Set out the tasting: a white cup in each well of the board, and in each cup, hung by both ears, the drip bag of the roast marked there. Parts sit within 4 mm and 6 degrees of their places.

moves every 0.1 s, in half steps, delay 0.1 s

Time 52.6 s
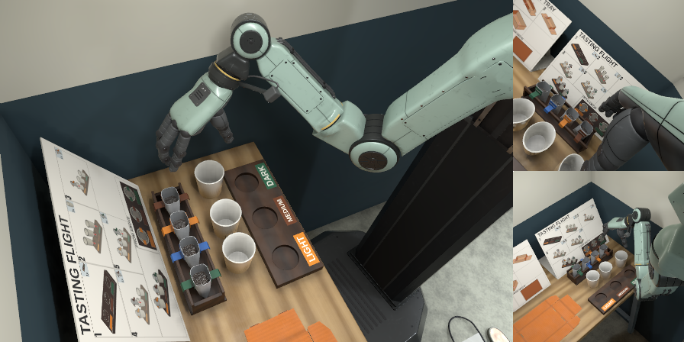C554 R480667385500600500417500444116t519487648i527625649m505626650r484626645e572655385

hold
R499500498
R496500495 B498500499
R493500492 B495500497
R490498489 B493500495
R489498487500498500500 B492500494
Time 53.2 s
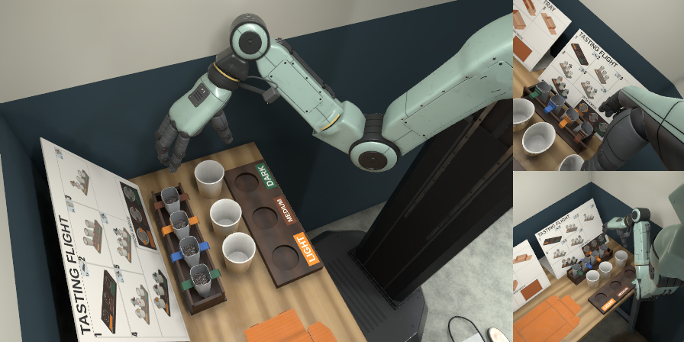C554 R480667384500600500417500445116t519487648i527625649m505626650r484626645e573655386

R485500482 B490500493
R479500476500498500500 B488500491
R477498472 B487500490
R478498470499496503500 B486500490
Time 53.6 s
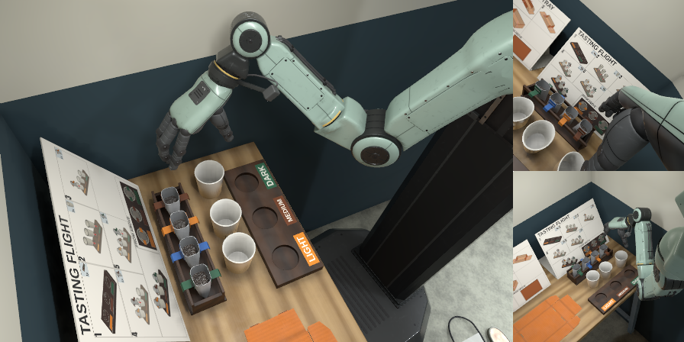C554 R480667386501600500416501445116t519487648i527625649m505626650r484626645e573654388

R477500466 B486500490
R475500465500496500500 B485500489
R474500463500496500500 B484500489
R476500462500496500500 B484500489
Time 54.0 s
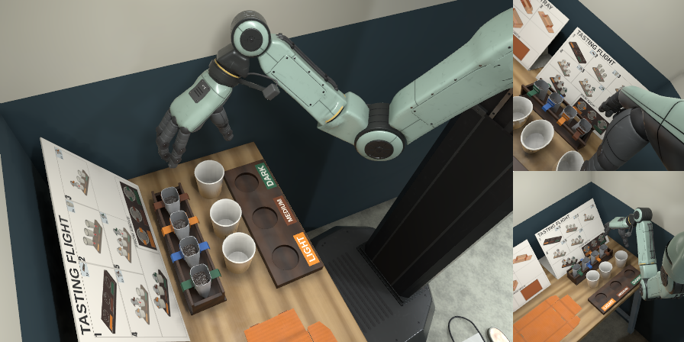C554 R480667387500600500416500446116t519487648i527625649m505626650r484626645e575653391

R476500464500496500500 B485500489
R476498464499496503500 B486500490
R476500464499496503500 B487500491
R481500464500496500500 B488500491
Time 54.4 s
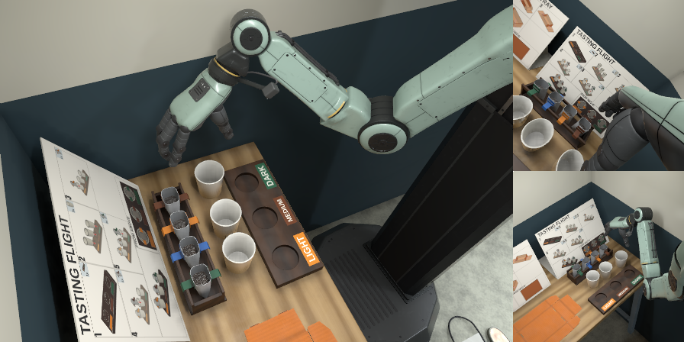C554 R480666387500600500416500446116t519487648i527625649m505626650r484626645e577651394

R483500470500496500500 B489500492
R484500474 B490500494
R489500476500498500500 B492500495
R493498479 B495500496
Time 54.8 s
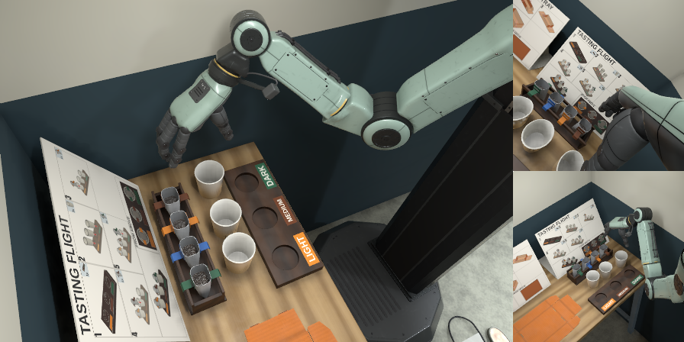C554 R480667387500600500416500446116t519487648i527625649m505626650r484626645e578649396

R495500485500498500500 B497500497
R496502489
R499500490500498500500
R501500491
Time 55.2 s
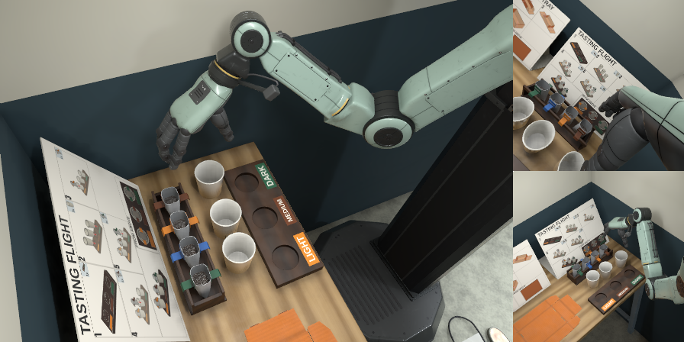C554 R480667386501600500416501445116t519487648i527625649m505626650r484626645e578649396

hold
R501500497
hold
hold
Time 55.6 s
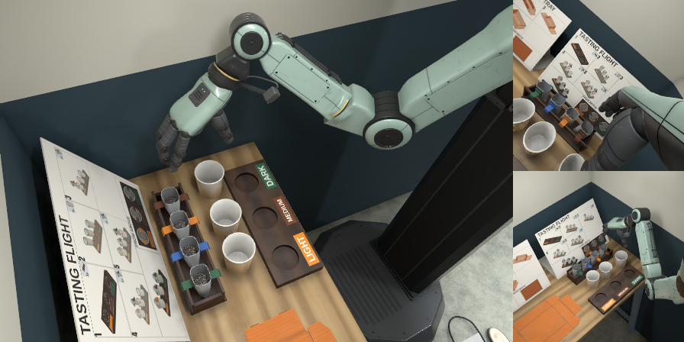C554 R480667385501600500417501445116t519487648i527625649m505626650r484626645e578649396

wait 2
Ri501500500r500490501
Ri502500500m502500500r500456495
Ri503500500r502426464
Rm503500500r503436441
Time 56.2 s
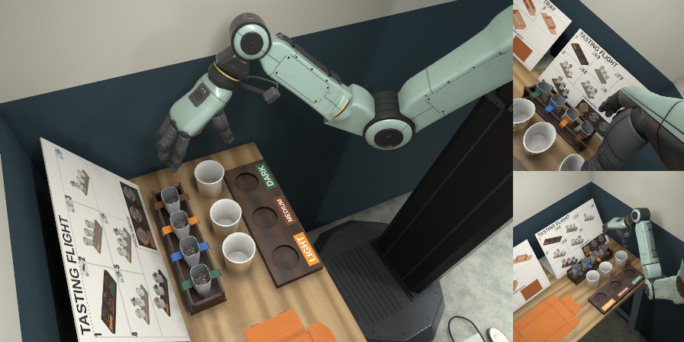C554 R480667384501600500417501445116t519487648i528625649m505626650r484612646e578649396

Rr503467445
Rm501500500r501495468
Rr500500489
Rr500500494
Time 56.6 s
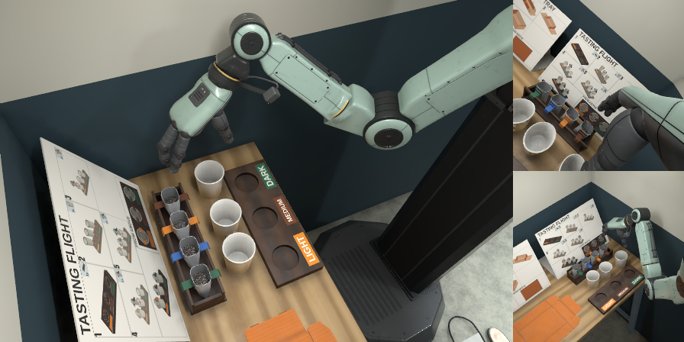C554 R480667384500600500417501445116t519487647i530625649m508626650r487548585e578649396

R501504502t500503501i500494501m500497500
R503512508500504500500t500505501i500493501m500495500r500500498
R506522517500508500500i500493500m500495500
R510534528500512500500t500504501m500495500
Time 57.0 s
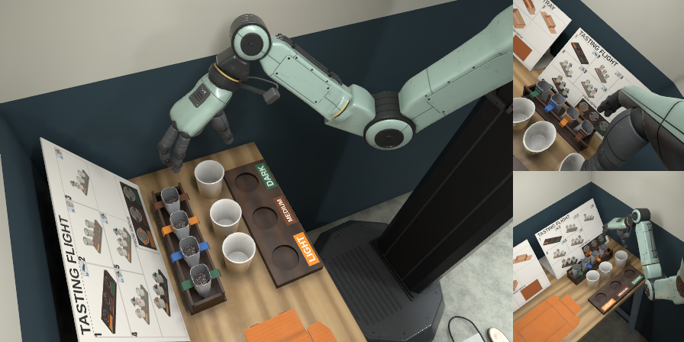C554 R481668385501600500416501446113t520489648i530620650m508623650r486548580e579649396

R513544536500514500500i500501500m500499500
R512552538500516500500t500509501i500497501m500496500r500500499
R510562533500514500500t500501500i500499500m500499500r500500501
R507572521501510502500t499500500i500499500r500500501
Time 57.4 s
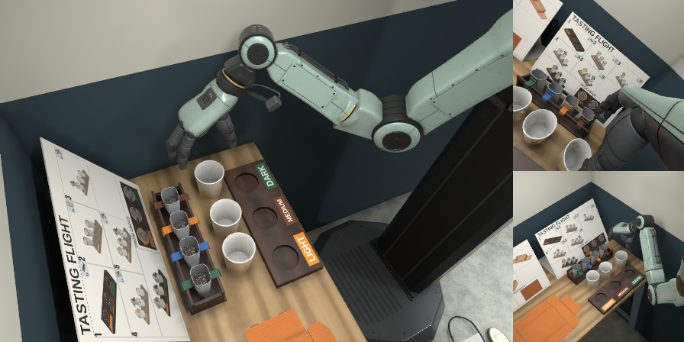C554 R483677392501600500411501455105t520494649i530618650m508619650r486549579e585652397

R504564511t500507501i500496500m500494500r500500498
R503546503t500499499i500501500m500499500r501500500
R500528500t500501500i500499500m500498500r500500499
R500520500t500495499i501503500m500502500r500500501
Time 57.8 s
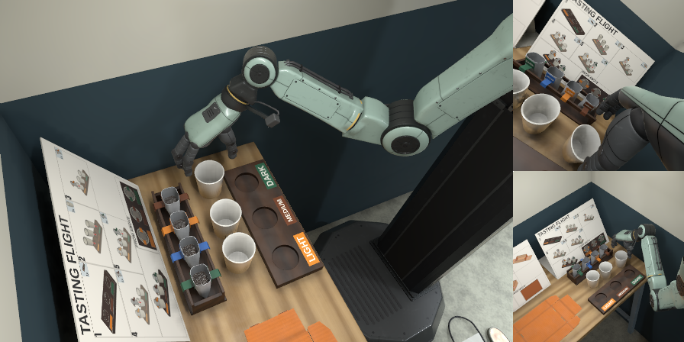C554 R484690395500600500409500459095t519500650i530614650m508614650r487549578e591655397

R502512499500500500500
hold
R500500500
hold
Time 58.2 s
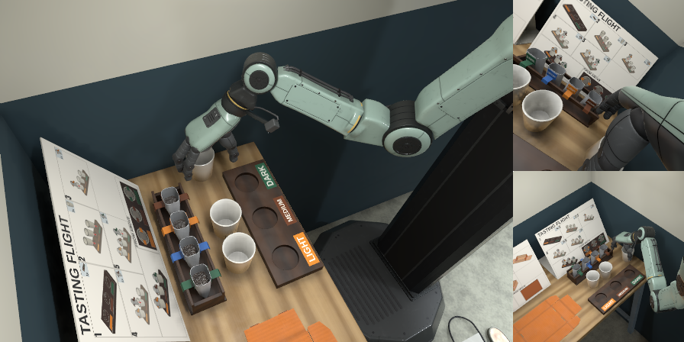C554 R484693395500600500409500459102t519496649i531617650m508616650r487548579e592655396

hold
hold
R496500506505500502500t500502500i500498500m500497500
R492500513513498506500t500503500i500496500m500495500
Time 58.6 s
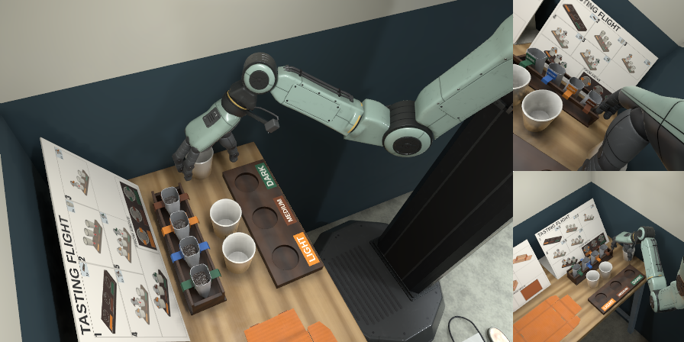C554 R484693395500600500409500459102t519496649i531617650m508616650r487549579e592655397

R485500524526496512500m500495500
R477500536536496519500t500503500i500496500m500496500
R474504541542496521500t500503500i500497500
R476508539541496519500
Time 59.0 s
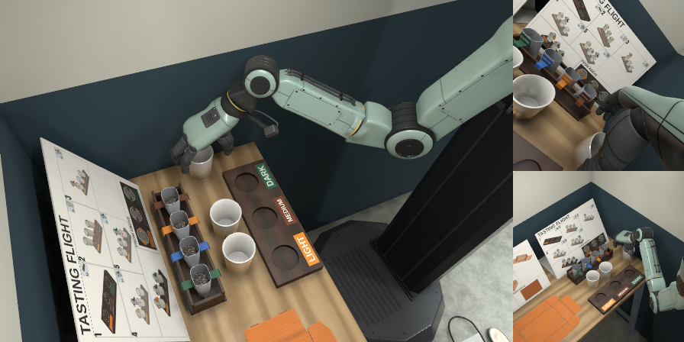C554 R480693402491598518410500457094t519499649i531612650m508611650r487549579e593656395

R483512529531496514500t500502500
R490518519519496510500t500504500i499498500m500496500
R494532508510498505500t500498500i499500500m500499500
R499544503t500498500i500501500
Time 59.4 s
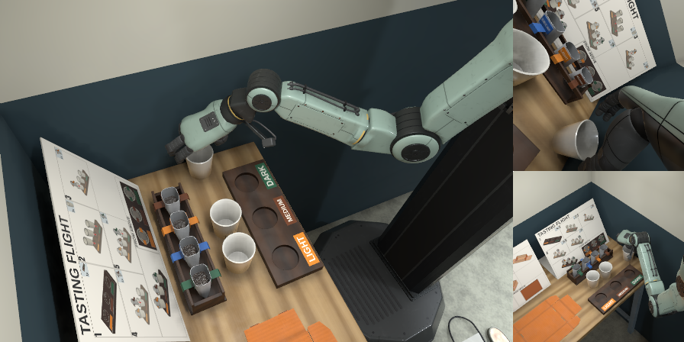C554 R476695409481591538411500454090t519502649i531610650m508610650r487549579e596657394

R500540500t500508500i500496500m500497500r500500499
R502528499t500499500i501500500m500501500r500500501
R502514499i500501500
Rt500497499i500502500m500503500r500500501
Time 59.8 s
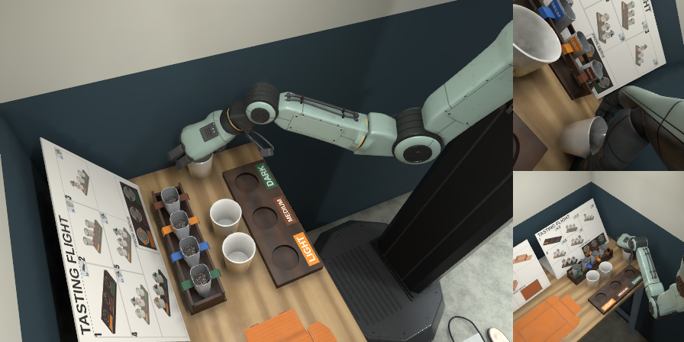C554 R475704410480589540411501454082t519506649i531608650m508607650r487549579e597658393

hold
hold
Rm500498500
R500498500t500503500i500497500m500495500
Rt500507500i500493500m500491500
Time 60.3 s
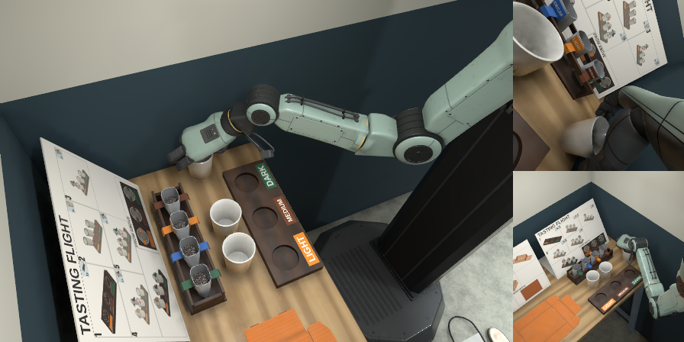C554 R475704410479589540411500454088t520503648i531610650m508609650r487548580e597658393

Rt500510500i500490500m500489500
Rt500511500i500490500m500489500
Rt500510500i500490500m500495500
Rt500498500i500496500m500499500
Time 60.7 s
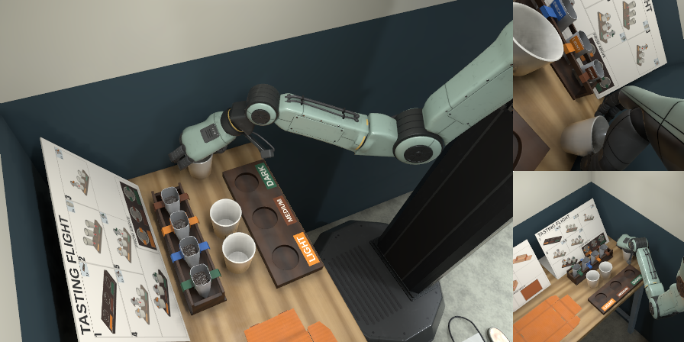C554 R475704410479589540411500454069t520511649i531600650m508598650r487548580e597658393

Rt499500500i500500499
Rt500504500i500499499m500497499r500500499
Rt500510500i500498500m500496499r500500496
hold
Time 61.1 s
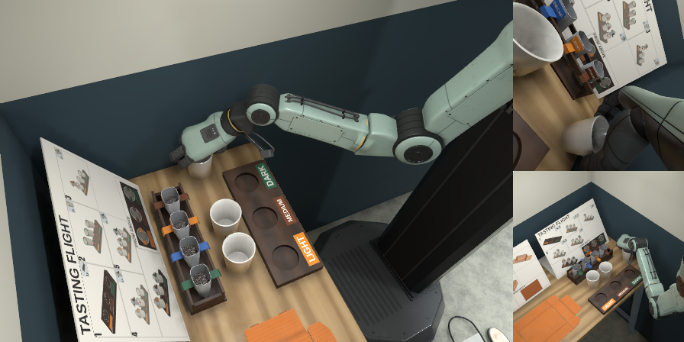C554 R475704410479589540411500454067t519511649i531597650m508597650r487549580e597658393

R500492500i500497500m500495499r500500496
R500484500r500500497
R500476500i499496500r500500497
R504470499r500500497
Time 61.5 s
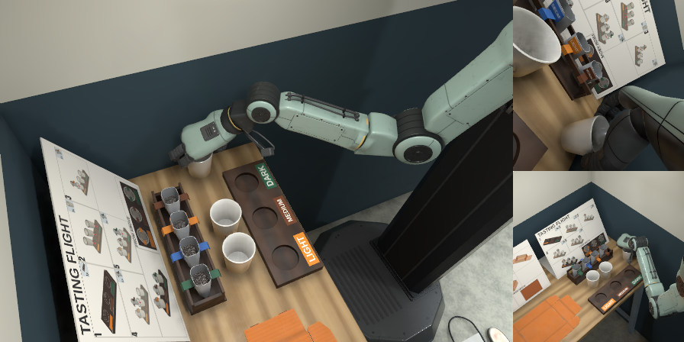C554 R475702410480589540411501454066t520512649i531597650m508597650r487549575e597658393

R515466495r500501497
R534468488
R566476476r500501497
R595486468
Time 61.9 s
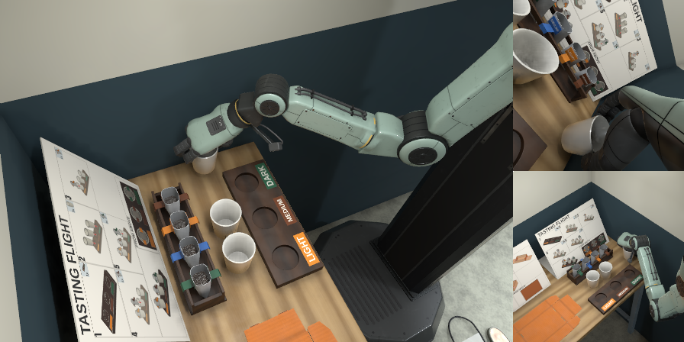C554 R479696408479589540411500454066t520512649i530597650m508597650r487549572e600659393

R608496463500502500500r500501497
R604504463
R577508472
R548508485m500495500r500501499
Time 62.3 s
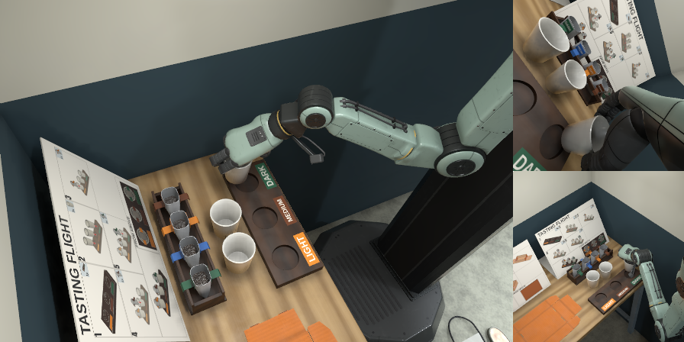C554 R503695400479589540411500454066t520512649i530597650m508597650r487551568e621663390

R519506493
R504502499
hold
hold
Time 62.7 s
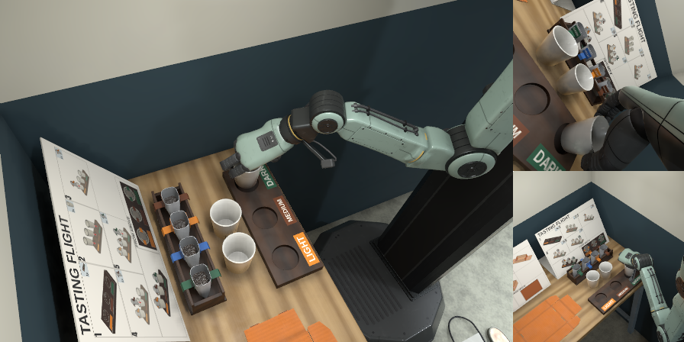C554 R507696399479589540411500454066t520512649i530597650m508597650r487551567e627663389

R504506499
R504514499
R504520499
R502520499
R500518500
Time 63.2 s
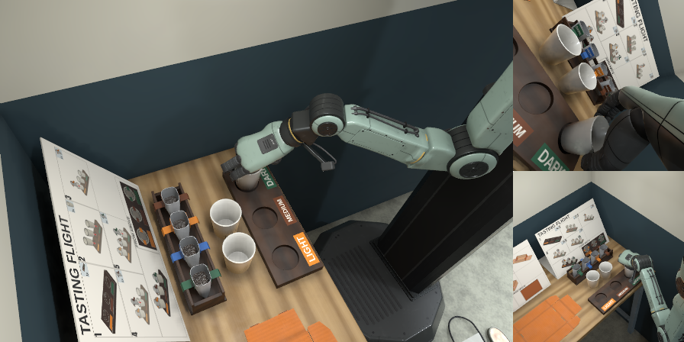C554 R508698398480589540411500454066t520512649i530597650m508597650r487551567e628663389

R500512500
R500504500
hold
hold
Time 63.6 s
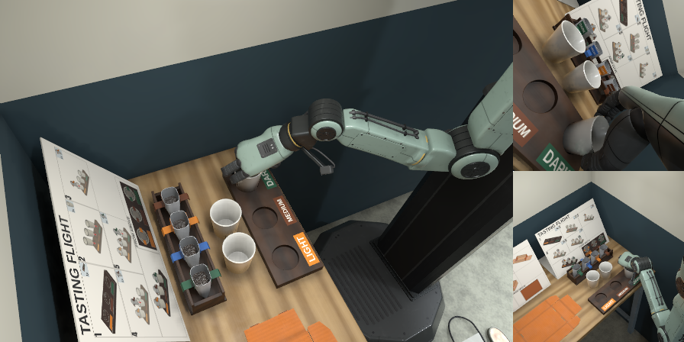C554 R508701398479589540411500454066t520512649i530597650m508597650r487551567e629663389

R500500500t500504500i500498500m500498500
R500502500t500501500i500499500m500499500
Rt500499500i500501500m500501500
hold
R502494499t500499500i500502500m500501500
R500486500t500499500m500501500
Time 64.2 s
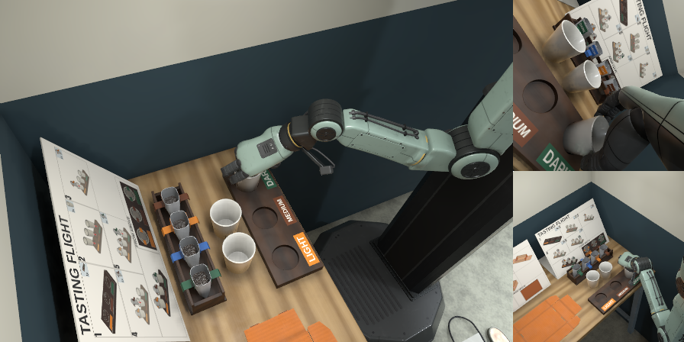C554 R508701398479589540411500454069t520511649i530598650m508598650r487551567e629663389

R500476500t500495500i500505500m500506500r500500501
R500468500t500491500i500509500m500511499r500498506
R500464500t500489500i500511500m500513499r500499506
R499462498t500489500i500512500m500511500r500499506
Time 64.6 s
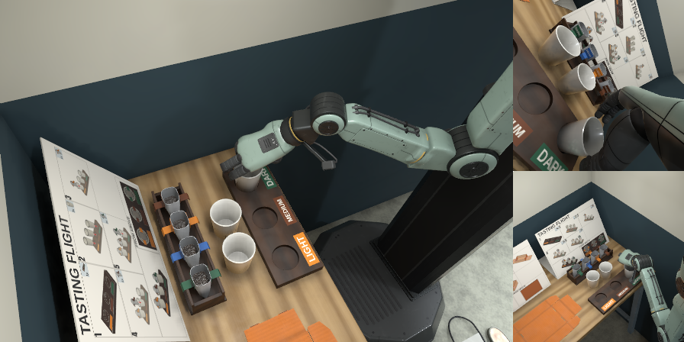C554 R508696398479589540411500454082t519504649i531605650m508606650r487550571e628663389

R495470491495500498500t500492500i500510500m500508500r500499506
R488480479490500495500t500496500r500499506
R478488457482502492500r500499504
R471494436474504488500t500501500
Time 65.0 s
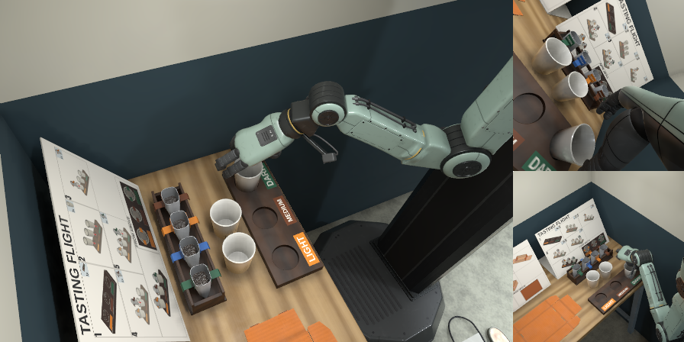C554 R506690395481592535411499455103t519495649i531617650m508616650r487549578e624663389

R465496426469504486500
R462498422467502484500r500500501
R464504424469502484500
R467512433471504485500
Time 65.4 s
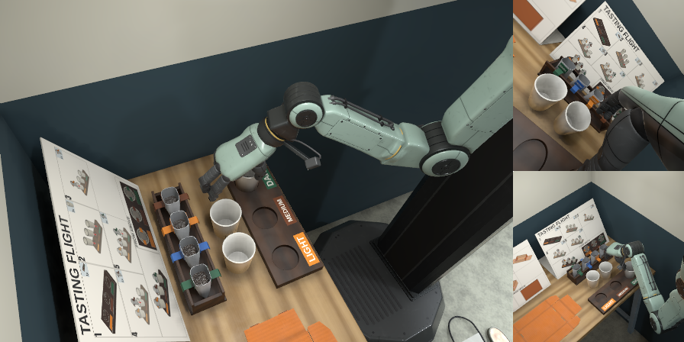C554 R499690377493599514410500457102t519496649i531617650m508617650r487549579e611662389

R476516451478502491500
R485516469485500495500
R495510487
hold
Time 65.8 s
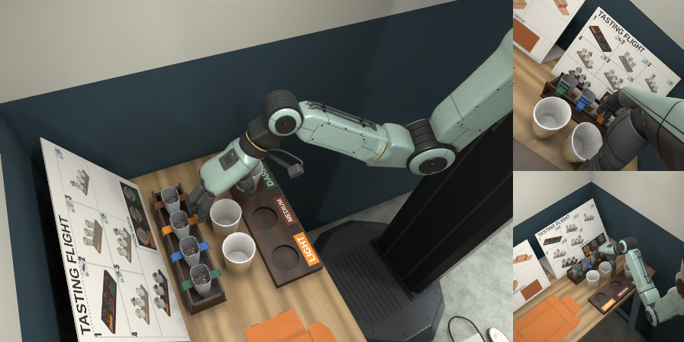C554 R494693367501600500409501458102t519496649i531617650m508617650r487549580e602659388

hold
hold
R498516501498502501500t500501500m500498500
R498530501t500504500i500496500m500495500
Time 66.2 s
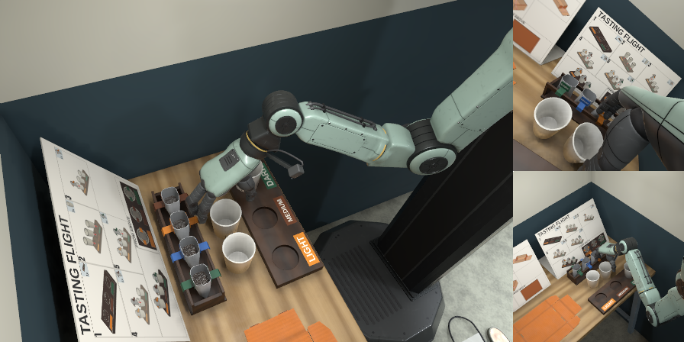C554 R494694367500600500409500458102t519496649i531617650m508617650r487549580e602659388

R500536500t500507500i500493500m500491500
R500534500t500510500i500490500m500490500
R500526500t500510500i500490500m500489500
R500516500t500510500i500490500m500489500
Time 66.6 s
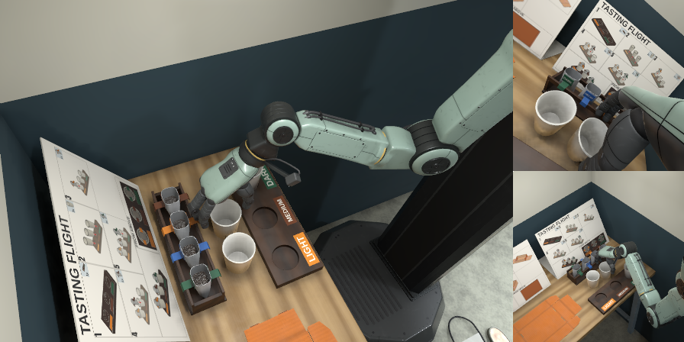C554 R494701367500600499409500459088t520503649i531610650m508608650r487549580e604660388

Rt500510500i500490500m500489500
Rt500509500i500490500m500495500
Rt500496500i500497500m500499500
Rt500499500i500500499m500499500
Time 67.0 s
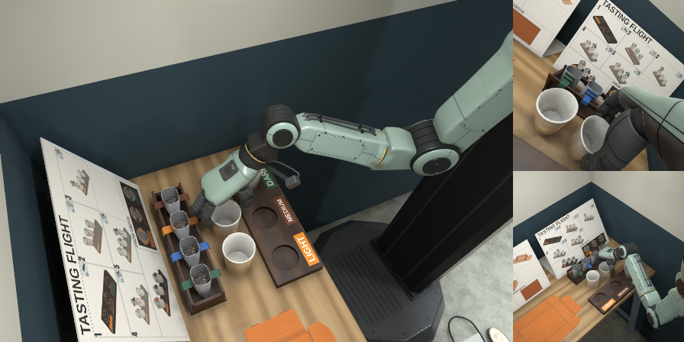C554 R494703367500600499409500459067t520512649i531598651m508598650r487549580e604660388

Rt500504499i500499499m500497499r500500498
R500492500t500508499i500497499m500496499r500500496
R500480500i500497500m500496499
R500466500t500508500i500495500m500494499r500500496
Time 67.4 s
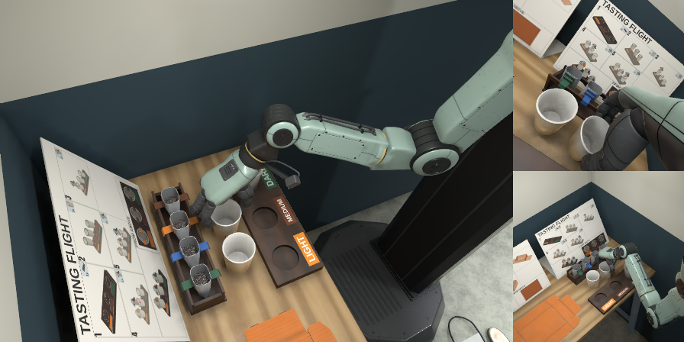C554 R494702367500600499409500459067t520511648i531597650m508597650r487549577e604660388

R503460501r500500497
R511466502r500500497
R525476506t500509500r500500497
R552486513
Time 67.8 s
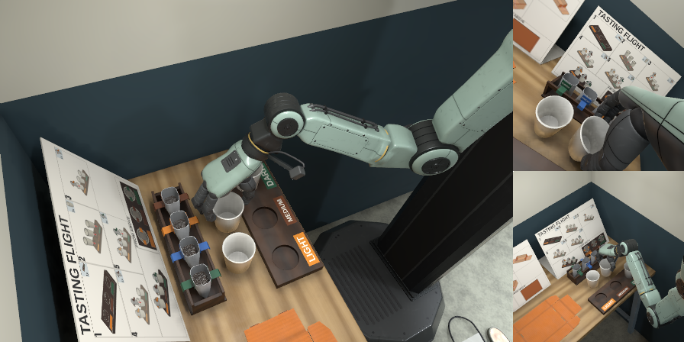C554 R496694367500600499409500459067t520511649i531596650m508596650r487549573e604660388

R573492519r500501497
R582496522
R580500520r500501497
R560508514
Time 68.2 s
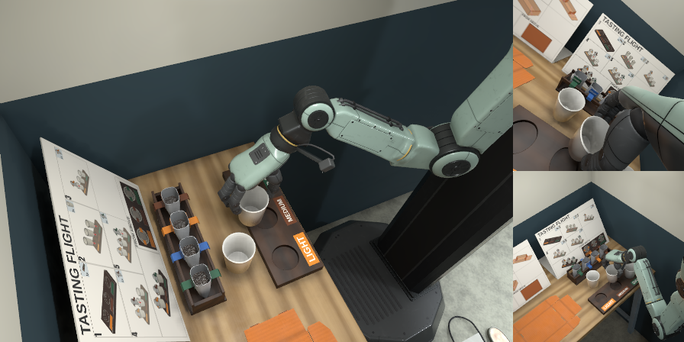C554 R512693372499600499409499459066t519511649i531596650m508596650r487550570e617663389

R535510509r500501498
R514506503
hold
R500500500
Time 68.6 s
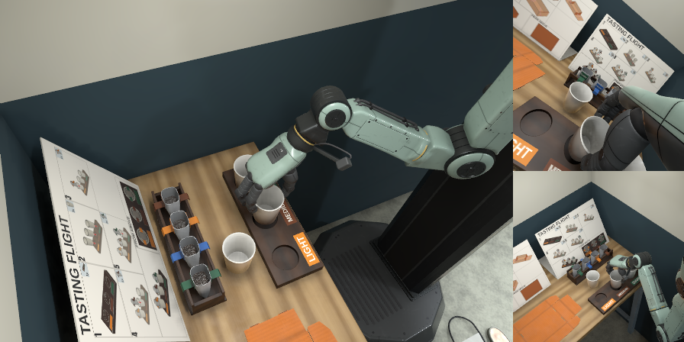C554 R519694373500600499409499459066t519511649i531596650m508596650r487551568e626663389

hold
hold
R502506499
R501514497
R501520497
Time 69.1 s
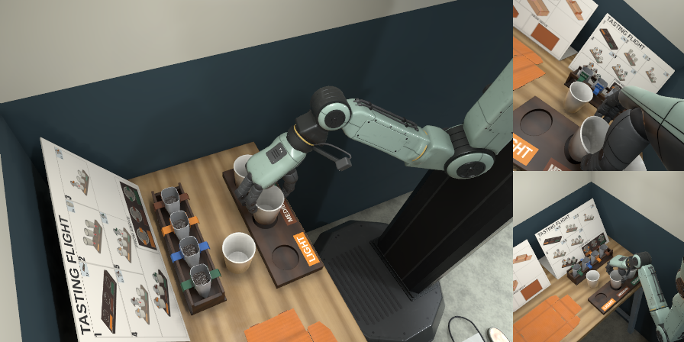C554 R519695373500600499409500459066t519511649i531596650m508596650r487551568e626663389

R500520500
R500516500
R500512500
hold
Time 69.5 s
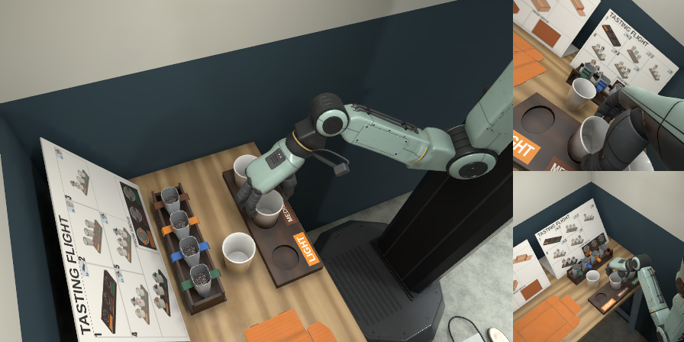C554 R519699373500600499409500459066t519511649i531596650m508596650r487551568e627663389

hold
hold
R502500499t501504500i500498500m500498500
R500502500t500501500i500499500m500499500
Rt500499500i500501500m500501500
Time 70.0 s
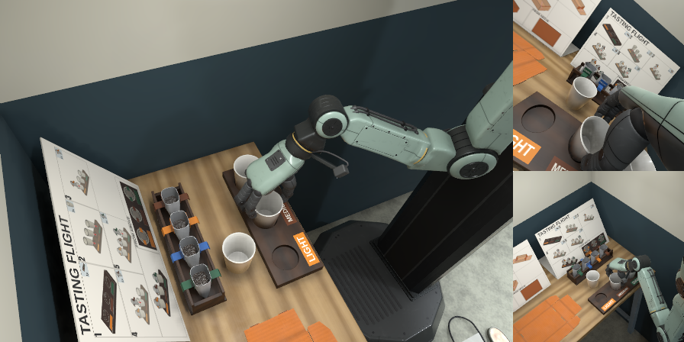C554 R519700373500600499409500459067t519511649i531596650m508596650r487551568e628663389

R500498500
R502490499t500499500i500502500m500502500
R502480499t500499500i500502500
R500466500t500495500i500505500m500506500r500500501
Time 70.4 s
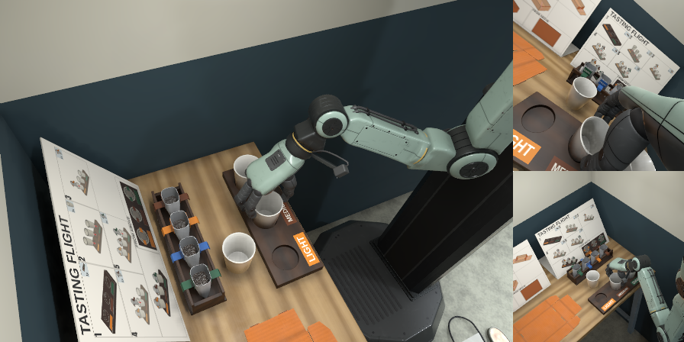C554 R519699373500600499409500459070t519509649i531598650m508598650r487551568e628663389

R497458499t500491500i500509500m500512500r500498506
R491462486t500490500i500512500m500514500r500499506
R483470470500498500500t500490500i500512500m500512500r500499507
R466480442t500493500i500510500m500508500r500499506
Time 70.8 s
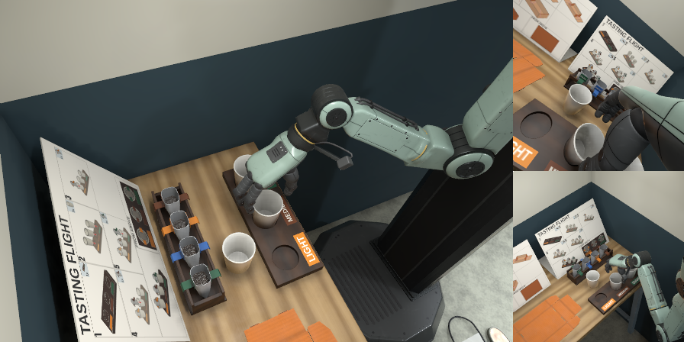C554 R518691372500600499409500459088t519501649i531607650m508609650r487549572e625663389

R451490418t500497500r500499505
R445504405502500499500
R448516408t500501500r500500502
R462522431
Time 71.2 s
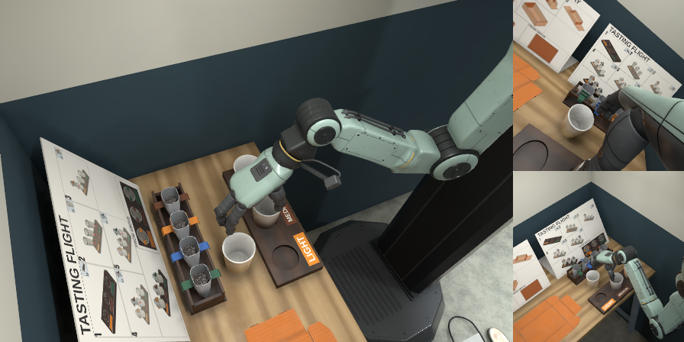C554 R509689356501600500409501458103t519495649i531617650m508617650r487548579e613662386

R479522459
R491514482
hold
hold
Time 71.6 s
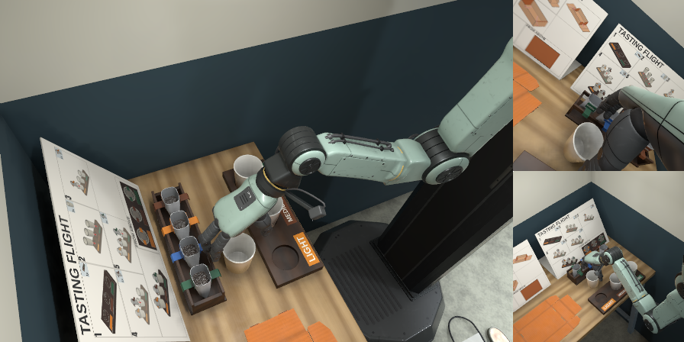C554 R503693345501600501409501458102t519496649i531617650m508617650r487548580e608661383

hold
R499516503t500501500i500498500m500499500
R499530503t500505500i500495500m500495500
R498536501t500508500i500492500m500492500
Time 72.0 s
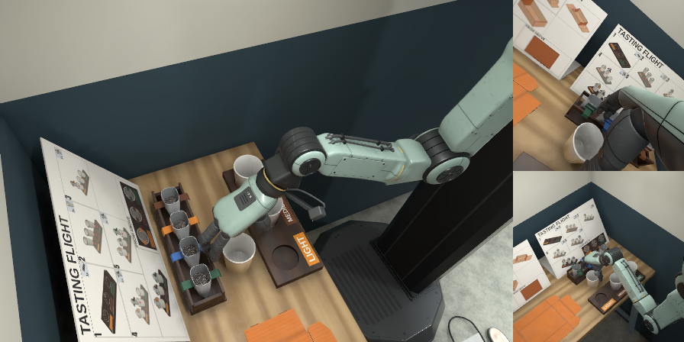C554 R503695345500600500409500458102t519496649i531616650m508617650r487548580e608661383

R500534500t500510500i500490500m500489500
R500526500t500511500i500489500m500489500
R500516500t500511500i500489500m500489500
R500506500t500510500i500489500m500489500
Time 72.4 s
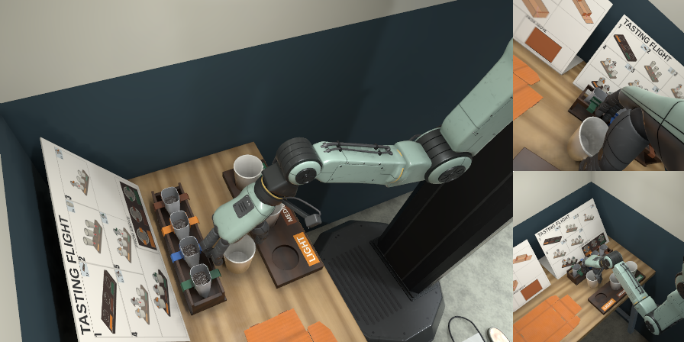C554 R503702345500600500409500458080t519506649i531605650m508605650r487548580e609661383

Rt500498500i500495500m500495500
Ri499500500m500495500
R500500500t500502500i499499500m500499500
Rt500508500i499497500m500497499r500500497
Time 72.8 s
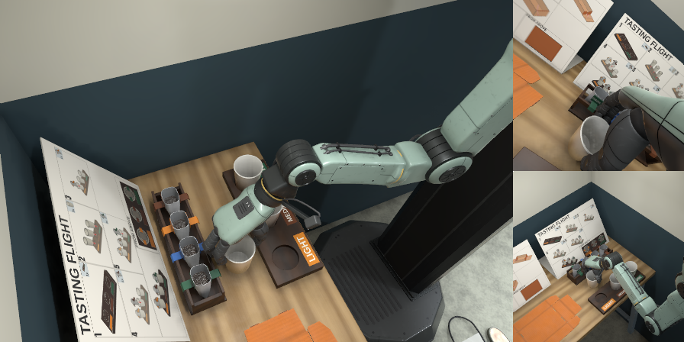C554 R502703345500600500409500458070t519509649i531598650m508596650r487548580e610661383

R502494499t500509500i500496500r500500496
R500486500t500508500i500496500m500496499
R500476500r500500496
R500468500
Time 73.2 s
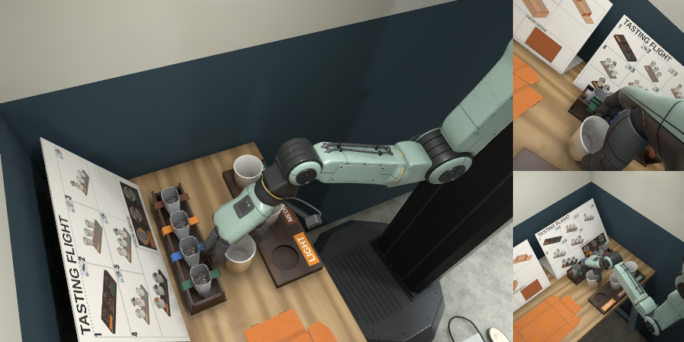C554 R503701345500600500409500458066t519511649i531597650m508596650r487548576e610661383

R500462500r500500497
R503462501t501508499r500501497
R513474502
R529488503i500496499r500501497
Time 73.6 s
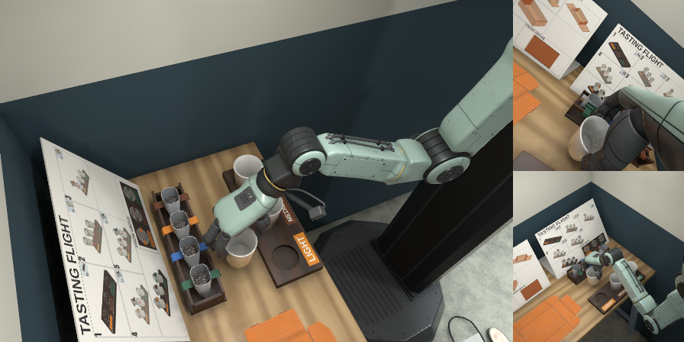C554 R503693345500600500409500458066t519512649i531597650m508596650r487549572e608661383

R559498504
R583500506r500501497
R594500507
R591500505
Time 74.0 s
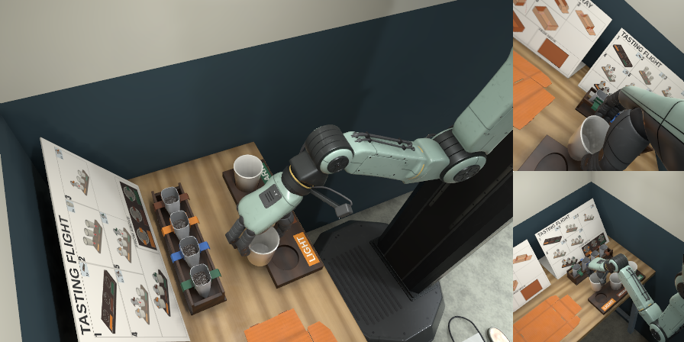C554 R517693347500600500409500458066t520512648i531597650m508596650r487550569e619663386

R567506504r500501499
R539510503
R517508500
R504502501
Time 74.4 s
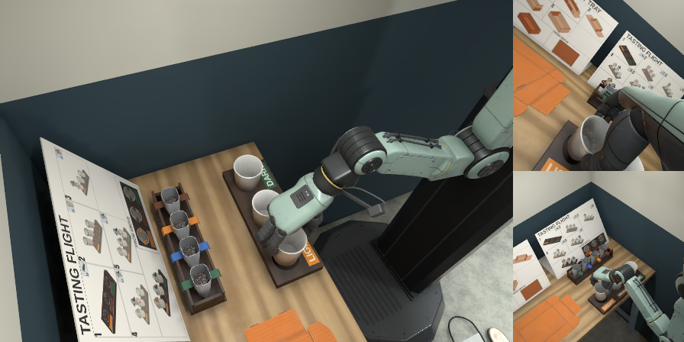C554 R530694347500600500409500458066t520511648i531597650m508596650r487551568e633663390

hold
hold
R500506500
R498516501
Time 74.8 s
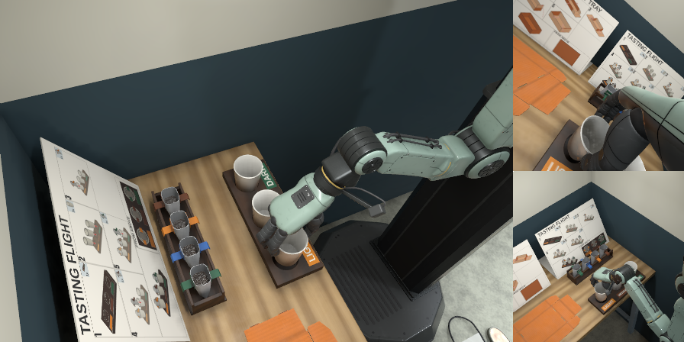C554 R530694347500600500409500458066t520511648i531597650m508596650r487551568e634663390

R498520501
R500520500
R502518499
R502512499
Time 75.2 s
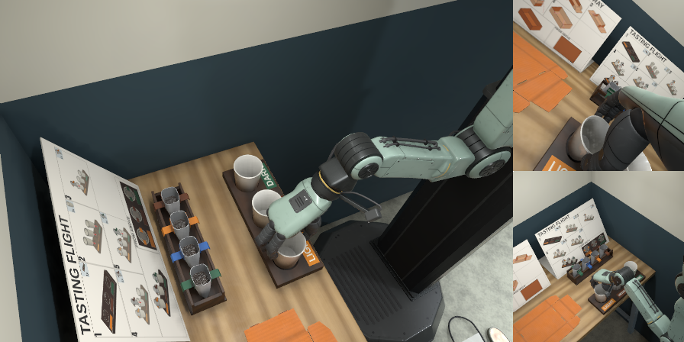C554 R530699347500600500409500458066t520511648i531597650m508596650r487551568e634663390

R500504500
hold
hold
R500500500t500504500i500498500m500498500
R500502500t501500500i500499500m500499500
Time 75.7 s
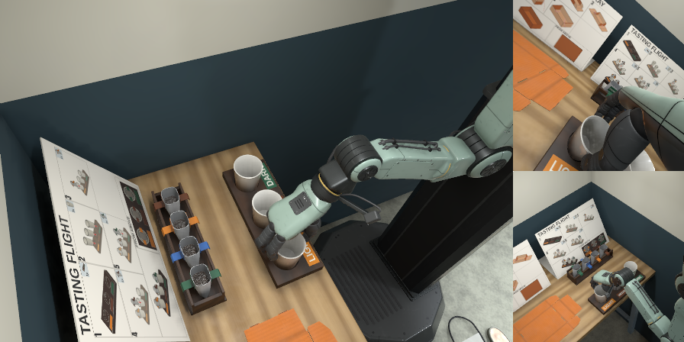C554 R530700347500600500409500458066t520511648i531597650m508596650r487551568e635663390

Rt500499500i500501500m500501500
R500498500i500501500m500501500
R500490500t500499500i500502500m500502500
R500478500m500502500
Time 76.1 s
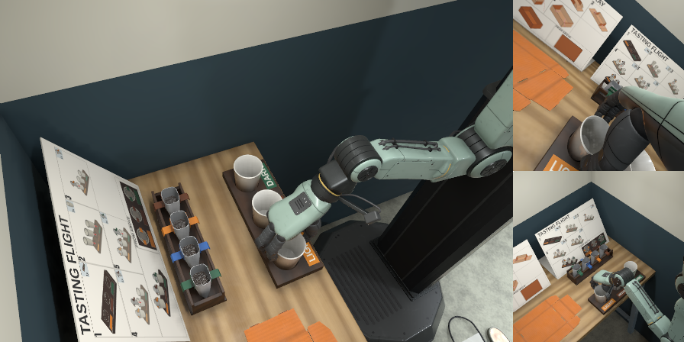C554 R530700347500600500409500458069t520510648i531598650m508597650r487551568e635663390

R500466500t500495500i500506500m500505500r500500501
R498458501t499492500i500509500m500509500r500498506
R486462503497500499500i500509500m500510500r500499506
R470470506495500498500t500497500r500499506
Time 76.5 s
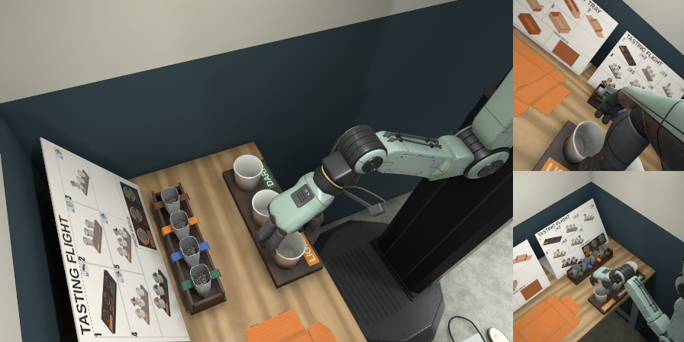C554 R530692347500600500409500458082t519504648i531605650m508604650r487550571e633663390

R442480515492500496500t500501500m500503500r500499506
R416490520489500493500r500499506
R400496523487500494500r500499504
R396498525487500494500
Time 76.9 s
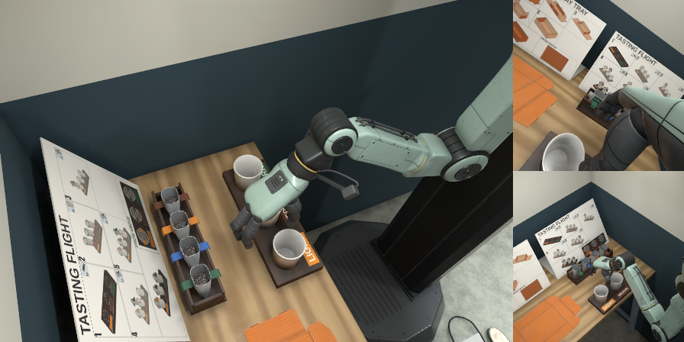C554 R515689350504600493409500458087t519503648i531609650m508609650r487549578e620663387

R396500525487500494500r500500501
R394500525485500495500
R394500525486502497500
R396500525488502496500
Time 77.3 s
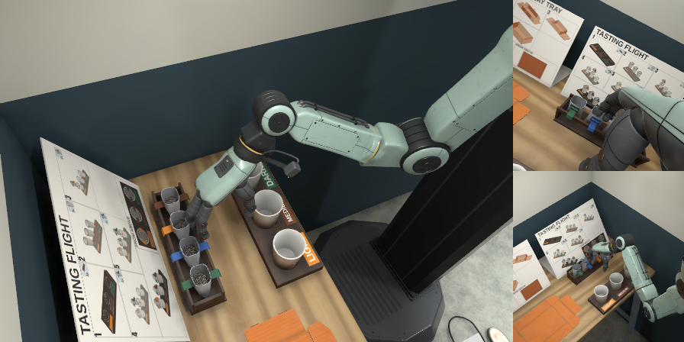C554 R492689355509598482410501457086t519503648i531609650m508609650r487549580e598658387

R404506524488502496500
R414512520489502498500
R435516515491502499500
R458516509496502499500
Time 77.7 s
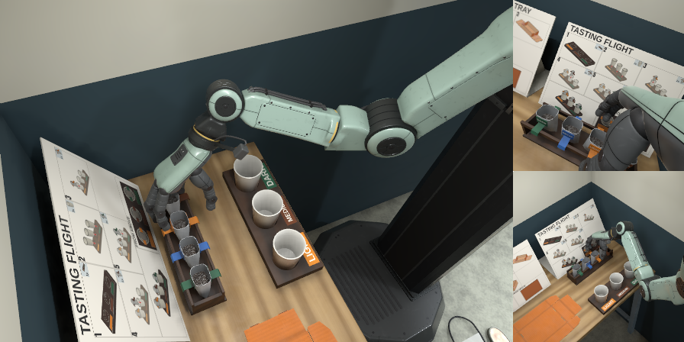C554 R472690360513595473409501458086t519503648i531609650m508609650r487549580e577648390

R481512505498502501500
R496504499
R499500498
hold
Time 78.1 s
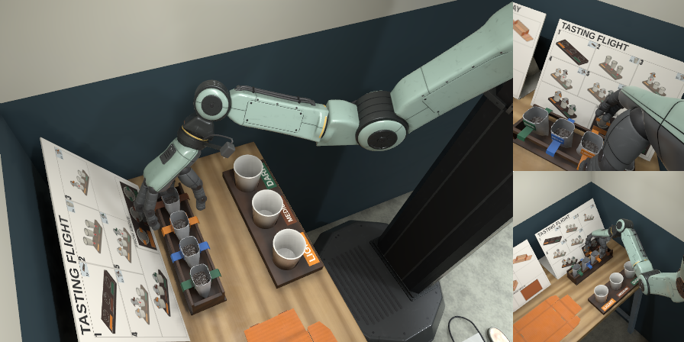C554 R468692361514595471409501458086t519503648i531609650m508609650r487549580e572645391

Rt500502500i500498500m500499500
R500506500t500506500i500494500m500496500
R502514499t500509500i500491500m500492500
R502524499501500502500t500511500i500489500m500490500
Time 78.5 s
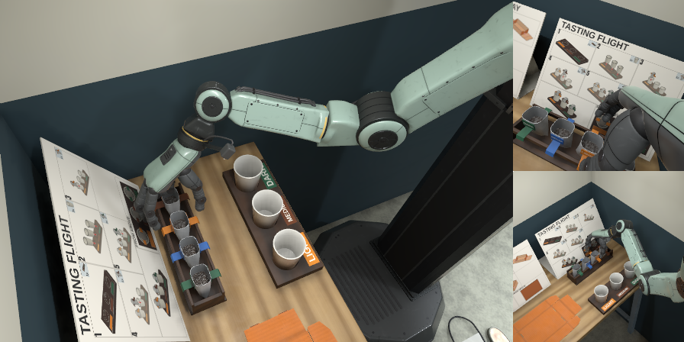C554 R468693361513595472409500459080t519507648i531605650m508607650r487549580e572645391

R502530499t500511500i500489500m500489500
R500528500t500511500i500489500m500489500
R500524500500502500500t500510500i500489500m500488500
R500518500t500509500i500489500m500488500
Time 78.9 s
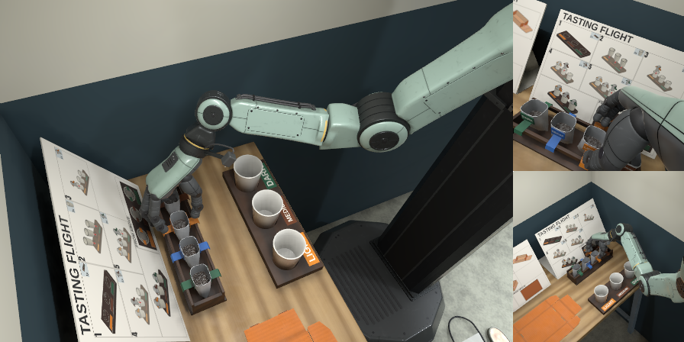C554 R468699361513595472409500459054t520520649i531591650m508593650r487549580e573645391

R500512500t500509500i500489500m500489500
Rt500509500i500496500m500495500
Rt500499500m500495500
Rm500500499r500500499
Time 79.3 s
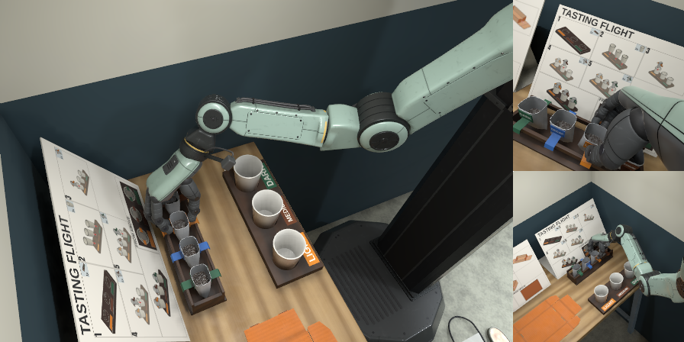C554 R468701361512595472409500459037t520527649i531582650m508583650r487549580e573645391

Rr500500498
hold
R502492499t500502500i499498500m500498500
R502482499r500500499
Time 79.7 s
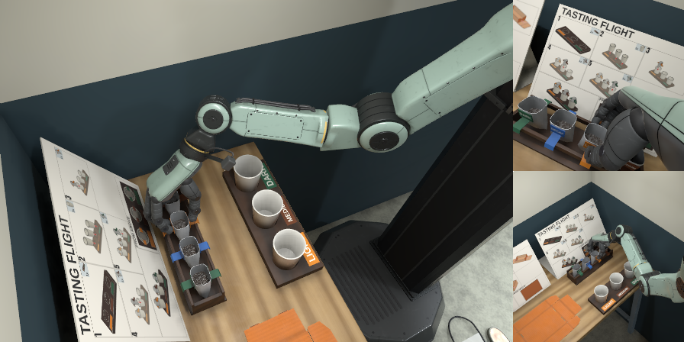C554 R468701361513595472409500459039t520525649i531582650m508583649r487549578e573645391

R500470500
R500460500i500499500
R500452500
R500446500
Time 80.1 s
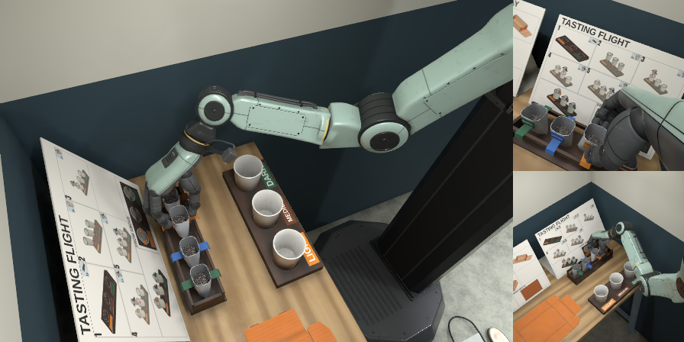C554 R468694361512595472409500459037t520525649i530581650m508581650r487549577e573646391

R500438500
R500434500
R508450499500506500500
R521472494500514500500
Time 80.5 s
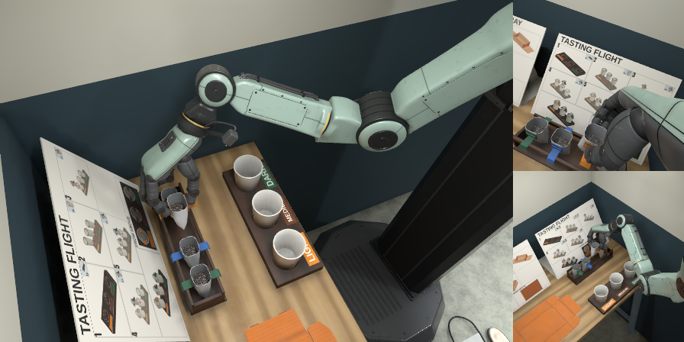C554 R468680361512595472408499460037t520525649i531581650m508581650r487549577e572645391

R541490490499526498500
R560496489499540498500
R574498486500548500500
R583500483500554500500
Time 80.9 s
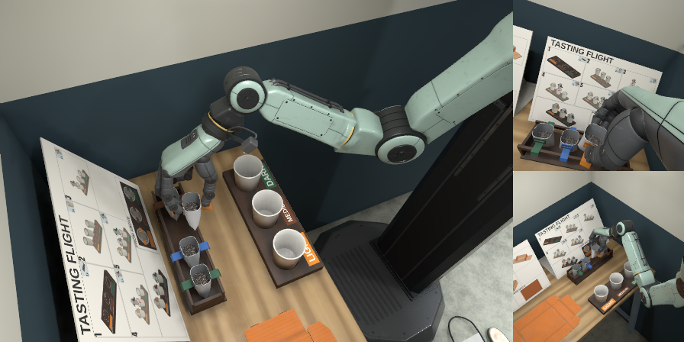C554 R478678359505595469401500484037t520525649i531581650m508581650r487549577e583652388

R587502482499558498500
R585502482499558498500
R584502480501558497500
R584502480501558497500
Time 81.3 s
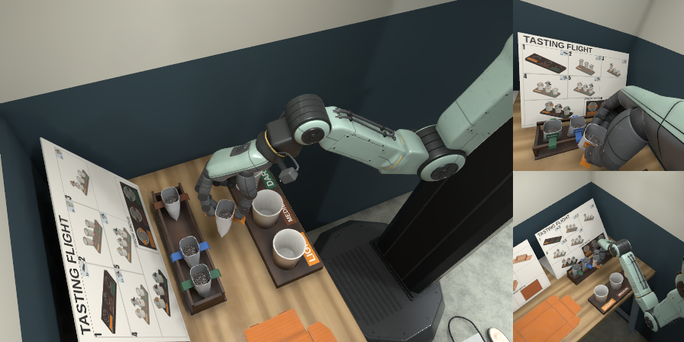C554 R497677355491595470404500527037t520525649i531581650m508581650r487549577e606660384

R582504481502558499500
R584504480501558497500
R586502480499560498500
R584502480499558498500t500503500i500499500m500499500
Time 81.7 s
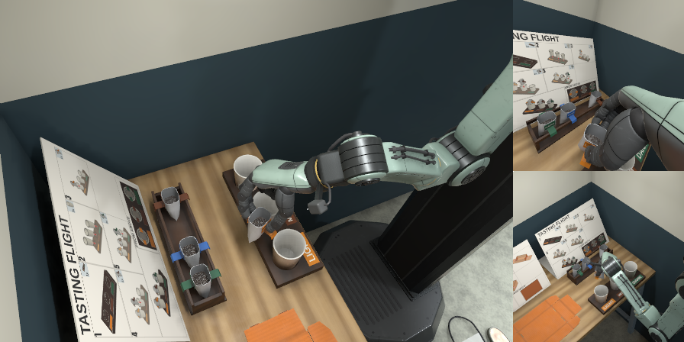C554 R513678352480595476422500562037t520525649i531581650m508581650r487549577e620663384

R581504482501556497500
R562506484501544497500
R538506488501528497500
R518504496501512496500
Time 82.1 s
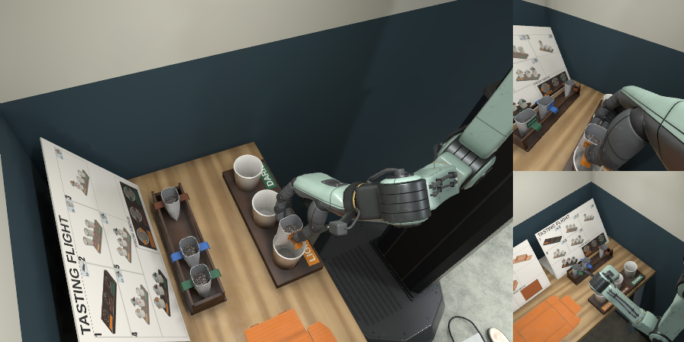C554 R530678348470594486455499589036t520526649i531581650m508581650r487549577e623663382

Rt499502499
hold
hold
R499510498499502498500
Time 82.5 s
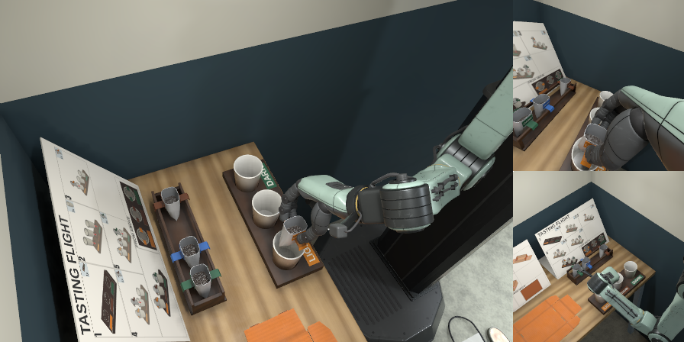C554 R531678348471595487458500591036t519526649i531581650m508581650r487549577e622663381

R501520497500504500500
R500534500
R500546500
R500546500
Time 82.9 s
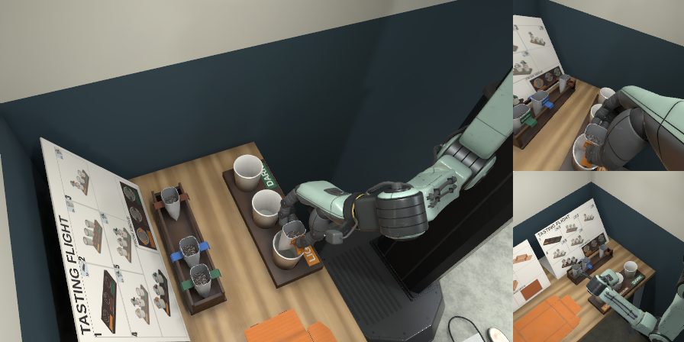C554 R531684348471595488460500592036t519526648i531581650m508581650r487549577e623663382

R502542499
R502532499
R500520500t501501500m500498499
R500510500
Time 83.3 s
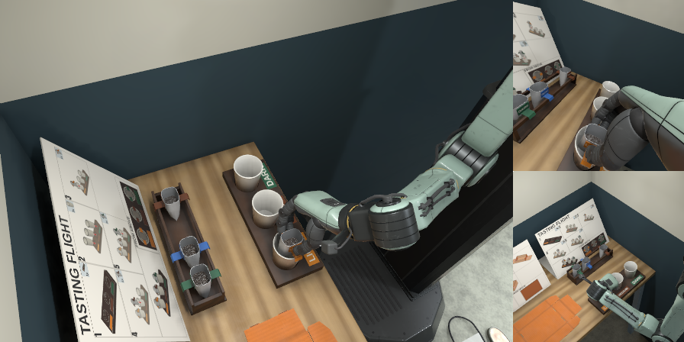C554 R531692348471595487460500591036t519527648i531581650m508581650r487549577e625663384

R501506502
hold
hold
R500500500
hold
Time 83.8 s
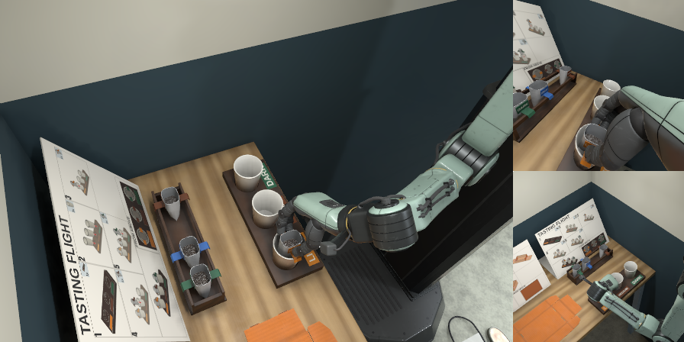C554 R531694348471595487460500591036t520526649i531581650m508581649r487549577e626663384

Rm500499500
R500502500t500501500m500499500
Rt500499500i500501500m500501500
hold
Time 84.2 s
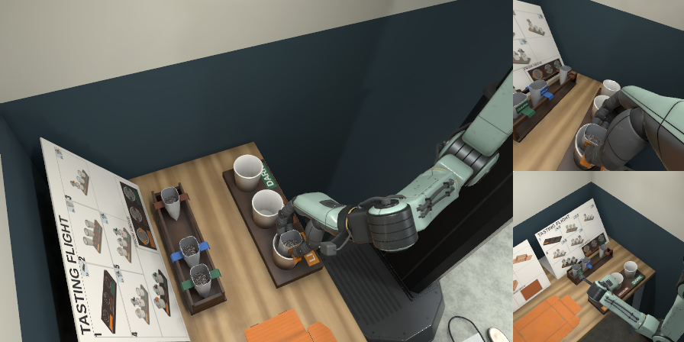C554 R531694348471595487460500591036t520526649i531581650m508581650r487549577e626663384

R500500500t500499500i500502500m500502500
R500490500t500499500i500502500m500502500
R500480500t500497500i500504500m500504500
R500466500t500493500i500508500m500509500r500500501
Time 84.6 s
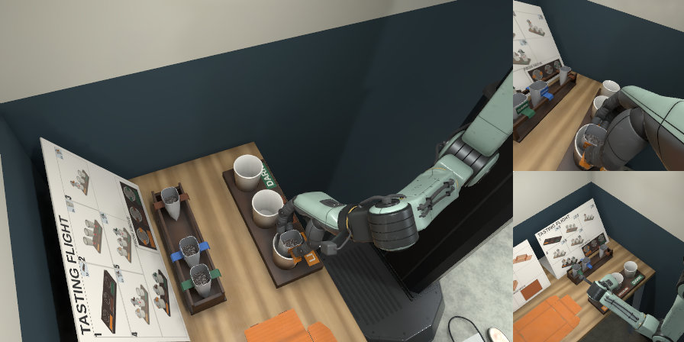C554 R531692348471595487460500591039t520525649i531583650m508583649r487549577e626663384

R498458501t500491500i500511500m500511500r500500502
R487462505502492499500t500489500i500512500m500513500
R470470511504482499500t500490500i500511500m500511500
R444480522506466498500t500494500
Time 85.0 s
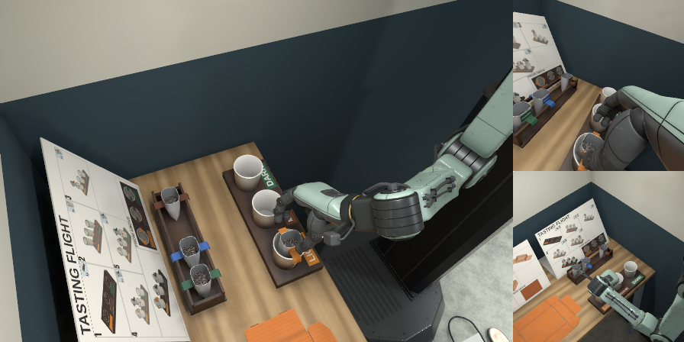C554 R529684349472595487456499590062t519514649i531595650m508596649r487549579e624663383

R421488535506450498500t500498500
R412494538506444498500t500501500
R411498536508444497500
R413498536508444499500
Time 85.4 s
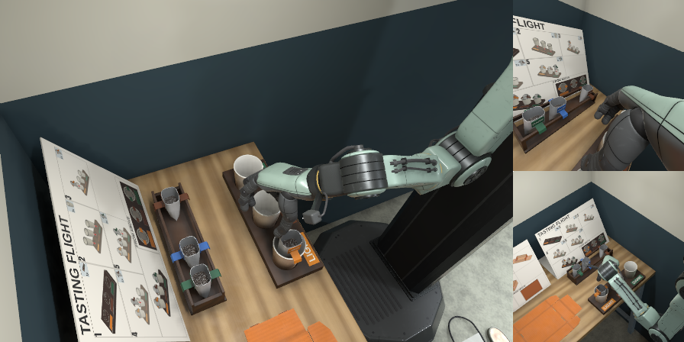C554 R513682355481597482426498567071t519511649i531600650m508601649r487549579e621663383

R415500535506446500500
R417500534506448500500
R417500534506448500500
R414500533506446500500
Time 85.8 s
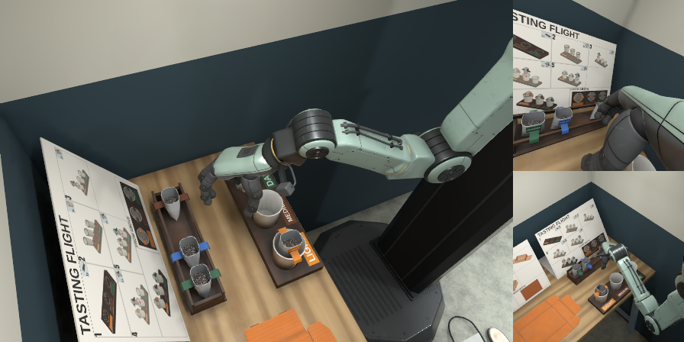C554 R494682363491598482405497531070t519511649i531601650m508601649r487549579e609661384

R412506534506446500500
R412514534506446500500
R418522532506448500500
R430526529504456501500
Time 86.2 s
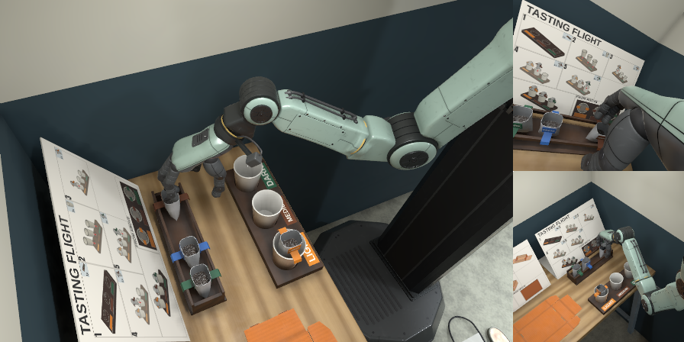C554 R476685370500599486401499489070t519511649i531601650m508601649r487549579e590655387

R439528524504462501500
R451526518504468501500
R462524514503476501500
R479516507500486500500
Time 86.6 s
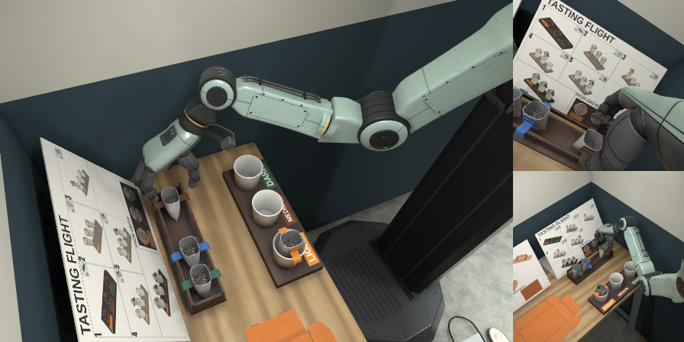C554 R463691376505599490407500462070t519512649i531601650m508601649r487549579e573646392

R492506503
R500502500501500502500
hold
hold
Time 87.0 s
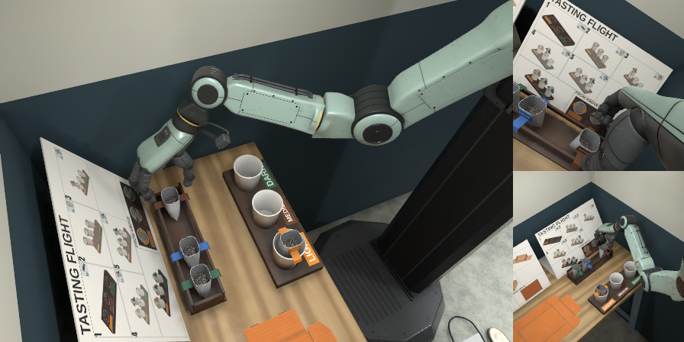C554 R461692377505599490409500458070t519512649i531601650m508601649r487549579e570643393

hold
R499514498t500503500i500498500m500498500
R499528496t500506500i500495500m500494500
R499534496t500509500i500491500m500491500
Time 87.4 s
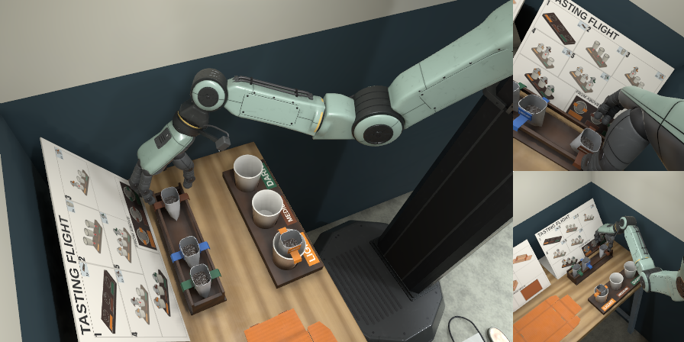C554 R461693376505599490409500459070t519512649i531600650m508601649r487549579e570643393

R499532498t500511500i500489500m500489500
R500524500t500511500i500489500m500489500
R500516500t500510500i500489500m500489500
Rt500509500i500494500m500490500
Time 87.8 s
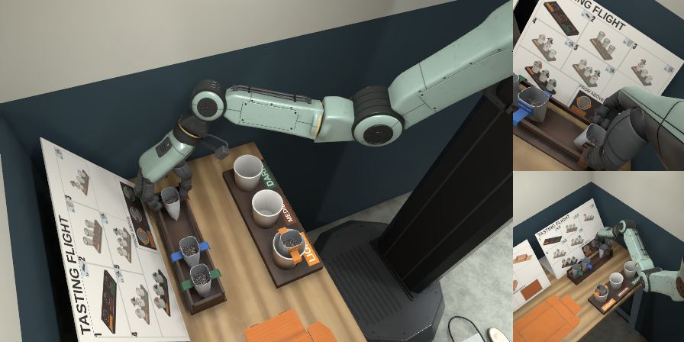C554 R461701376505599490409500459043t519525649i531587650m508587650r487549579e570643393

Rt500504500i500494500m500495500
Rt500499500i500499500m500501500
Rt500499499r500500499
Ri500500499
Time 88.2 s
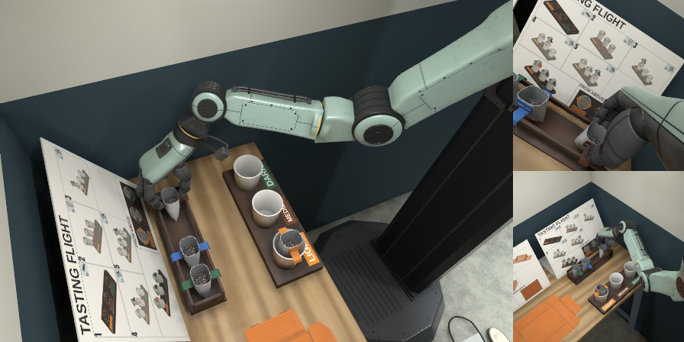C554 R461701376505599490409500459038t519526649i531583651m509583650r487549579e570643393

R500490500t500503499i500497499m500498499r500500498
R500478500t500503500m500497500
R500464500
R500454500
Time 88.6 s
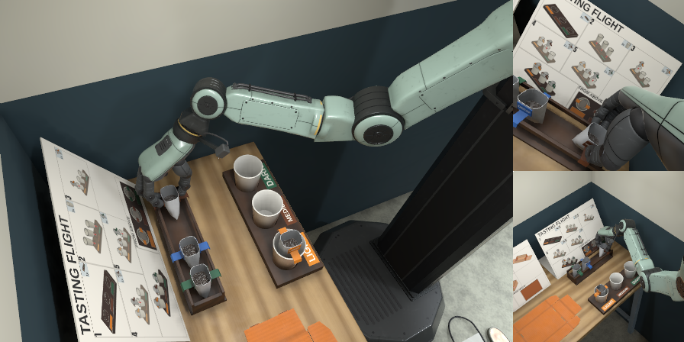C554 R461699376504599490409500459037t519527648i531582650m509583649r487549577e570643393

R500446500
R503440501
R511440500499508498500
R521444499499518498500
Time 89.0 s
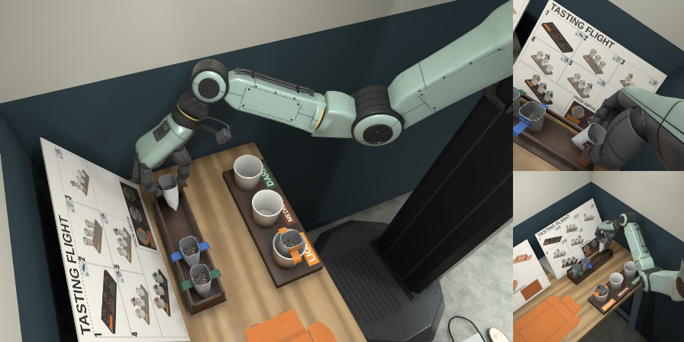C554 R461685376504599490409500460036t519527649i531581650m509582650r487549577e569643393

R541460496500532500500
R558476496502544499500
R571490498501552497500
R579496495499560498500
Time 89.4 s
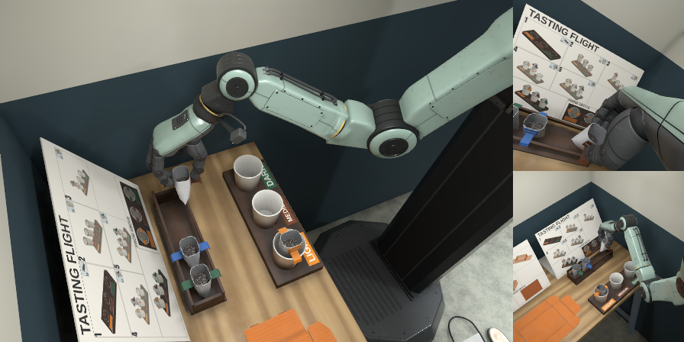C554 R470678376502599490402500481036t519527649i531581650m509582650r487549577e579649390

R583502496499564498500
R583502496501564497500
R583502496501564497500
R583502496501564497500
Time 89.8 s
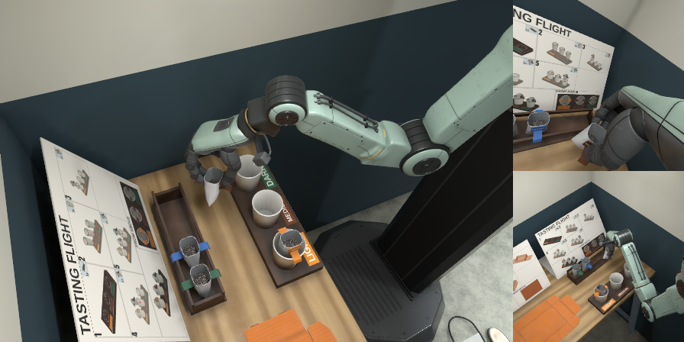C554 R489677375496599489406500534036t519527649i531581650m509582650r487549577e596658385

R583502496501564497500
R583502494503562497500
R579504495503562497500
R575506494501558497500
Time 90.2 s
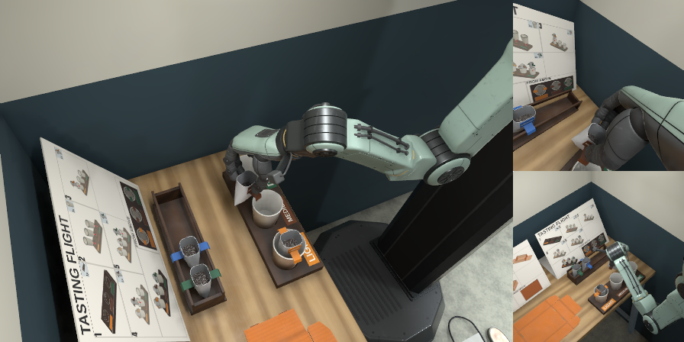C554 R508677374492599492432500574036t519527649i531581650m509582650r487549577e608661382

R558506496501546497500
R538504499501530496500
R519504500501514496500
hold
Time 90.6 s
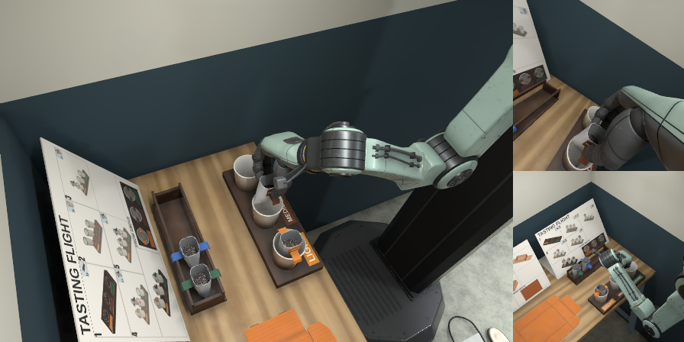C554 R519678374490599495458500591036t519527649i531581650m509582650r487549577e611661381

hold
hold
R500500500501498497500
R498500501502496495500
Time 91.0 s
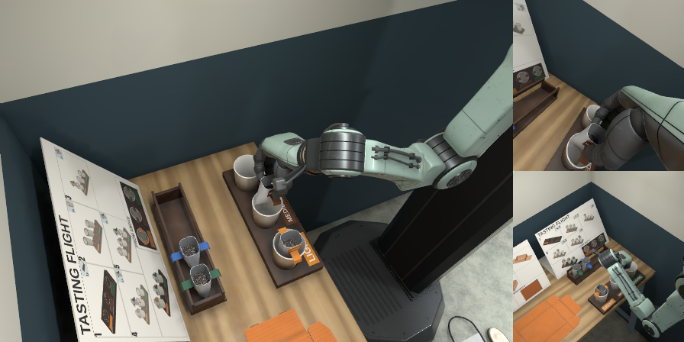C554 R519678374491599496458500591035t519527649i531581650m509582650r487549577e611661380

R498502501502496495500
R497506499501496496500
R497510499501498497500
R500516500
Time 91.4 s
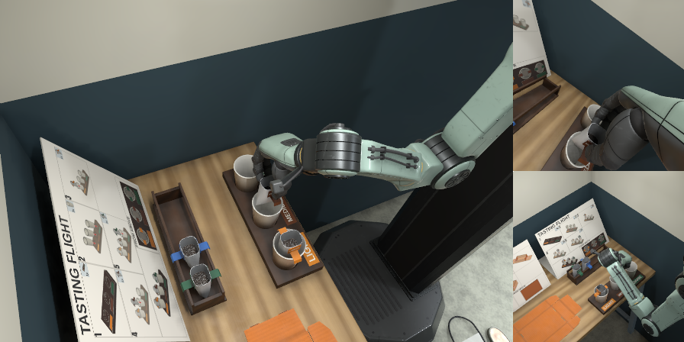C554 R519679374495600497455501589035t519527649i531581650m509582650r487549577e610661380

R502530499
R502544499
R500548500
R500542500
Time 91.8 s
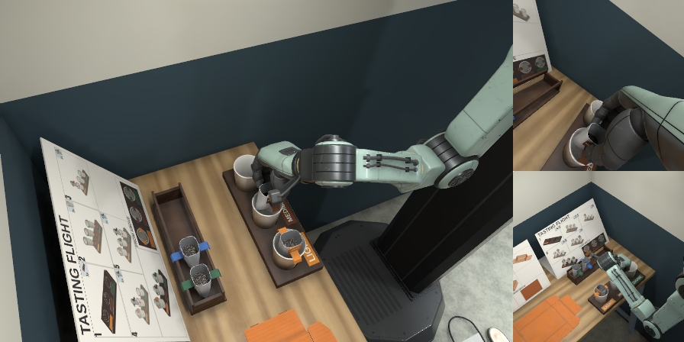C554 R519686374495600497455500589035t519527649i531581650m509582650r487549577e612661381

R501532502
R500520500
R500512500
R500508500
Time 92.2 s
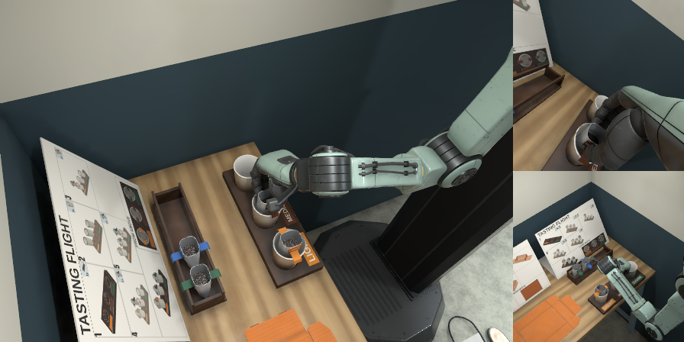C554 R519693374495600497455500590035t519527649i531581650m509582650r487549577e614662382

hold
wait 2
Rt500501500i500499500
R500502500t501500500i500501500
Rt500499500m500501500
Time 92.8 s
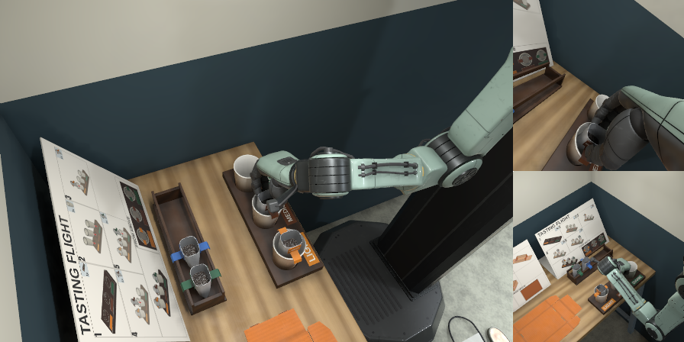C554 R519694374495600497455500589035t519527649i531581650m509582650r487549577e615662382

R500500500t500499500
R500490500t500499500i500501500m500502500
R500478500t500498500i500502500m500502500
R500466500t500495500i500505500m500506500
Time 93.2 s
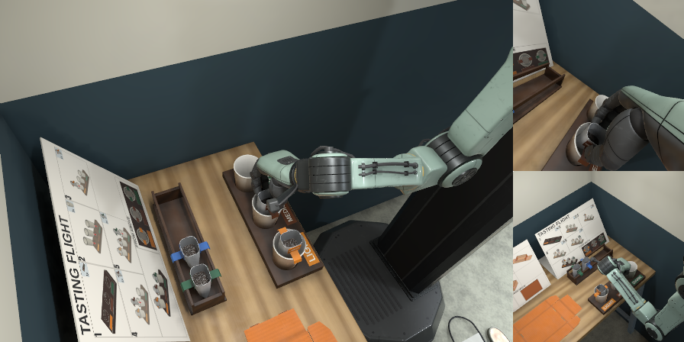C554 R519692374495600497455500590038t519526649i531582650m509583650r487549577e615662382

R499458498500498500500t500492500i500510500m500510500r500500501
R493462492500492500500t500490500i500512500m500512500r500500502
R485470482502482499500t500489500i500512500m500512500
R473480465502466499500i500509500m500509500
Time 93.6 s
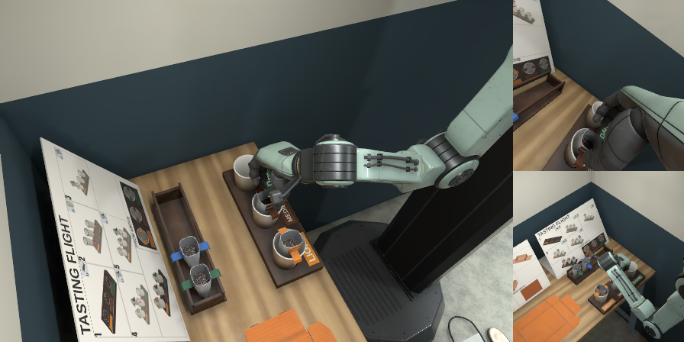C554 R518684372495600497451500587058t519517649i531593650m509594650r487549578e612661381

R461488450502452499500t500496500
R454494442502444499500
R450498437502440499500r500500501
R449500435500438500500
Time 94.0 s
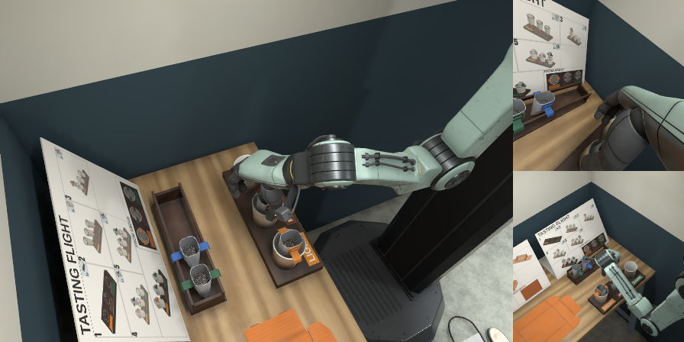C554 R510682363497600498427499568071t519511649i531600650m509601650r487549579e609661379

R449500435500438500500
R447500436500436500500
R447502436501436502500
R449510435501438502500
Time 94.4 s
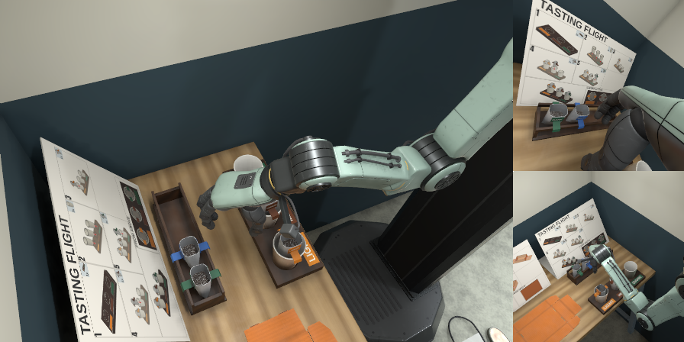C554 R498682347500600499402500520071t519511649i531600650m509601650r487549580e602659377

R450520437500438500500
R451532441498440501500
R455538446498446501500
R469534460498462501500
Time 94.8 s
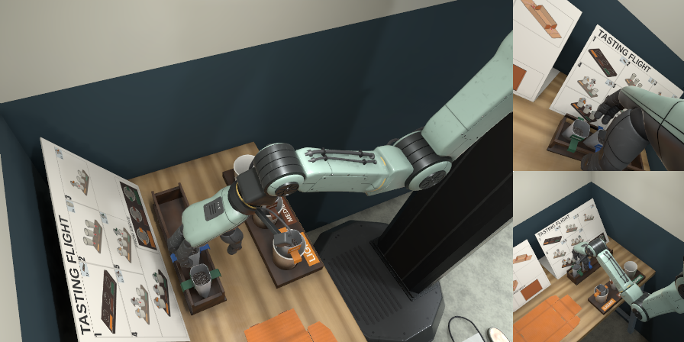C554 R488686335501600500402500479071t519511649i531600650m509601650r487549580e593655375

R480524475499478503500
R493514488499490503500
R499504498498496501500
R501502502
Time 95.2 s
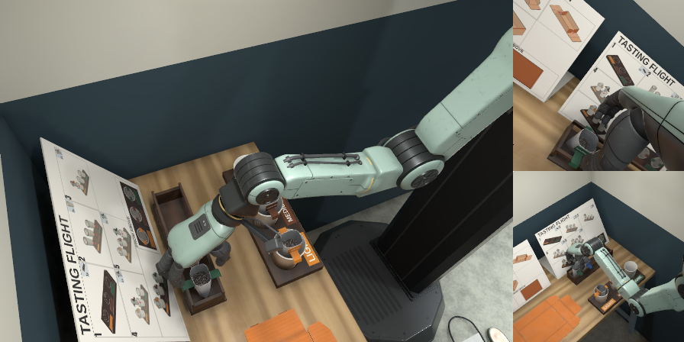C554 R483691328500600500409500459071t519511649i531600650m509601650r487549580e588653373

hold
hold
hold
R501514497t500503500i500496500m500496500
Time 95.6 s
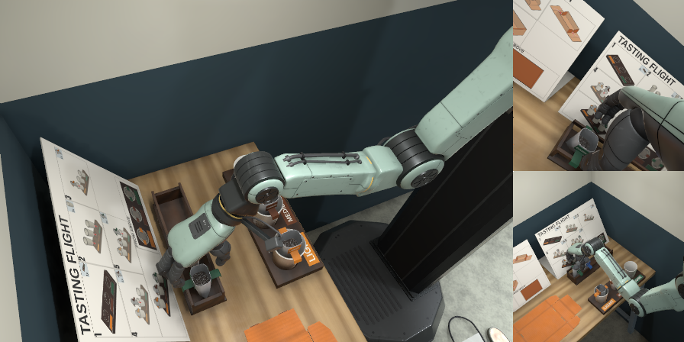C554 R483692329500600500409500459071t519511649i531600650m509601650r487549580e588653374

R501528497500498500500t500507500i500493500m500493500
R499536498t500510500i500490500m500490500
R497534499t500511500i500489500m500489500
R500528500t500510500i500489500m500489500
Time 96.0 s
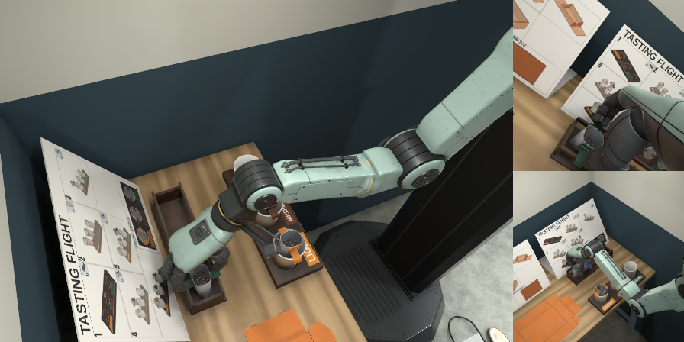C554 R483697328500600500409500459059t519517649i531594650m509595650r487549580e588653374

R502516499t500510500i500489500m500489500
R500506500t500510500i500495500m500494500
Rt500504500i500495500m500494500
Rt500500499i499499499m500499499r500500499
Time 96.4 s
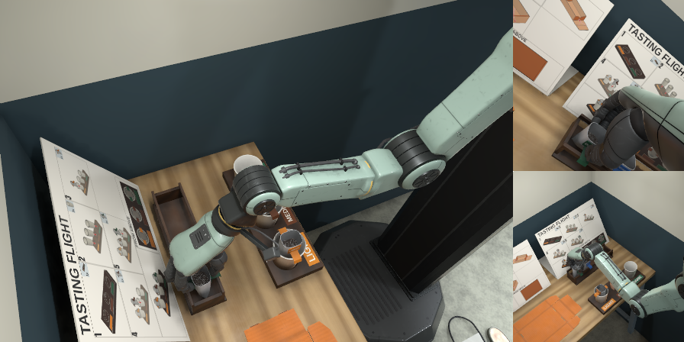C554 R483701328500600500409500459036t519527649i531583650m509583651r487549580e589653374

Rr500500498
hold
Rr500500498
R502494499
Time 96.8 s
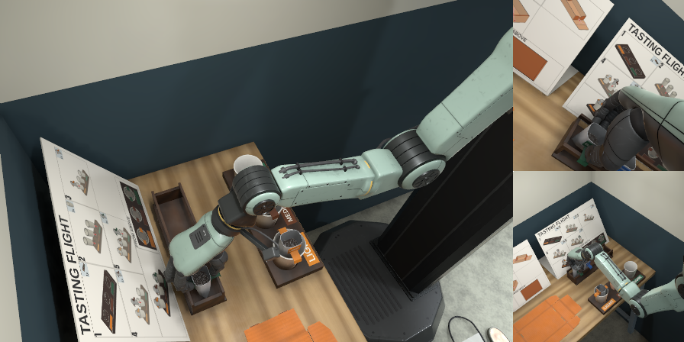C554 R483701328500600500409500459037t519526649i530582649m509582650r487549578e589653374

R502486499
R500474500
R498462501
R500454500
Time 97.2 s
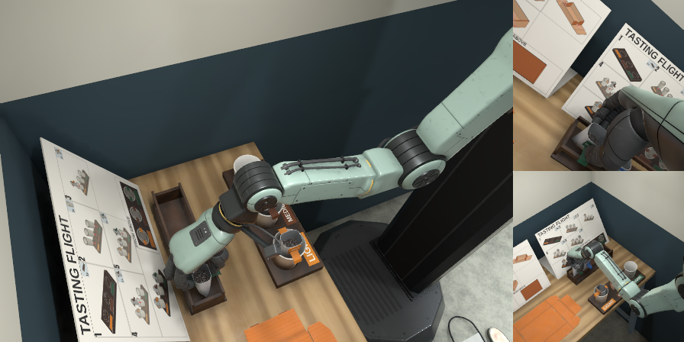C554 R483697328500600500409500459037t519526648i530582649m509582650r487549577e589653374

R500446500
R500440500
R500436500
R503446508500504500500
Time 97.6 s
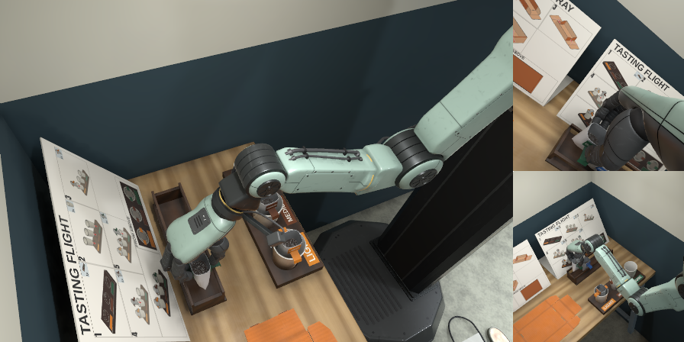C554 R483684328500600500409500459037t519526648i530582649m509582650r487549577e587652373

R505466519500512500500
R513484542501526497500
R522492568501542497500
R531498587500554500500
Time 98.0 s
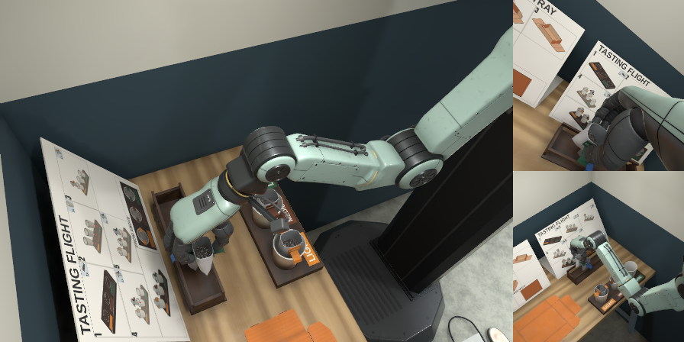C554 R485678335500600500404500472037t519526648i530582649m509582650r487549577e587652374

R535500598500562500500
R535500602502564499500i500500501
R532500601502564499500
R532502601501564497500
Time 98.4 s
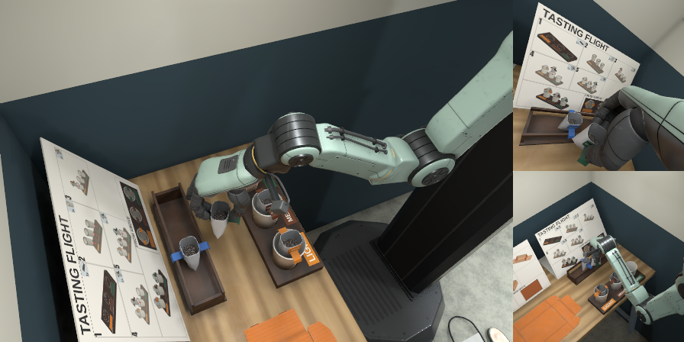C554 R493677356499600499402500519037t519526648i530582650m509582650r487549577e597657378

R535502602503566497500t500502500i500499500
R535502602504566499500
R535502602502564499500m499499500
R534502600501562497500
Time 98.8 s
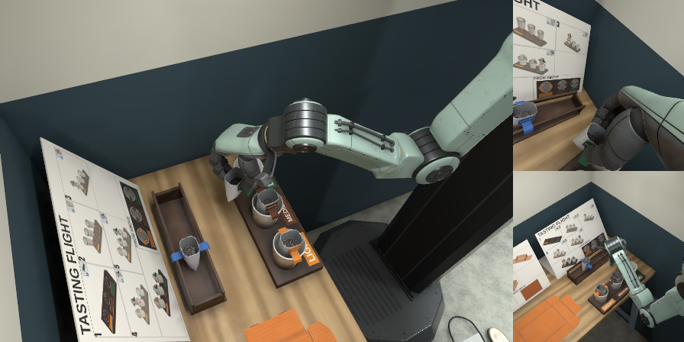C554 R500678379499600499422500563037t519527649i530582650m509582650r487549577e601659381

R532502595503560497500
R524504579504550499500
R516504551502534499500
R510502528501518497500
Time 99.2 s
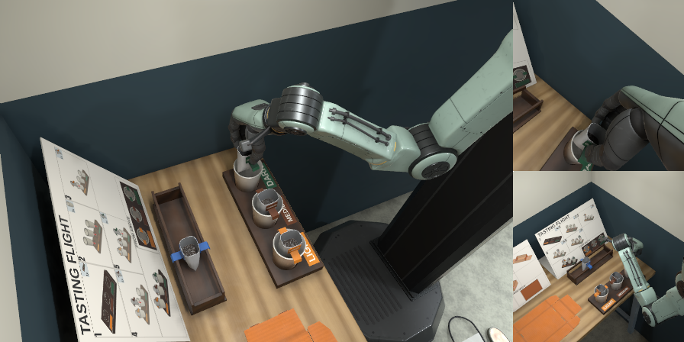C554 R506678397499600499454501589037t519527649i530582650m508582650r487549577e601659384

Ri500498500
R499500503502502499500
hold
R500500500502500499500i500499499
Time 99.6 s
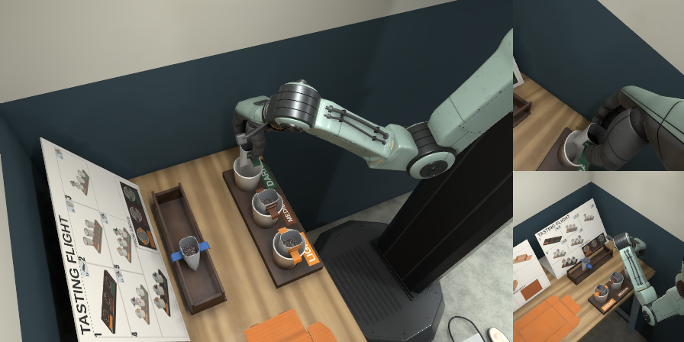C554 R507678400500600499459501591036t519527649i531581651m508582650r487549577e600659385

hold
hold
R501510502499502503500
R501520504498502505500
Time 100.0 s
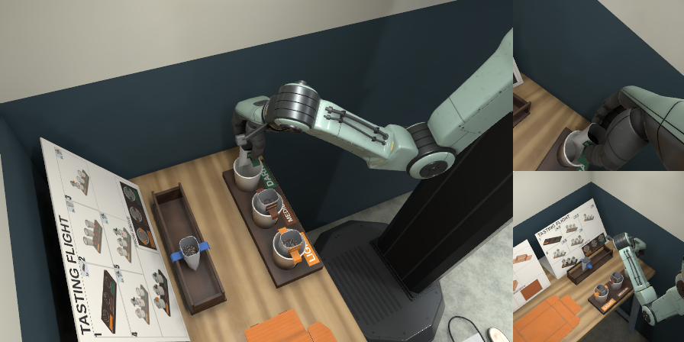C554 R507678400500600500459500591036t519527649i531581650m508582650r487549577e600659384

R501534502
R500544500
R502548499501500502500
R500542500
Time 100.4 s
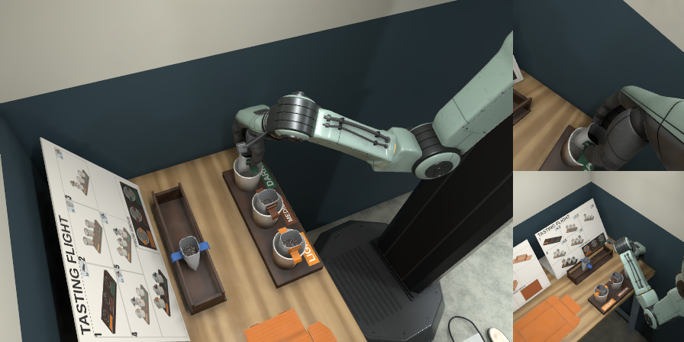C554 R507687400498600499459500591036t519527649i531581650m508582650r487549577e604660385

R500530500
R502520499
R500512500
R500508500
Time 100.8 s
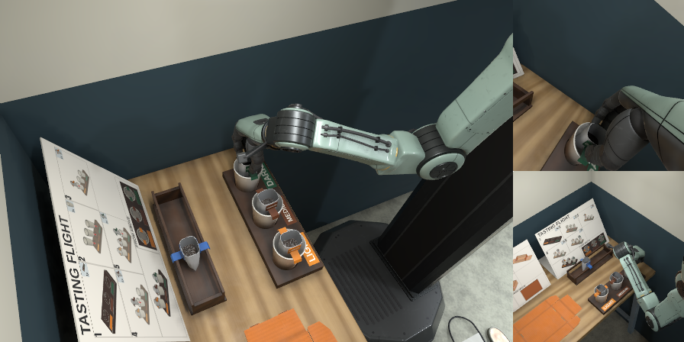C554 R507693400498600499459500591036t519527649i531581650m508582650r487549577e606661386

hold
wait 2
R500500500t500501500
R500502500t500501500i500501500
Rt500499500m500501500
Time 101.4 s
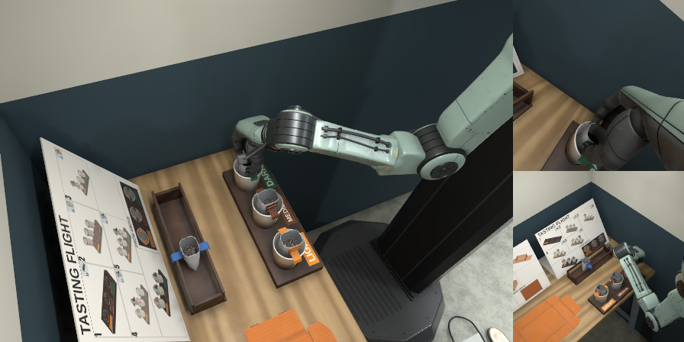C554 R507694400497600499459500591036t519527649i531581650m508582650r487549577e607661386

R500498500
R500490500t500498500i500501500m500502500
R500478500t500498500i500502500m500502500
R500466500t500495500i500506500m500506500
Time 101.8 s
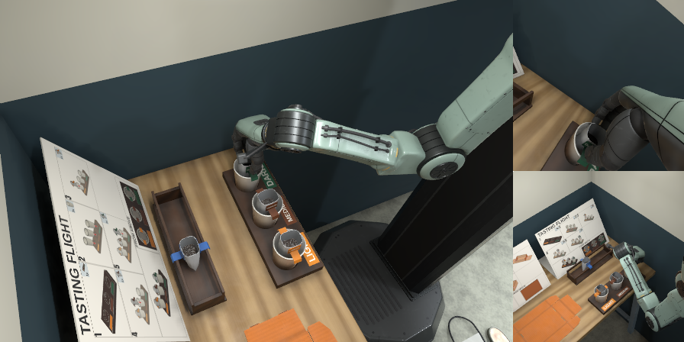C554 R507692400497600499459500591039t519525649i531583650m508583650r487549577e607661386

R500456500t500492500i500510500m500510500r500500501
R498434501500496500500t500490500i500512500m500512500r500500502
R497418499499490498500t500489500i500512500m500512500
R495420498499482498500
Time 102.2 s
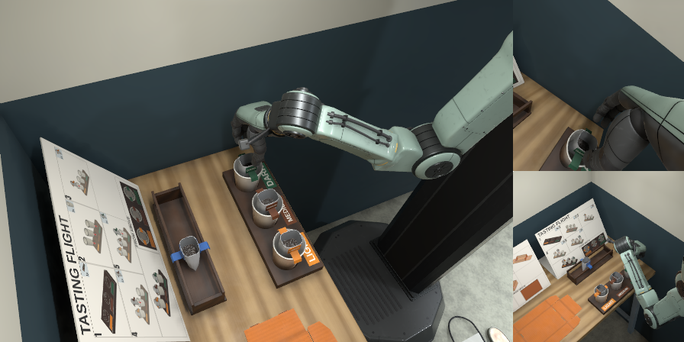C554 R507680400497600499457499590059t519517649i531594650m508594650r487549578e604660385

R493432498502474499500t501497500i500505500
R493446498502470499500
R492458496500470500500
R493472498500478500500
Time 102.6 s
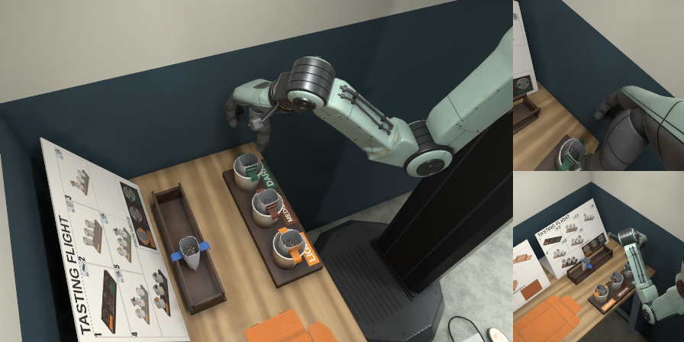C554 R505666399498600499440499580070t519512649i531600650m508600650r487549579e599658385

R496482499500486500500
hold
hold
hold
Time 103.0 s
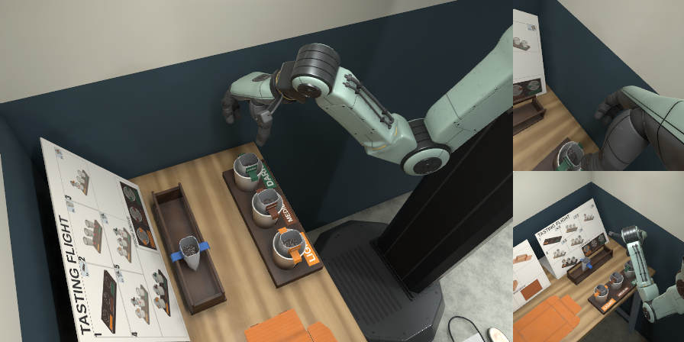C554 R505663399498600499433499574070t520512649i531601650m508600650r487549579e598658386

hold
hold
hold
hold
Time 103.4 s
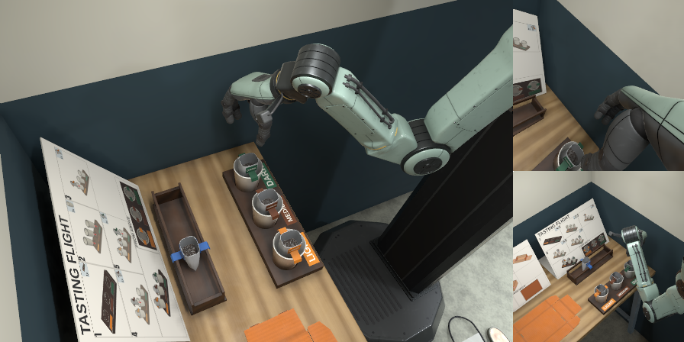C554 R505663399498600499433499574070t520512649i531601650m508600650r487549579e598658386

hold
hold
hold
hold
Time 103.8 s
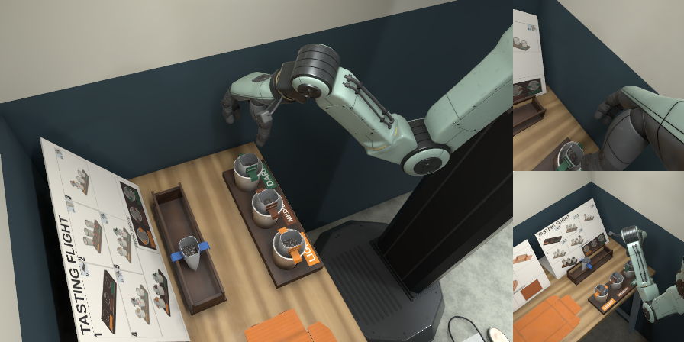C554 R505663399498600499433499574070t520512649i531601650m508600650r487549579e598658386

done
